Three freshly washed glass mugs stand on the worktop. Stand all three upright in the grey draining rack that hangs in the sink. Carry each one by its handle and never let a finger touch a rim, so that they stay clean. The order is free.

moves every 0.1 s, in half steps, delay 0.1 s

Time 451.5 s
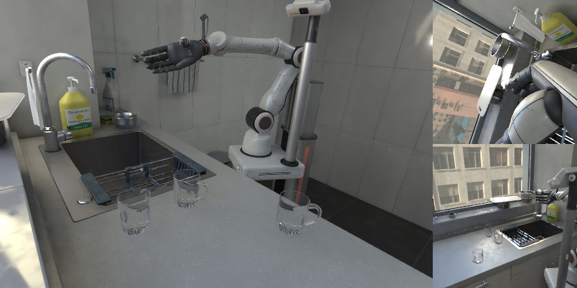C520 R453503501472503404411536527136t521485675i530648677m506649678r482650673l460647646e601503585

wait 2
Ri501500500m501500500r500485502l500497502
Ri503500500m502500500r501441491l502469509
Rm503500500r502418458l509424494
Ri502501500r503434425l510416453
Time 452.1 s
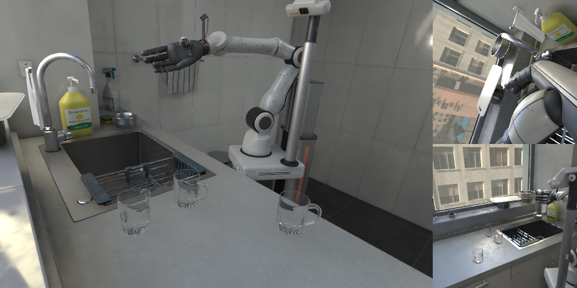C520 R454503501472503404411536527136t521485675i533648677m508649678r483584658l464604654e601503585

R499500503r502473443l505453435
Rr501495474l502490452
Rl500500485
R500498500i501499500r501500493l501500494
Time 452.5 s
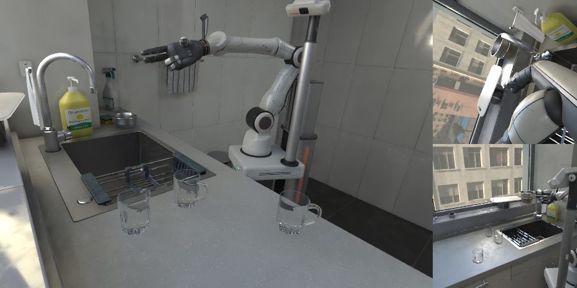C520 R453503501472503404411536527136t521484675i533648677m509649678r485556600l470555588e601503585

R504502495502498499500t500506502i500494501m500494500
R511506488506492498500t500511501i500490500m500488500r500501496
R524516475513482499500t500511501i500494499m500488500
R538524459521474499500t500511500i501496498m500488500
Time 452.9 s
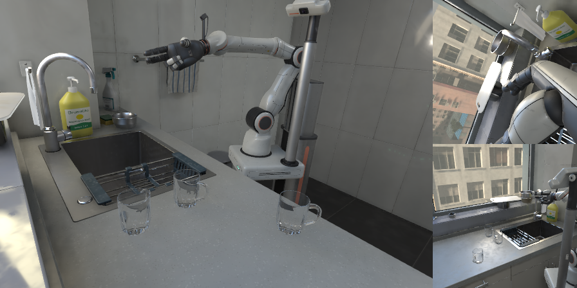C520 R457506498479508403409535523120t522495677i533635679m509638678r486557594l470555585e600503585

R548532445525466498500t500511500i501493499m500488500
R556536435529462500500t500511500i500489500m500488500
R557536434531460504500t500511500i500489500m500488500
R559538433531458504500t500511500i500488500m500488500
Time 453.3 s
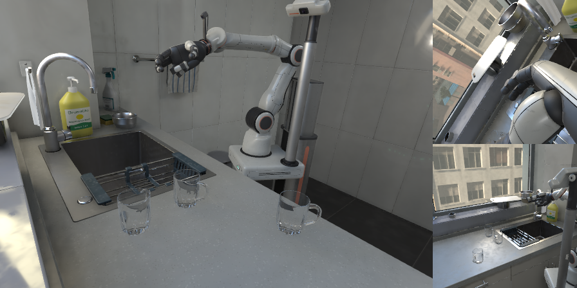C520 R470514485504528404405532505093t522509677i534624678m509622678r486557594l470555585e595501586

R561538429532456505500t500510500i500489500m500488500
R560538430530458509500t500509500i500488500m500488500
R561538429529458512500t500509500i500488500m500488500
R562538426528458513500t500509500i500488500m500488500
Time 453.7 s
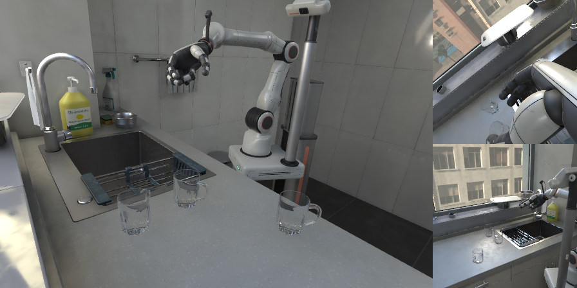C520 R485524470530550419406528482065t522521677i534608678m509606678r486557594l470555585e584497587

R564538425527458516500t500510500i500487500m500489500
R566540426524458518500t500510500i500494500m500495500
R566540426523458521500t500510500i500495500m500497500
R568540425521458522500t500506499i499495499m500496499r500500498l500500499
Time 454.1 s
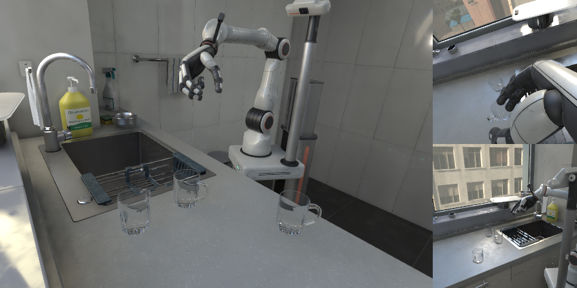C520 R500534455544570443412521458041t522534677i534597678m509596678r486557594l470555585e572495583

R566538426520460523500t500501500i500498500m500499500r500500499l500500499
R569538427518460524500t500503500i500498500m500499500
R572538427515460526500t500510498i500496499m500496499r500501497l500501498
R574540426512458526500t500501500i500501500m500501500r500500501l500500501
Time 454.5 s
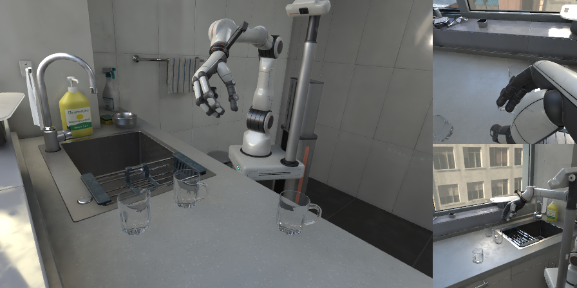C520 R514544440543585468425514435031t522540676i533592678m509593677r486557592l470556583e563493574

R574542426510458527500
R573540429507460529500
R574538431504460528500
R576540429502460529500
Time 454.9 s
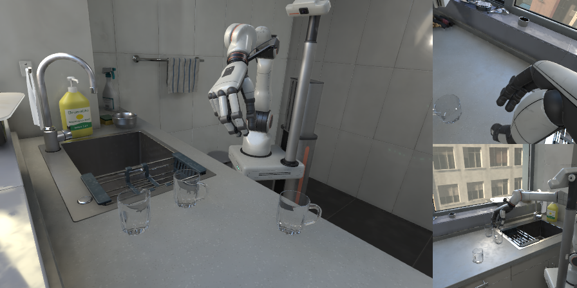C520 R530554425530595488447506415036t522538677i534595678m509595678r486557594l469555585e558494561

R574544431501460531500
R577544431496460531500
R574542433493460530500
R576542434492460529500
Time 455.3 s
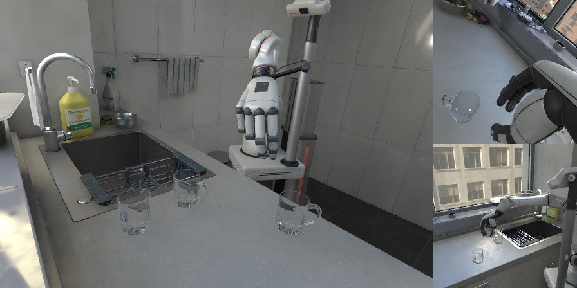C520 R545564410509599495475497403036t522538677i534595678m509595678r486557594l469555585e558497549

R574540438491462527500
R567538445490464525500
R553530456489472519500
R534520471490482511500
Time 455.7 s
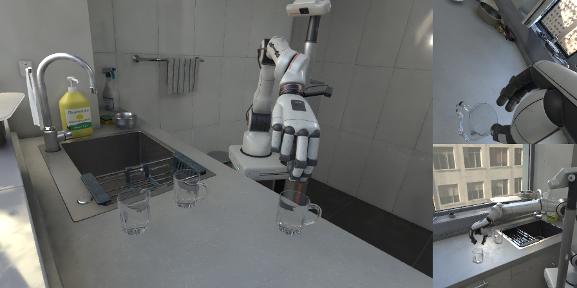C520 R558572398492599491502491400036t522538677i534595678m509595678r486557594l469555585e561500540

R515508486493490504500
hold
hold
hold
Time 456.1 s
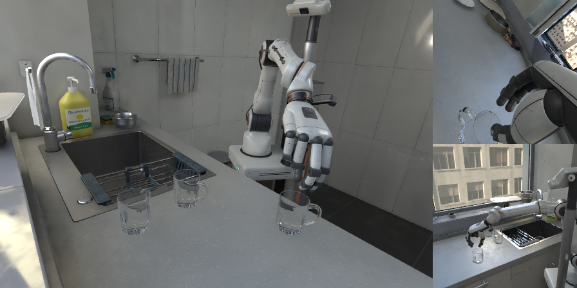C520 R560574395490599488507488401036t522538677i534595678m509595678r486557594l469555585e561500539

hold
R499498503
hold
R499496506
hold
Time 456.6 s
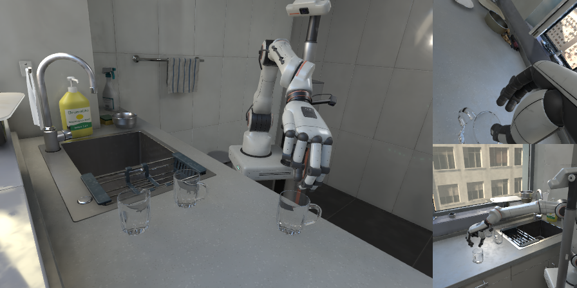C520 R560574396490599488507488401036t522538677i534595678m509595678r486557594l469555585e561500539

hold
hold
R510502501
R524508501500498500500
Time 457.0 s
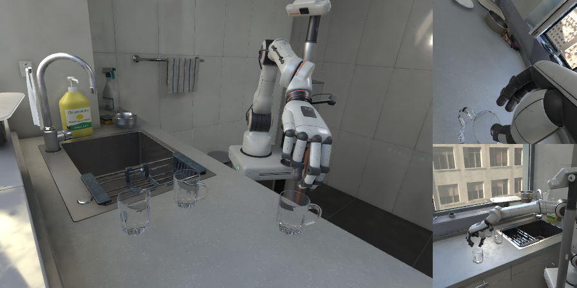C520 R561574396491599487507488401036t522538677i534595678m509595678r486557594l469555585e561500539

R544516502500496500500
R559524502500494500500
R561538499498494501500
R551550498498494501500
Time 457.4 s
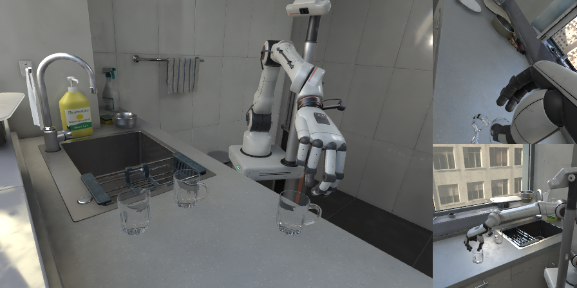C520 R572579395490599487510488401036t522538677i534595678m509595678r486557594l469555585e564500538

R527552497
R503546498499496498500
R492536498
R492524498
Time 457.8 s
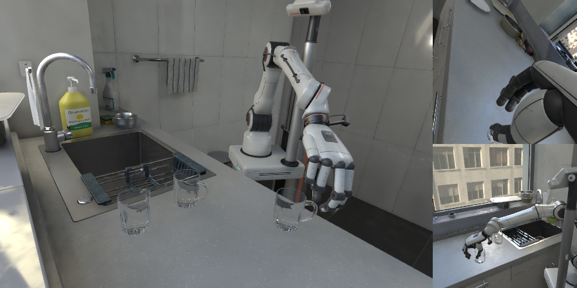C520 R575590394491599487513488402036t522538677i534595678m509595678r486557594l469555585e565502535

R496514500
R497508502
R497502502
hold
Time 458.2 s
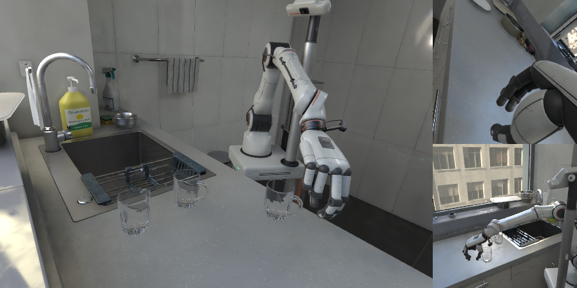C520 R574592394491599486513488402036t522538677i534595678m509595678r486557594l469555585e564502534

hold
hold
R499488503500504500500
R499474503500510500500
R501446502500518500500
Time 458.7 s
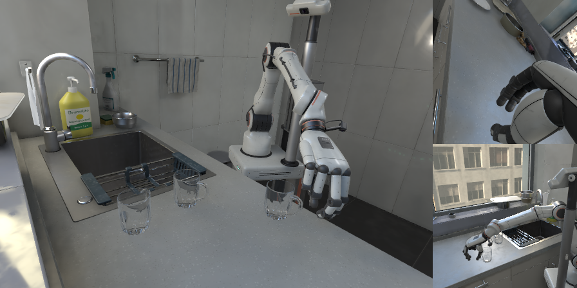C520 R574591394491599487511488401036t522538677i534595678m509595678r486557594l469555585e565502535

R501422502500528500500
R494404506500534500500
R485402514500538500500
R458428534501540502500
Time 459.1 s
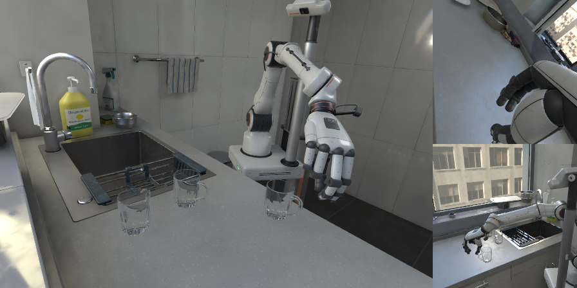C520 R573574395489599489489488401036t522538677i534595678m509595678r486557594l469555585e566500538

R434472552501538502500
R428512554501536502500
R439536546501532502500
R457540533503524501500
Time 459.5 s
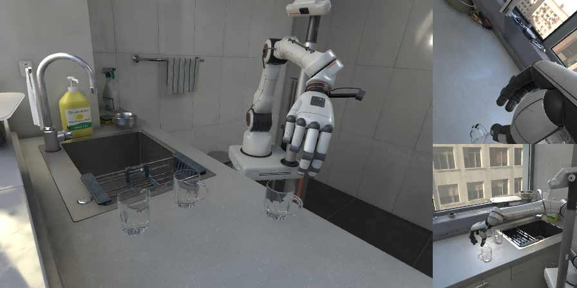C520 R561570405486599492462487408036t522538677i534595678m509595678r486557594l469555585e565498545

R475526521503516501500
R488514510
hold
hold
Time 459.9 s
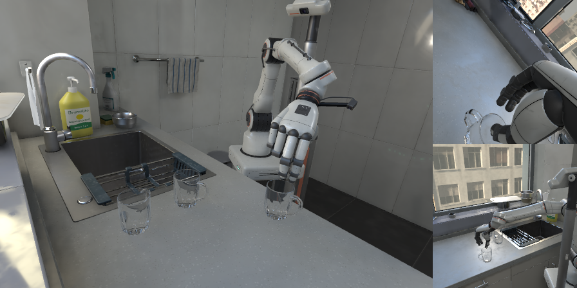C520 R556575408486599494453488412036t522538677i534595678m509595678r486557594l469555585e565498546

hold
R509502496
R522508486
R539522472500498500500
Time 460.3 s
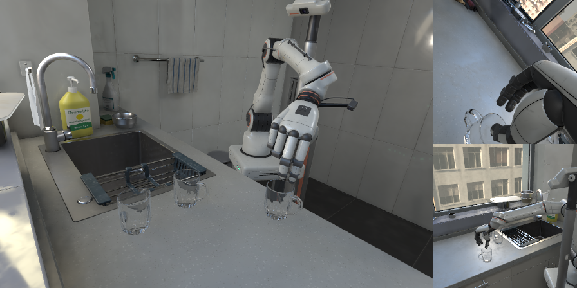C520 R557576407485599494454488412036t522538677i534595678m509595678r486557594l469555585e566498543

R548534464
R536548472500496500500
R513554487
R496548498
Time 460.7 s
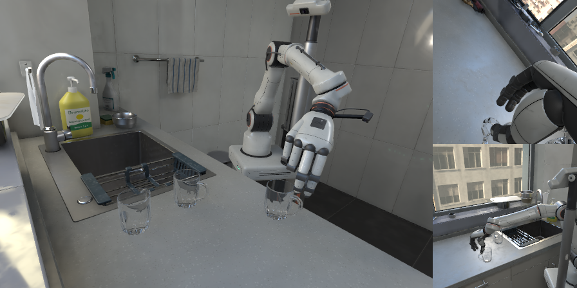C520 R565584401485599495455489411036t522538677i534595678m509595678r486557594l469555585e568502536

R492534503
R493522504
R495510503
R497504502
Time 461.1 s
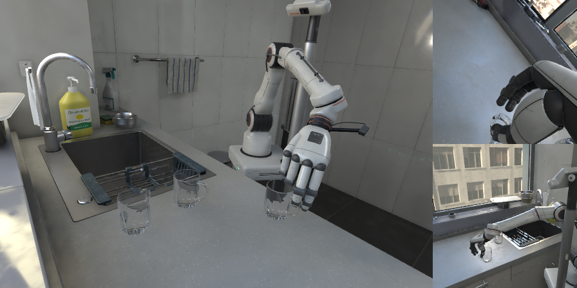C520 R564591401485599495456488411036t522538677i534595678m509595678r486557594l469555585e568502535

hold
hold
Rt500503500i500497500m500498500
R501498502t500505500i500495500m500495500
Rt500505500i500495500
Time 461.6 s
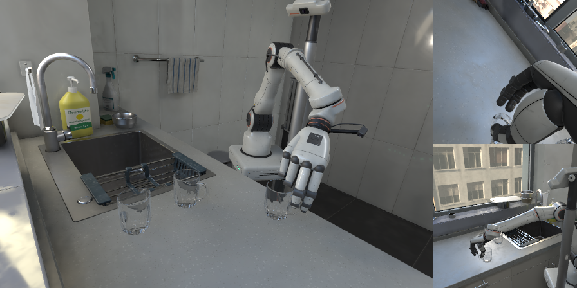C520 R564592401485599494455488411033t522539677i534593678m509594678r486557594l469555585e568502535

R499498503t500505500i500495500m500495500
Rt500504500i500495500m500495500
Rt499504500i500495500m500495500
Rt499504500i500495500m500495500
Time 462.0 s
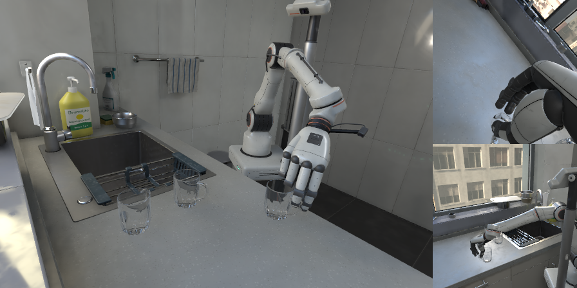C520 R564592401485599494455488411020t522546677i534586678m509587678r486557594l469555585e568502535

Rt500504500i500494500m500495500
Rt500505500i500494500m500495500
Rt500505500i500494500m500495500
Rt500500499i500494500m501500500
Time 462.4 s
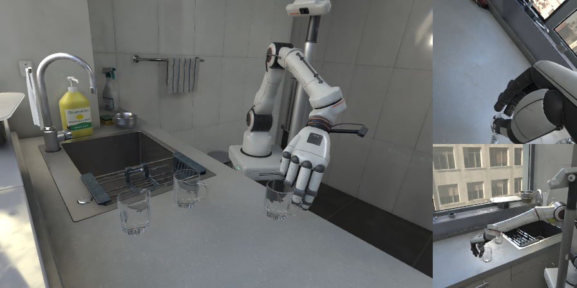C520 R564592401485599494455488411009t521550677i534579678m509581678r486557594l469555585e568502535

Rt500503499i500499499m500498499
Rt501510497i499497498m500495497r500501497l501500498
Rt501517495i498495497m499492496r500500496l501501496
Rt501513496i499495498m499493497r500500496
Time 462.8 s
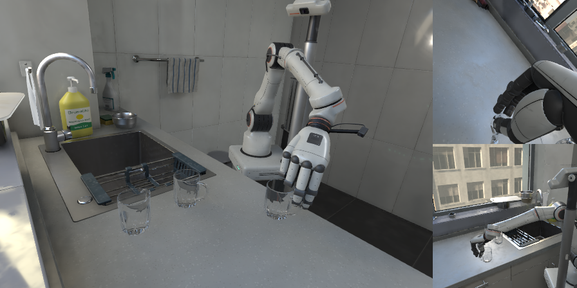C520 R564592401485599494455488411005t522552676i533576677m509581678r486557592l470556583e568502535

Rr500500496l501501496
Ri499497499r500500496l501501497
Rm500492497r500501496l501501497
Rr500501496l500501497
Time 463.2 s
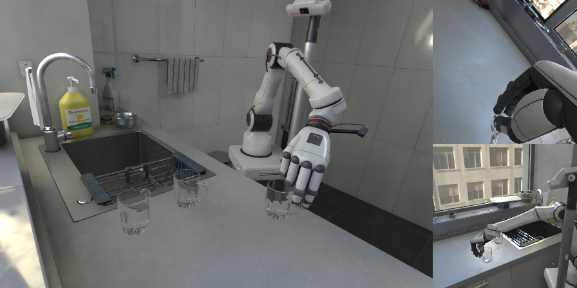C520 R564592401485599494456488411004t522553676i533575677m508581678r486557587l470557579e568502535

R499494503
R499486503t500511497r499501496l500501497
R499474503
R498458501r500501497l500501497
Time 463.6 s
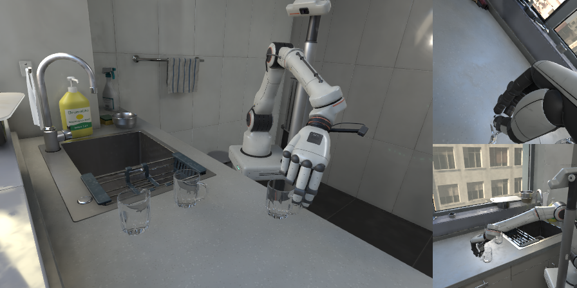C520 R564590401485599494455488411004t522553676i533575677m509581678r486558582l469559575e568502536

R498448501t499511496r500502498
R499454503t499513496m500492496
R499470503t500515495i499496499m500491495r499502499
Rt500516494i499495498m499490494
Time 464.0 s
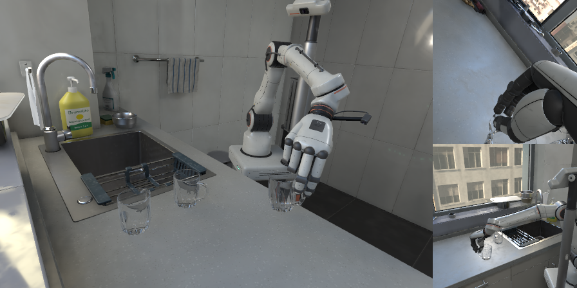C520 R564581401486599494455488411004t522553676i533575677m509581678r486560580l469559573e568501537

R498496501t499517494m499489495
hold
hold
R489498509501502502500
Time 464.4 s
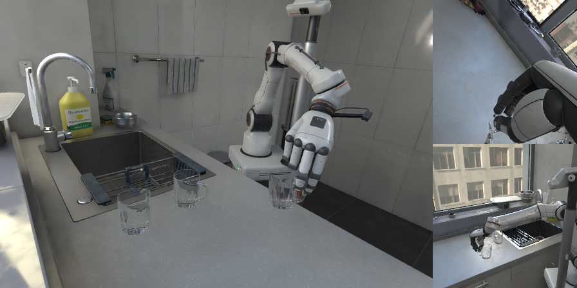C520 R564580401486599494455488411003t522554676i533575677m509581678r485561580l469559572e568501537

R478498517501504502500
R456498531501506502500
R437496543501508502500
R424496552501512502500
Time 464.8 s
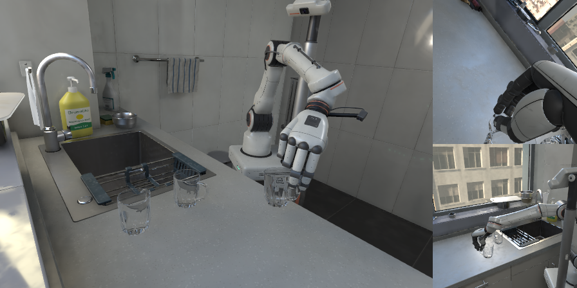C520 R557581405484599495453488413003t522554676i533575677m509581678r485561580l469559572e566499542

R417498556502514503500
R415498557503514505500
R414498558505514504500i499496499m499489494
R414498558504514502500
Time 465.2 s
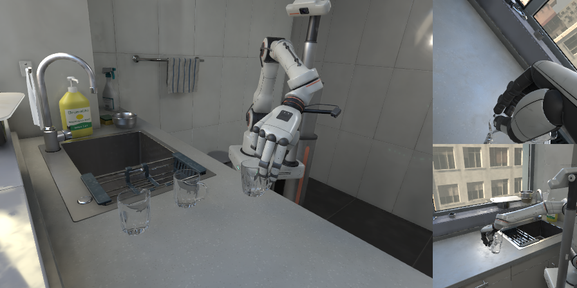C520 R540580417482598498444488418003t522554676i533575677m509581678r485561580l469559572e562496551

R414498558502514503500
R413498561503514505500
R415498560505514504500
R414498558505514504500t498516495
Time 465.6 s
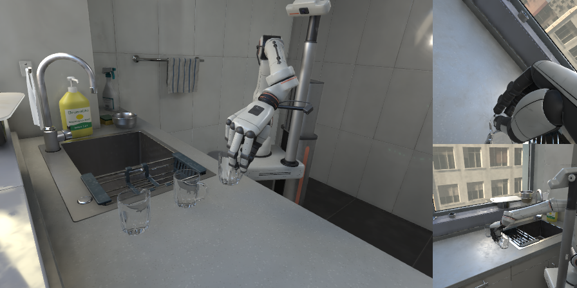C520 R521580430481598501436489424003t522554676i533575677m508580678r485561580l469559572e560494559

R415496557505514504500
R415496557505514504500
R415498557505512504500
R415498557503512505500
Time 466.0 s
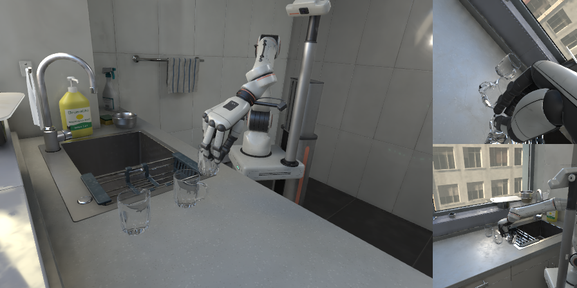C520 R502580443480598506429490430003t522554676i533575677m508581678r485561580l469559572e560494564

R414498558503514505500
R415498557505514504500
R415498557505514504500
R415500557504514502500
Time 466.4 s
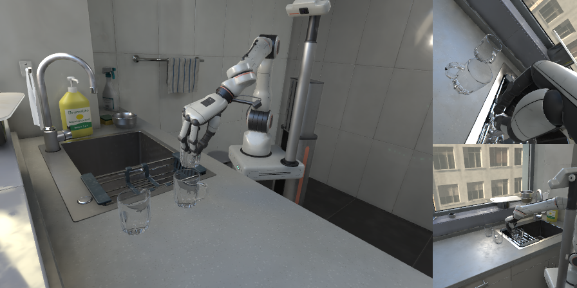C520 R484580455479597510423490437003t522554676i533575677m508581678r485561580l469559572e559494566

R415510557502512503500
R424534552503510505500t497516494i500497499
R437556543503508505500
R460570526
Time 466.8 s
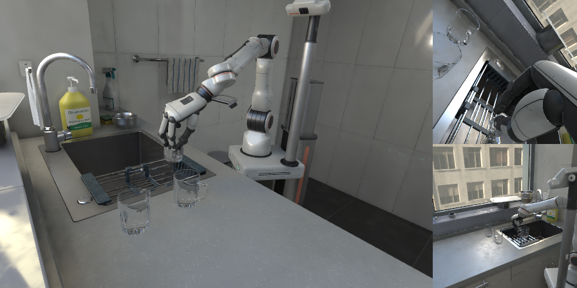C520 R466586467479597513418490444003t521554676i533575677m508581678r485561580l469559572e556494564

R481570515501502502500
R494560506
R498544504
R501526502i499498499m500487494
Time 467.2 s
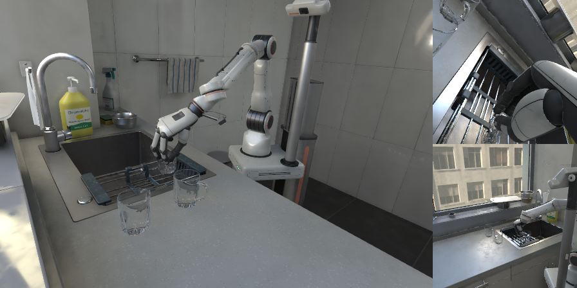C520 R462600469479597514417490445003t521554676i534574677m508581678r485561580l469559572e553495560

R502514503
R501506502
hold
hold
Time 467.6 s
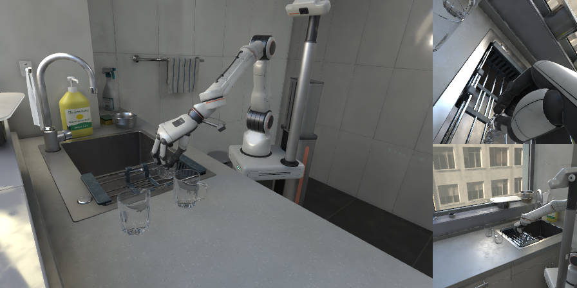C520 R462603469479597514417490445003t521554676i533575677m509581678r485561580l469559572e552495559

hold
hold
hold
R503496501
hold
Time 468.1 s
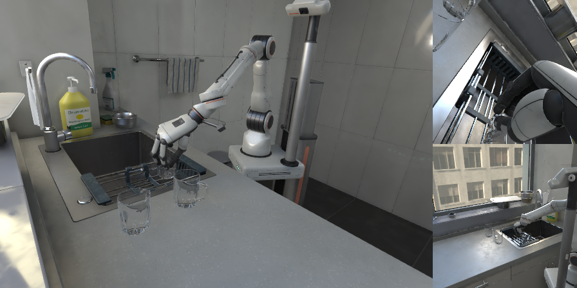C520 R462603469479597514417490445003t521554676i533575677m509581678r485561580l469559572e553495559

hold
hold
R502500503
R505504504
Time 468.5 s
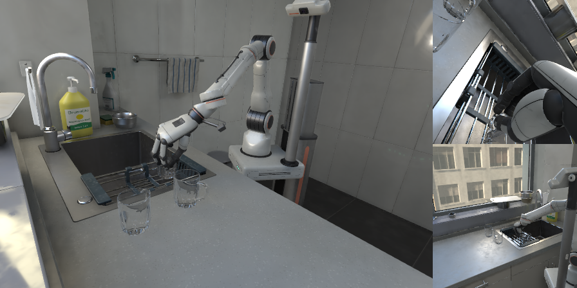C520 R462603469479597514417490445003t521554676i533575677m509581678r485561580l469559572e553495559

R508506505
R508506505
R508508505
R507508503
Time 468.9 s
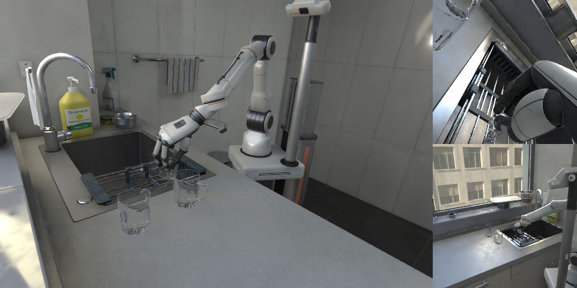C520 R464605470479597514417490445003t521554676i533575677m509581678r485561580l469559572e553495559

R504508502
R504506502
R502506503
R501506502
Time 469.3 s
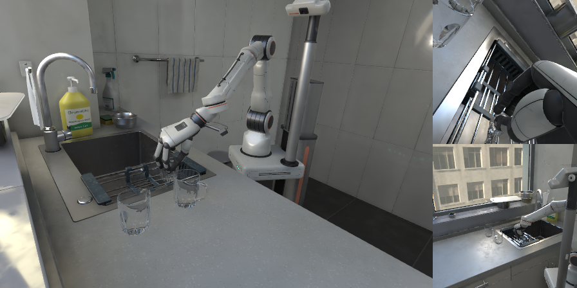C520 R464607470479597514417490445003t521554676i533575677m509581678r485561580l469559572e553495558

R501508502
R501496502
Ri500498500m499486493
hold
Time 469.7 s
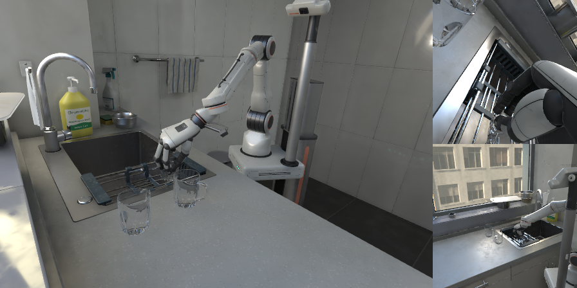C520 R464607470479597514417490445003t521554676i534575677m508581678r485561580l469559572e552495558

hold
hold
hold
R499500503t497512496i499499499m500488494
Rt499505499m500495498
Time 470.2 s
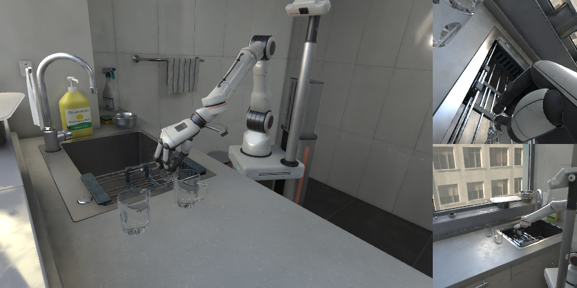C520 R464607470479597514417490445003t521554676i534575677m508581678r485561580l469559572e552495558

Rt500499500i500501500m500501500
hold
Rt500499500i500502501m500502500
R501498502t500498500i500503501m500502500
Rt500495500i500506500m500504500r500500501l500500501
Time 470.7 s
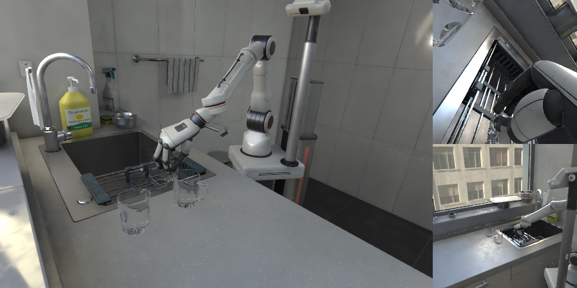C520 R464607470479597514417490445007t521552676i534577678m508584678r485561580l469559572e552495558

Rt500490500i501514500m500509499r500498506l500500504
Rt500492500i500512500m501507500r500498505l501497507
Rm501503500r500498509l501498504
Rl501497505
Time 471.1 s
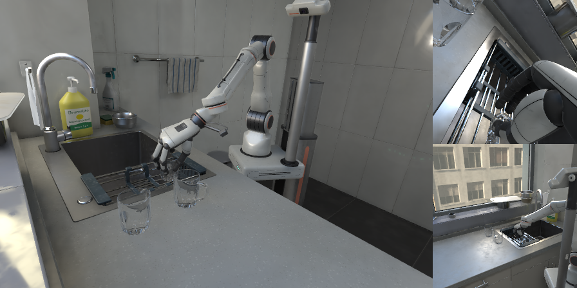C520 R464607470479597514417490445027t521543676i534590678m508592678r486559585l469557578e552495558

R501496502m500499500r500499506l501499506
R503492501r500500503l501498504
R504488500r500500502l501500502
R503484498
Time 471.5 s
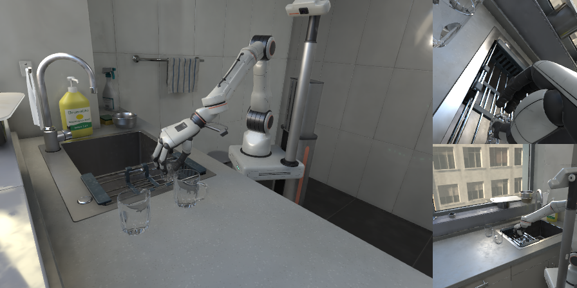C520 R464606470479597514417490445028t521542676i534591678m509591678r486557593l470555584e553495558

R505474497
R508464495l500500501
R508446495500498500500
R507426496499496498500
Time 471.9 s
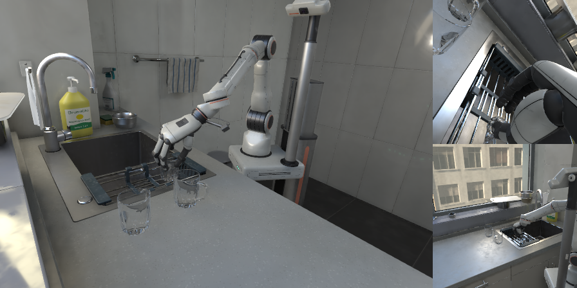C520 R466600468479597514417490444028t521542676i534591678m509591678r486557593l470555584e555494561

R508414487497484499500
R514414477496472498500
R521426458496464498500
R527444439495460496500
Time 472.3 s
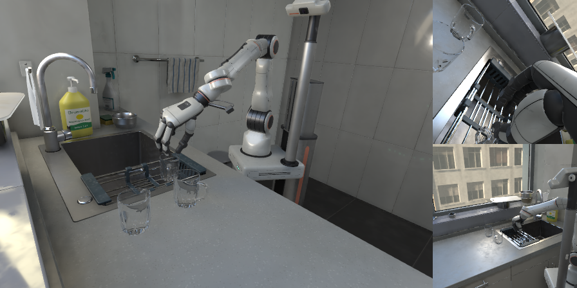C520 R468583463478597509427489433028t521542676i534591678m509591678r486557593l470555585e558494567

R534462431495460496500
R533468426494460494500
R533476426494460494500
R531482430494462494500
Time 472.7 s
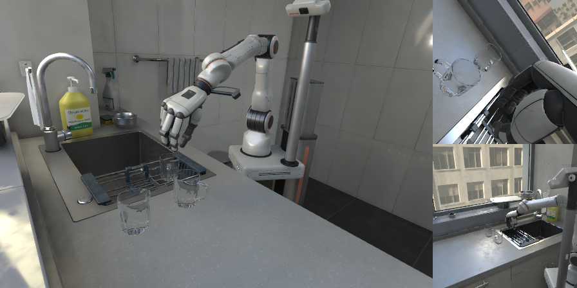C520 R475574447479598500450489414028t521542676i534591678m509591678r486557593l470555585e556494563

R531488427496462493500
R533492426496462493500
R533498426496462493500
R531502430496464493500
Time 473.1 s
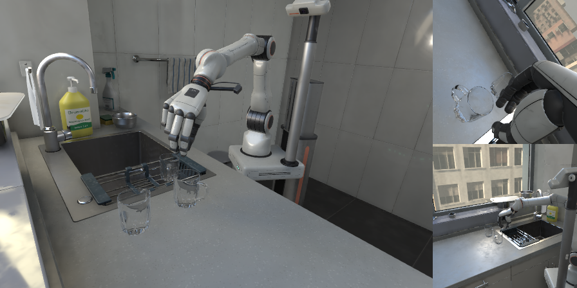C520 R483572431484598493476489404028t521542676i534591678m509591678r486557593l470555585e550496554

R525508443496472493500
R516510466497482495500
R507506486496490498500
hold
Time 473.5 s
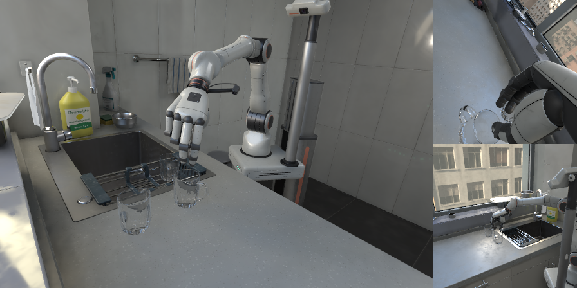C520 R487573420488599490494489401028t521542676i534591678m509591678r486557593l470555585e546499547

hold
hold
hold
hold
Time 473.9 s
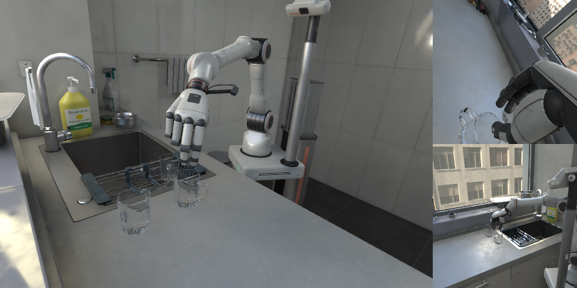C520 R487574419489599488494488401028t521542676i534591678m509591678r486557593l470555585e546499547

hold
R502500503
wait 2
R510502501t500498500i500502500m500502500
R523506499t500495500i500504500m500504500
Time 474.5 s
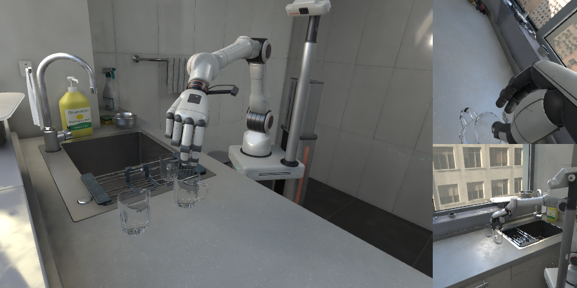C520 R488574419489599488494488401028t521542676i534591678m509591678r486557593l470555585e546499547

R543516493500498500500
R557524492
R558538491500496500500
R549548492
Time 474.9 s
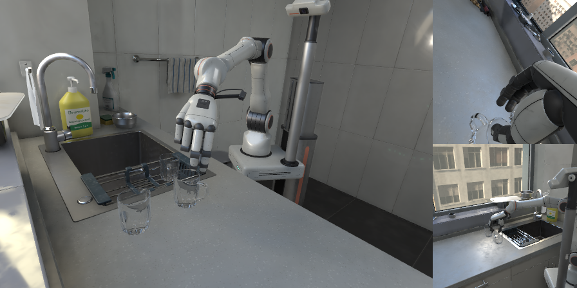C520 R497579418489599488496488401036t521538676i534595678m509595678r486557593l470555585e549498548

R523550495
R501544497
R493534500
R493524500
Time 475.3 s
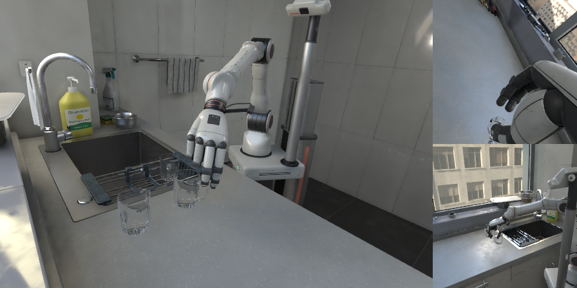C520 R501589416489599489497488401036t521538676i534595678m509595678r486557593l470555585e548499545

R496514500
R498508501
hold
hold
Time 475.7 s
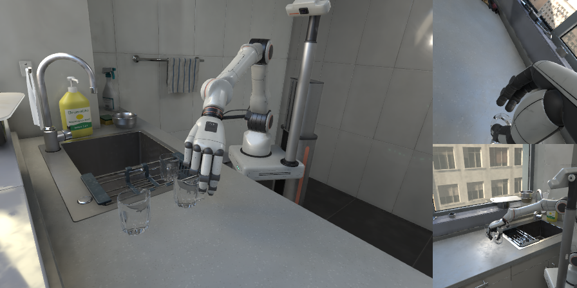C520 R500592416489599488497488401036t521538676i534595678m509595678r486557593l470555585e548499544

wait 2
Rt500502500i500497500m500497500
Rt500504500i500495500m500495500
Ri500495500m500495500
Rt500503501i500495500m500495500
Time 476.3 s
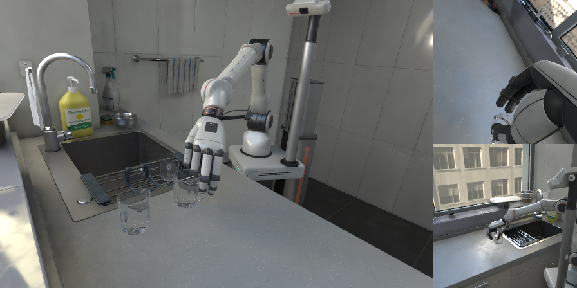C520 R500592416489599488497488401028t521541676i534590678m509590678r486557593l470555585e548499544

Rt500503501i500495500m500495500
Rt500504500i500495500m500495500
Rt500506500i500495500m500495500
Rt500506500i500495500m500495500
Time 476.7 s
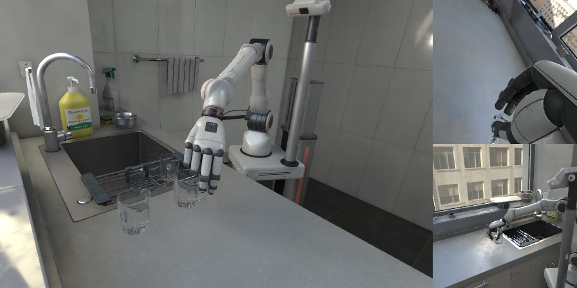C520 R500592416489599488497488401017t522545677i534584678m509584678r486557593l470555585e548499544

Rt500505500i500494500m500495500
Rt500506500i500494500m500495500
Rt500506500i500494500m500494500
Rt500502499i500499499m500498499
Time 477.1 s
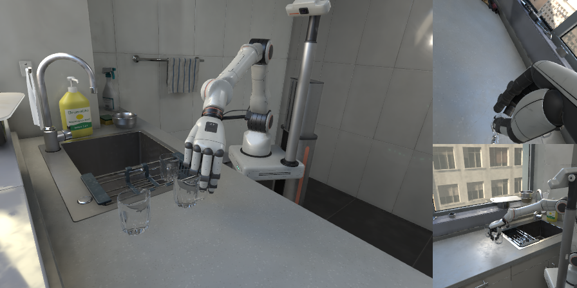C520 R500592416489599488497488401006t522551678i534577679m509579679r486557593l470555585e548499544

Rt500508497i499497498m500496497r500500498l501500498
Rt501515494i498495497m500493495r500500496l501501496
Rt501519493i498493497m499490495r500500496
Rt500512497i499496499m499493497r500500496l501501496
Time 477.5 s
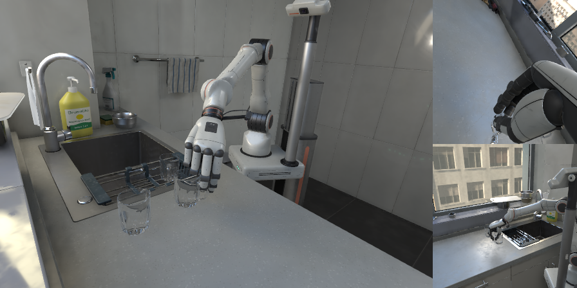C520 R500593416489599488497488401003t522553676i533575677m509579678r486557590l470556581e548499544

Rt500511497r500500496l501501496
Rr500501496
Rr500501496l500501497
hold
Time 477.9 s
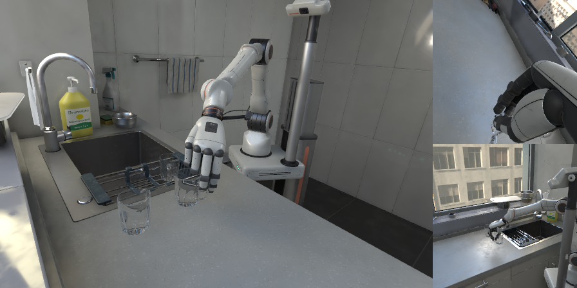C520 R500593416489599488497488401003t522553676i533575677m508579678r486558585l470557577e548499544

Rr500501496l500501497
hold
R499496503r499501497l500501497
hold
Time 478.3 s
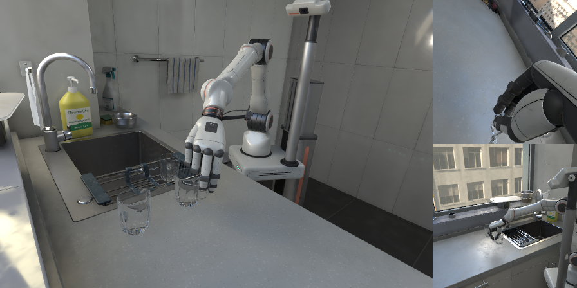C520 R500592416489599488497488401003t522553676i533575677m508579678r486559581l469559573e548499544

Rr499502498l500501499
hold
hold
R501488502
R501476502
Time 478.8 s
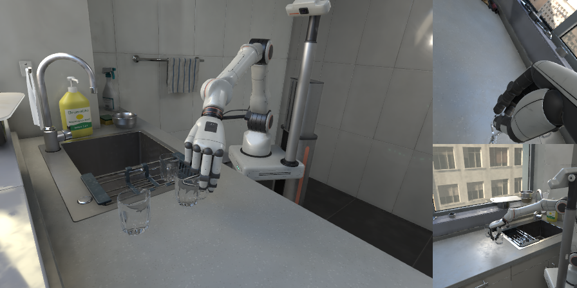C520 R500592416489599488497488401003t522553676i533575677m508579678r485560579l469560572e548499544

R502458503
R500448504
R499452503t499511496i499496498m500492496
R501468502t499513496i499495498m500491496
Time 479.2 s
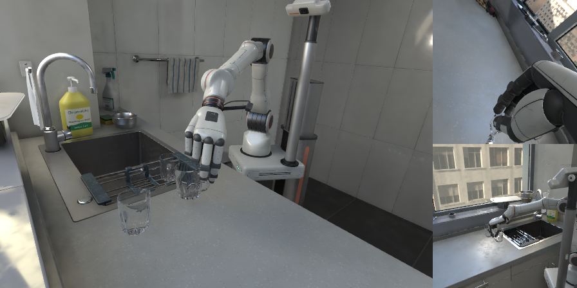C520 R500583416489599488497488401003t522553676i533575677m509579678r485561579l469560572e549498547

R501484502t499515495i499494498
Rt499516494m499490495
hold
hold
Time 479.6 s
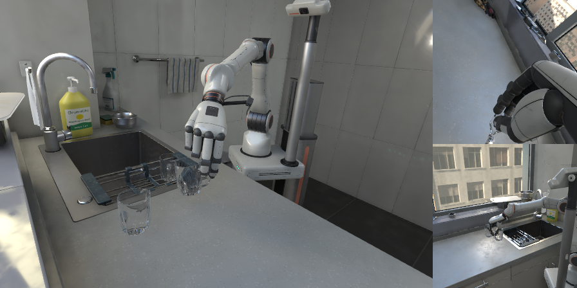C520 R500581416489599488497488401002t522554676i533574677m508579678r485561579l469560572e549498547

R491496508500504500500
R479496516501510502500
R460496526501518502500
R443498537501528502500
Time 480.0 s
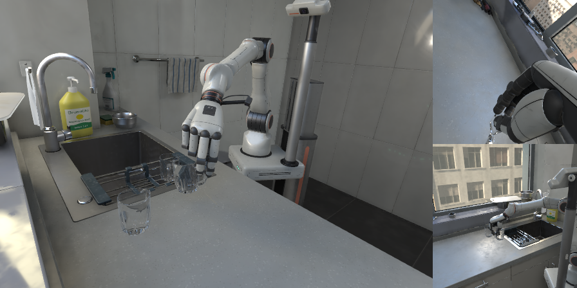C520 R496581419488599490489488401002t522554676i533574677m508579678r485561579l469560572e549498548

R428498544501536502500
R422496548501540502500
R415494553502542503500
R417496552502542503500
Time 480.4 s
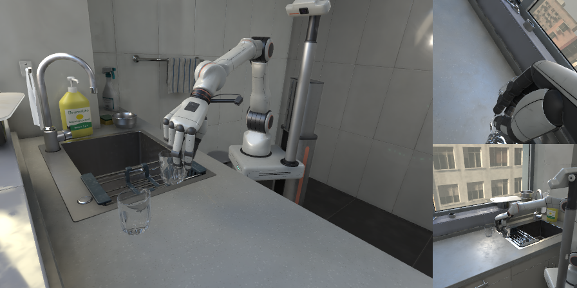C520 R479581429486599494461489408002t522554676i533574677m508579678r485561579l469560572e549497551

R417496552502542503500
R417498552505542504500
R414504551505544504500
R419516548502542503500
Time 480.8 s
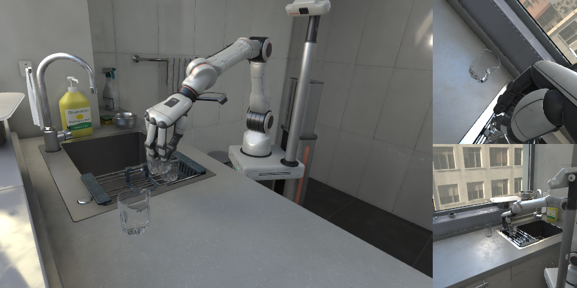C520 R460581440485599500434490425002t522554676i533574677m508579678r485561579l469560572e546498551

R431540540502538503500
R444564534505534504500t498515495
R465574523505522504500
R483570514502510503500
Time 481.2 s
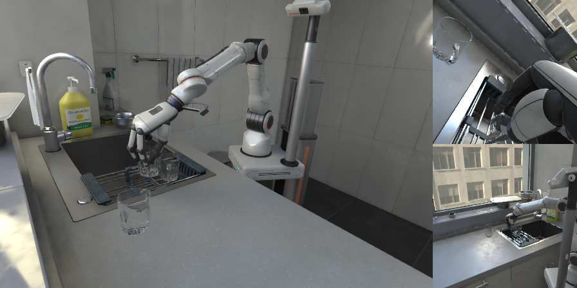C520 R448593447485599506419491442002t522553676i533574677m508579678r485561579l469560572e542500546

R494554506
R499542503
R503524501
R504512502
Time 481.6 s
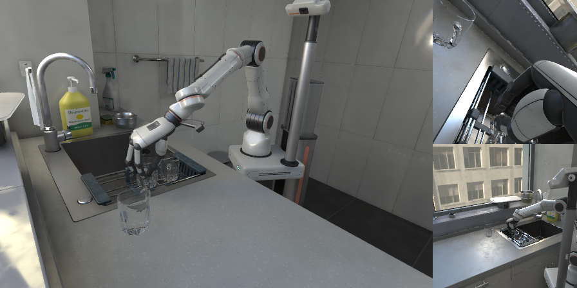C520 R447603447484598506418490443002t522553676i533574677m508579678r485561579l469560572e539502543

R502504503
hold
hold
R501498502
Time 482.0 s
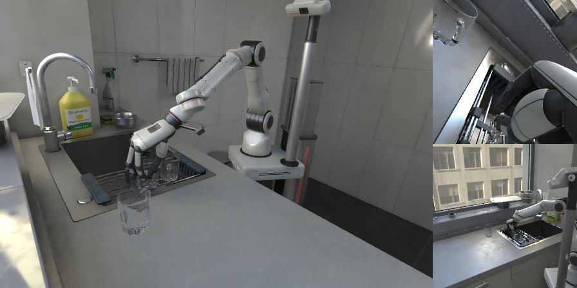C520 R447604448483598506418490443002t522553676i533574677m508579678r485561579l469560572e539502543

R503502501
R506504501
R506506501
R501506502
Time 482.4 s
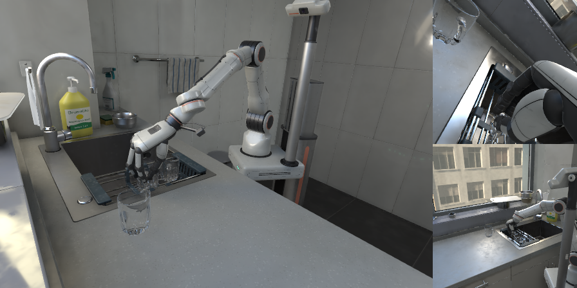C520 R447605447483598506418490443002t522553676i533574677m508579678r485561579l469560572e539502542

R501506502
R502506503
R502506503
R502506503
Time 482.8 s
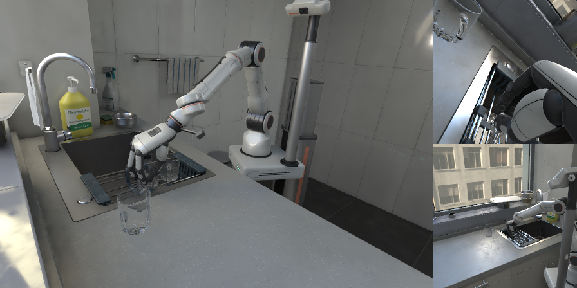C520 R447607447483598506418490443002t522553676i533574677m508579678r485561579l469560572e539502542

R501506502
R501506502
R502494503
hold
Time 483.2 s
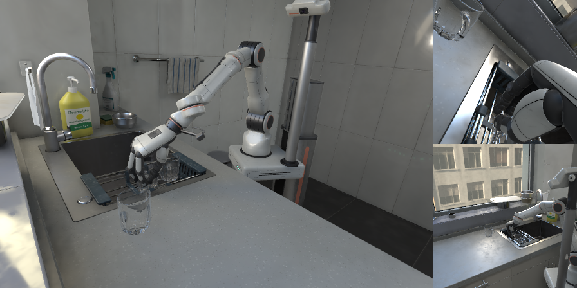C520 R447608447483598506418490443002t521553676i533574677m508579678r485561579l469560572e539502541

hold
hold
R499498503
hold
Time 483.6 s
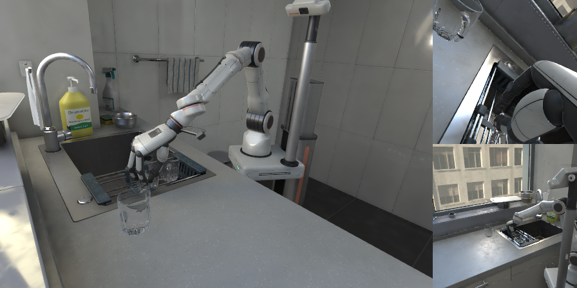C520 R447608447483598506418490443002t522553676i533574677m508579678r485561579l469560572e539502541

Rt499508497i499497499m500494497
Rt500501500i500499500m500499500
Rt500499500i500501500m500501500
Rt500499500i500502500m500502500
Rt500499500i500503500m500502500
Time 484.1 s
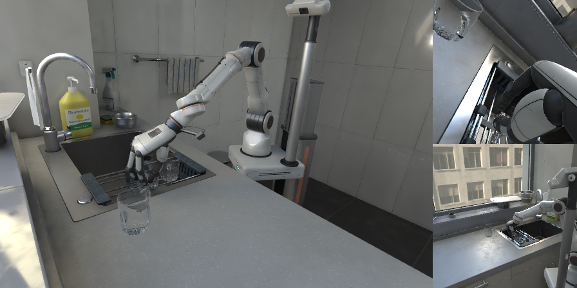C520 R447608447483598506418490443005t522551676i534575677m508580678r485561579l469560572e539502542

R501498502t500498500i500503500m500502500
Rt499492500i500512501m500508500r500498503l500499502
Rt499491500i500513501m500509500r500497509l501497507
Rt500494500r500500507l501498504
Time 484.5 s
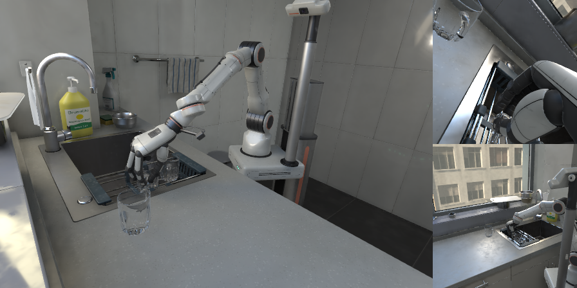C520 R447608447483598506418490443018t521546676i533584678m508586678r485559582l468559574e539502541

Rm501503500r500499504l501498506
Rr500500503l501499506
Rl501499506
R501496502r500500503l501500503
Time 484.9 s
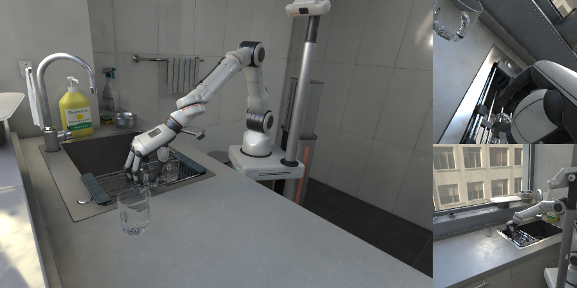C520 R447608447483598506418490443027t521542676i534590678m509591678r486558589l469556582e539502541

R503492501r500500503
R504488500r500500503
R504482500r500499502
R504474500
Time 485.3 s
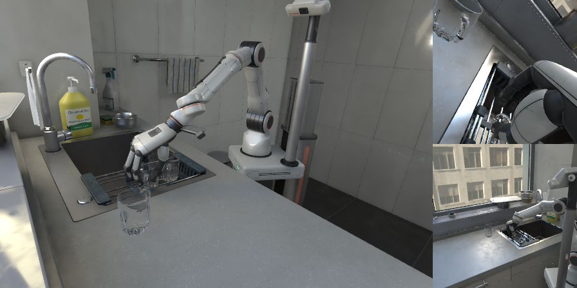C520 R448606447483598506418490443028t521542676i534590678m509591678r486558593l470556584e539502542

R507462496
R507446496499504498500
R507424496497514495500
R505414490490526492500
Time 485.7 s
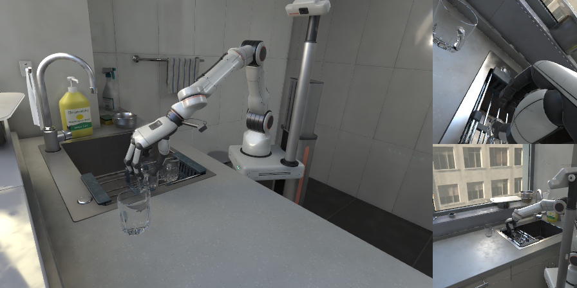C520 R449597446484599506417490446028t521542676i534590678m509591678r486557593l470556584e541501544

R510424475486540490500
R513442458482552488500
R516458447481556489500
R518468443480554491500
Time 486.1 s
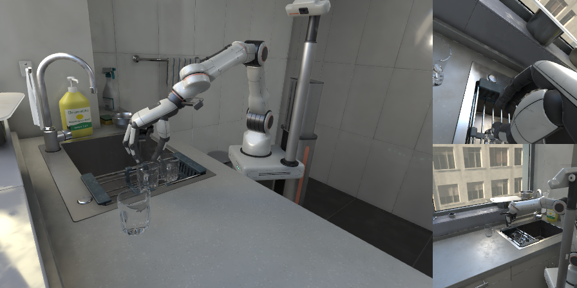C520 R451582438493600498403493477028t521542676i534590678m509591678r486557593l470556584e541503538

R521474441478554493500
R524480437478554495500
R524488437477554498500
R524496437477552501500
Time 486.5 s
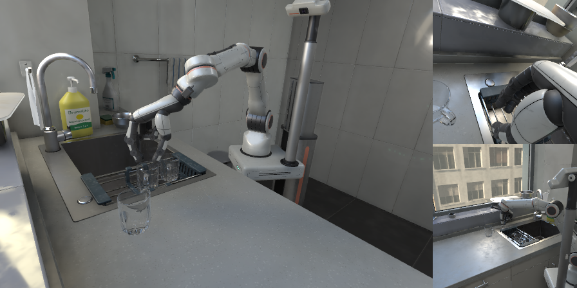C520 R456577424494598483402497519028t521542676i534590678m509591678r486557593l470556584e539511525

R522504443481548503500
R519508452483540504500
R514508467488528503500
R508506483494516502500
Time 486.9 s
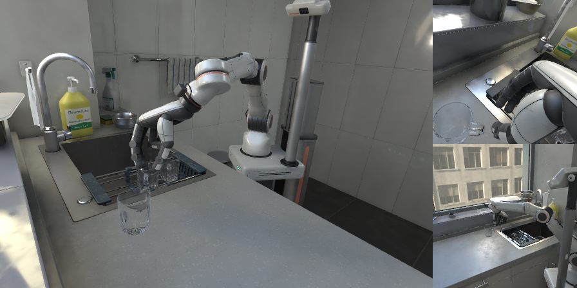C520 R459578411484595473414500551028t521542676i534590678m509591678r486557593l470556584e539522512

hold
hold
hold
R502510503500498500500t500496500i500505500m500504500
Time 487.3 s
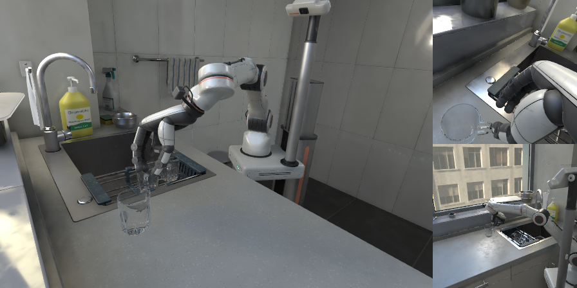C520 R460578410482595473416500555028t521542676i534590678m509591678r486557593l470556584e538523510

R504524502500496500500
R503540501500496500500
R500548496498494501500
R499546491
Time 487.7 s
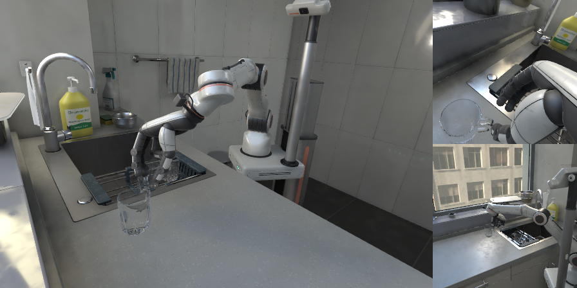C520 R460585409483595472415500552036t521538676i534595678m509595678r486557593l470556584e539523511

R496534491
R497520492
R498512497
hold
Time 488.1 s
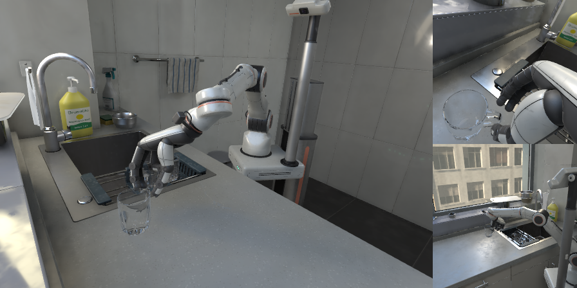C520 R459592407483594472414500551036t521538676i534595678m509595678r486557593l470556584e538525509

R501500502
hold
R501498502
Rt500503500i500497500m500497500
R500498500t500505500i500494500m500494500
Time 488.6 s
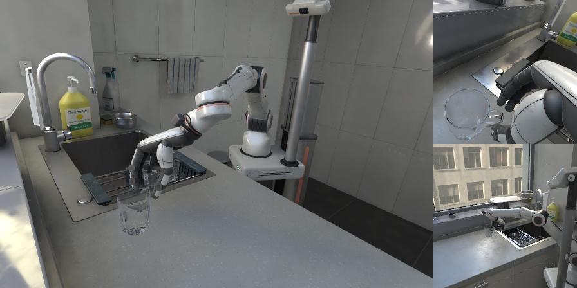C520 R459593407483594472414500551035t521539676i534594678m509594678r486557593l470556584e538525509

R499500498t500505500i500494500
Rt500504500i500494500m500494500
Rt500503500i500494500m500494500
Rt500503500i500494500m500494500
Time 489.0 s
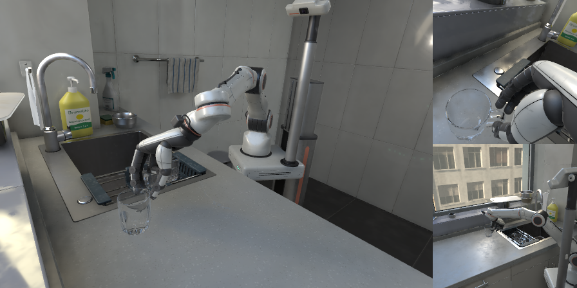C520 R459593406483594472414500551021t521544676i534586678m509586678r486557593l470556584e537526508

Rt500504500i500494499m500494499
R501498502t500504500i500494499m500494499
Rt500504500i500495500m500495500
Rt500501500i500496500m499500500
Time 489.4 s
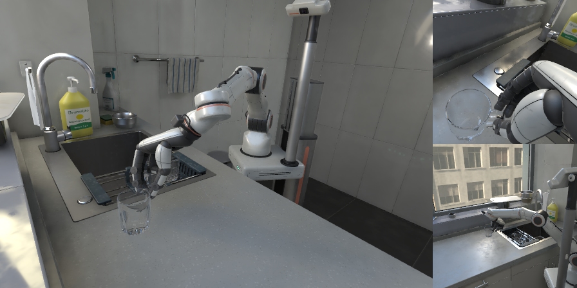C520 R459593406483594472414500551010t522548677i534579678m509580678r486557593l470556584e537526508

Rt500499500i500496500m500501500
Rt500504499i500499500m500497499
Rt501511497i499497498m500494498r500501497l500500498
Rt501512497i499497498r500500496l501500496
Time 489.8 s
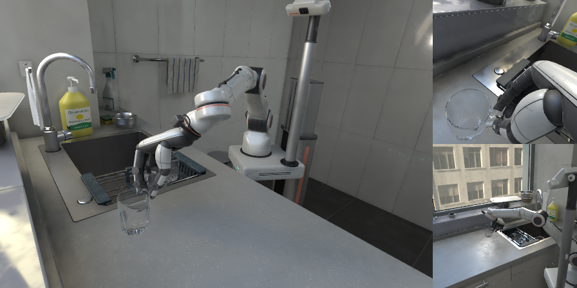C520 R459593406483594472414500551007t522549676i534576678m509579678r486557593l470556584e537526508

Rt501512496i499496498m499494497r500500496l501501496
Ri499495498m499493497r500500496l501501496
Rt500511497r500501496l501501497
Rr500501496l500501497
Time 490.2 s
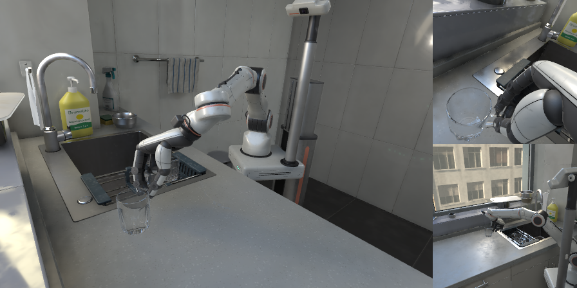C520 R459593406483594472414500551005t522551676i534576677m509578677r486557587l470557578e537526508

R502496503r500501496l500501497
R502488503
R502476503r500501496l500501497
R501458502
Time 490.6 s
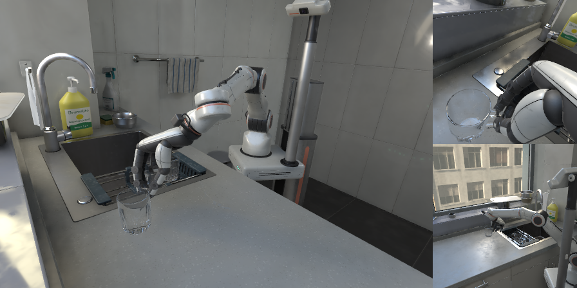C520 R459591406483594472414500551005t522551676i534576677m509578678r486558582l469558575e538526509

R502448503
R502454503t501513496i498494498m500493497r499502498l500501498
R502470503t501515496i498493498m500492497
R501484502t501516495i498492497m500491496r499502499
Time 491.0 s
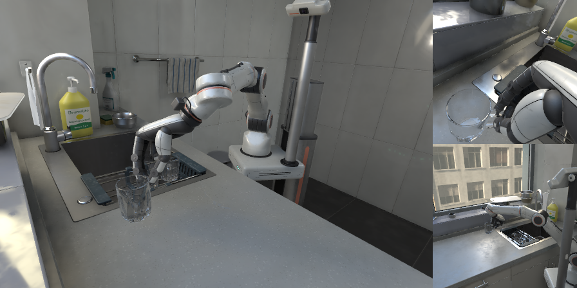C520 R459583406483594472414500551005t522551676i533576677m509578678r486560579l469560572e538525509

hold
hold
hold
R493492512500494500500
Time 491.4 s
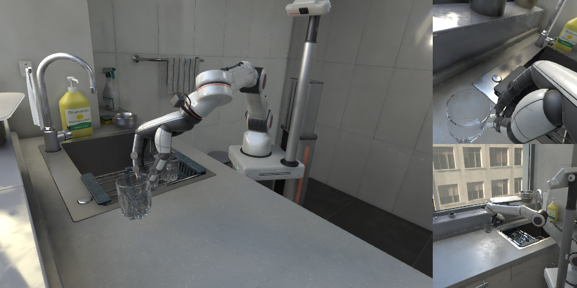C520 R459582406483594472414500551005t522551676i533576677m509578678r485561579l469560572e538526509

R483488525500486500500
R466478546499474503500
R450472563500464504500
R437470579500454504500
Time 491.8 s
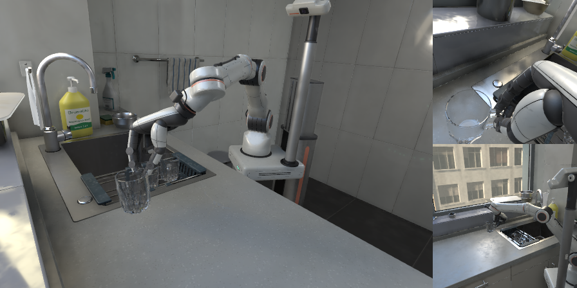C520 R452579414487595470406498535005t522551676i533576677m509579678r485561579l469560572e537515520

R434476586500450504500
R432482587502450506500
R434486586502452506500
R437490579499458506500
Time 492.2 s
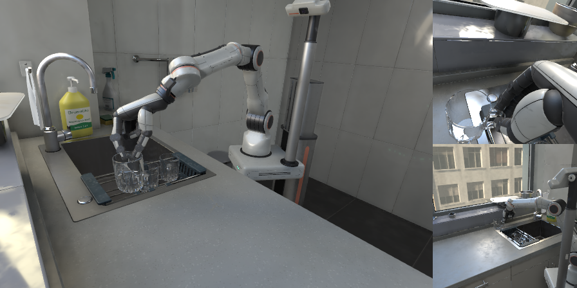C520 R438576432496595469400495497005t522551676i533576677m509579678r485561579l469560572e536504539

R446492568499464506500
R454496558499468506500
R460500552498472504500
R463504546498476504500
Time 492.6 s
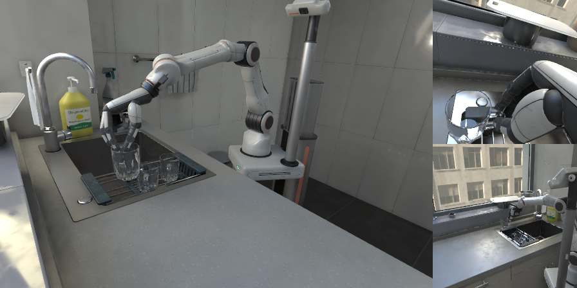C520 R427576444502595468404493472005t522551676i533576677m509579678r485561579l469560572e533502547

R469512541499478503500
R472522537499478503500
R474530533499476503500i499493498m499490495
R478542529499476503500
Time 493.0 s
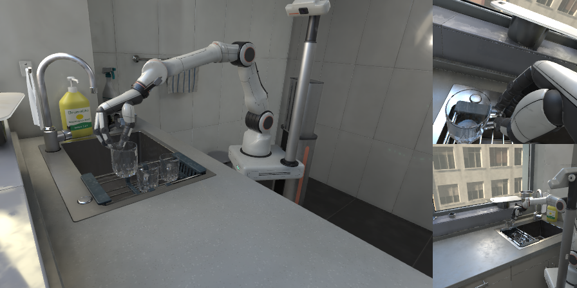C520 R421581452506595469411491455005t522552676i534576677m509579678r485561579l469560572e528504549

R482554524497478502500
R487570520497482502500
R493576514498488501500
R497568509
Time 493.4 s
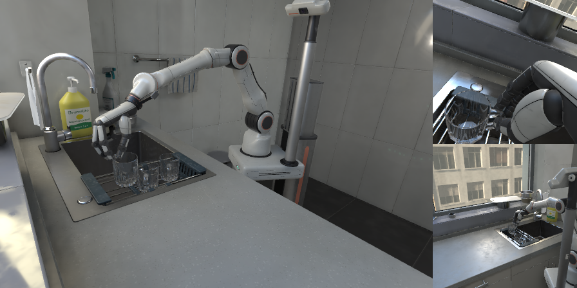C520 R418596455509595469418489444005t522551676i534576678m509578678r485561579l469560572e521507548

R500548504
R502528503
R502516503
R501506502
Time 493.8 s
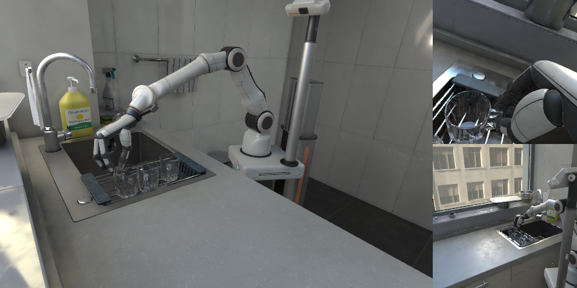C520 R418604456509595469418489443005t522552676i534576678m509578678r485561579l469560572e519509547

hold
hold
R502496503
hold
R501500502
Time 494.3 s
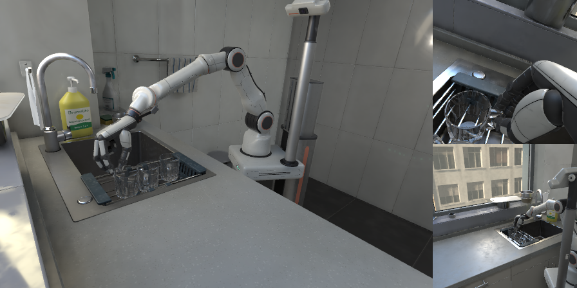C520 R418604456509595469418489443005t522552676i534576678m509578678r485561579l469560572e519509547

R503504501
R503508501
R502506503
R502506503
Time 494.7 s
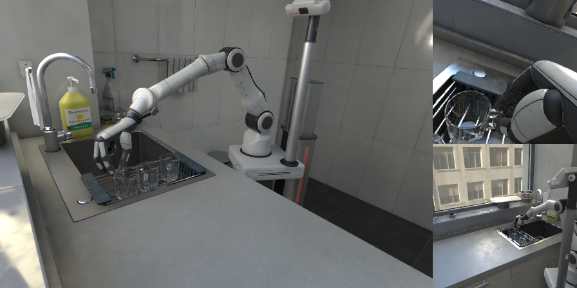C520 R418606456509595469418489443005t522551676i534576678m509578678r485561579l469560572e518509547

R501506502
R501506502
R501506502
R502506503
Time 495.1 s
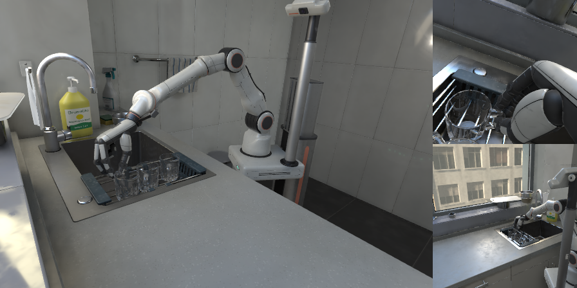C520 R418608455509595469418489443004t522552676i534576678m509578678r485561579l469560572e518510547

R502508503
R501494502
hold
hold
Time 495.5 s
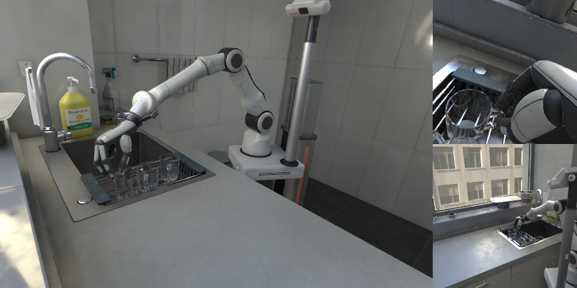C520 R418608455509595469418489443004t522552676i534575678m509578678r485561579l469560572e518510547

R502498503
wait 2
Rt501509497i499496498m499493497
Rt500501500i500499500m500499500
Rt500499500i500501500m500501500
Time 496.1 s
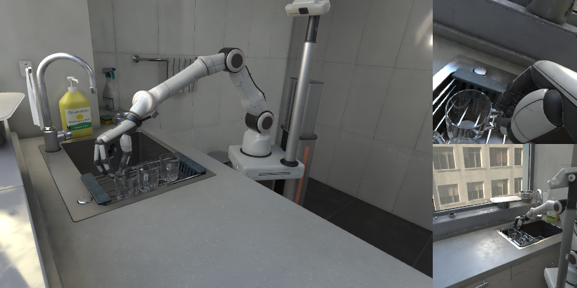C520 R418608456509595469418489443005t521551676i534576678m509579678r485561579l469560572e518510547

Rt500499500i500501500m500502500
Rt500499500i500502500
Rt500498500i500503500m500502500
Rt500493500i500511500m500509500r500498503l501498503
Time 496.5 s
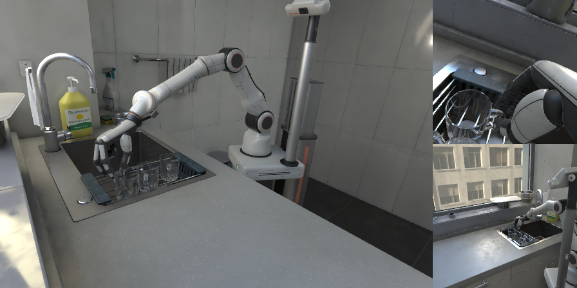C520 R418608456509595469418489443010t521549676i534579678m509581678r485561579l469560572e518510547

Rt500491500i500512500m500510500r500499505l500499505
Rt500494500r501496507l501497508
Rt500499500r500498508l501499505
Rr500499506l500500504
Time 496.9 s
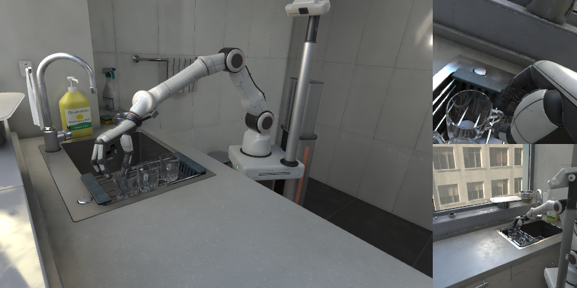C520 R418608456509595469418489443029t521541676i534590678m509591678r486557588l469557580e518510547

R500494504r500501505l500500502
R500490507r500500503l500500502
R500486507i499500500r500500503l501500502
R498482508l501500502
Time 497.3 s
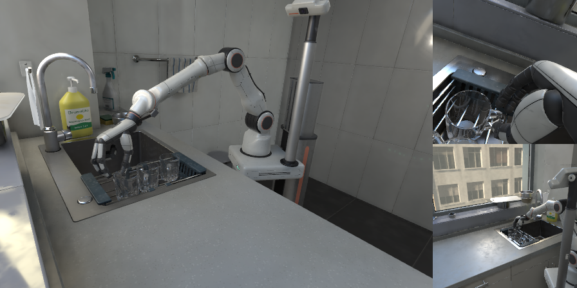C520 R418607456509595469418489443028t521542676i534590678m509591678r486557593l469557582e518509547

R496474512l501499501
R496464517
R504450521l501499501
R514434525
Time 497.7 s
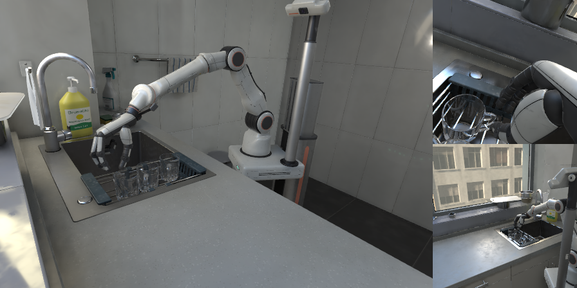C520 R417600459509595469418489444028t521542676i533590678m509591678r486557594l470556584e520507549

R526418529
R534418530
R534422530
R528436525
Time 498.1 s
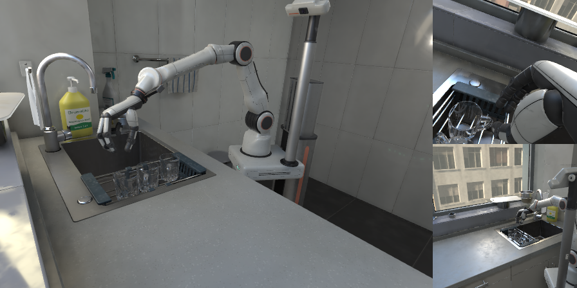C520 R423583465508595468418488444028t521542676i533590678m509591678r486557594l470556584e530501556

R521456517
R514476510
R506488506
hold
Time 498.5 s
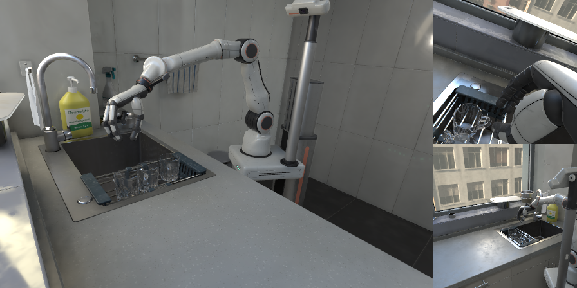C520 R426577467509595469418489444028t521542676i533590678m509591678r486557594l470556584e534499558

hold
hold
hold
hold
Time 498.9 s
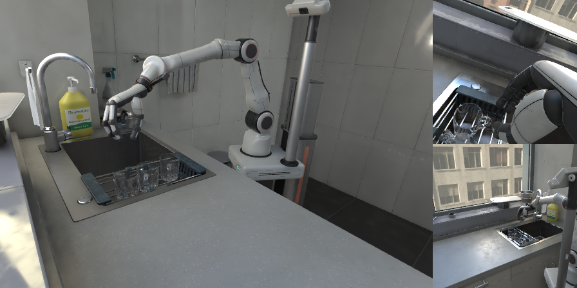C520 R426577467509595469418489443028t521542676i533590678m509591678r486557594l470556584e534499558

hold
hold
hold
hold
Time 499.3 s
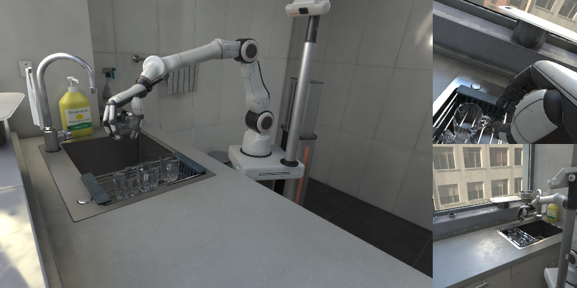C520 R426577467509595469418489443028t521542676i533590678m509591678r486557594l470556584e534499558

done
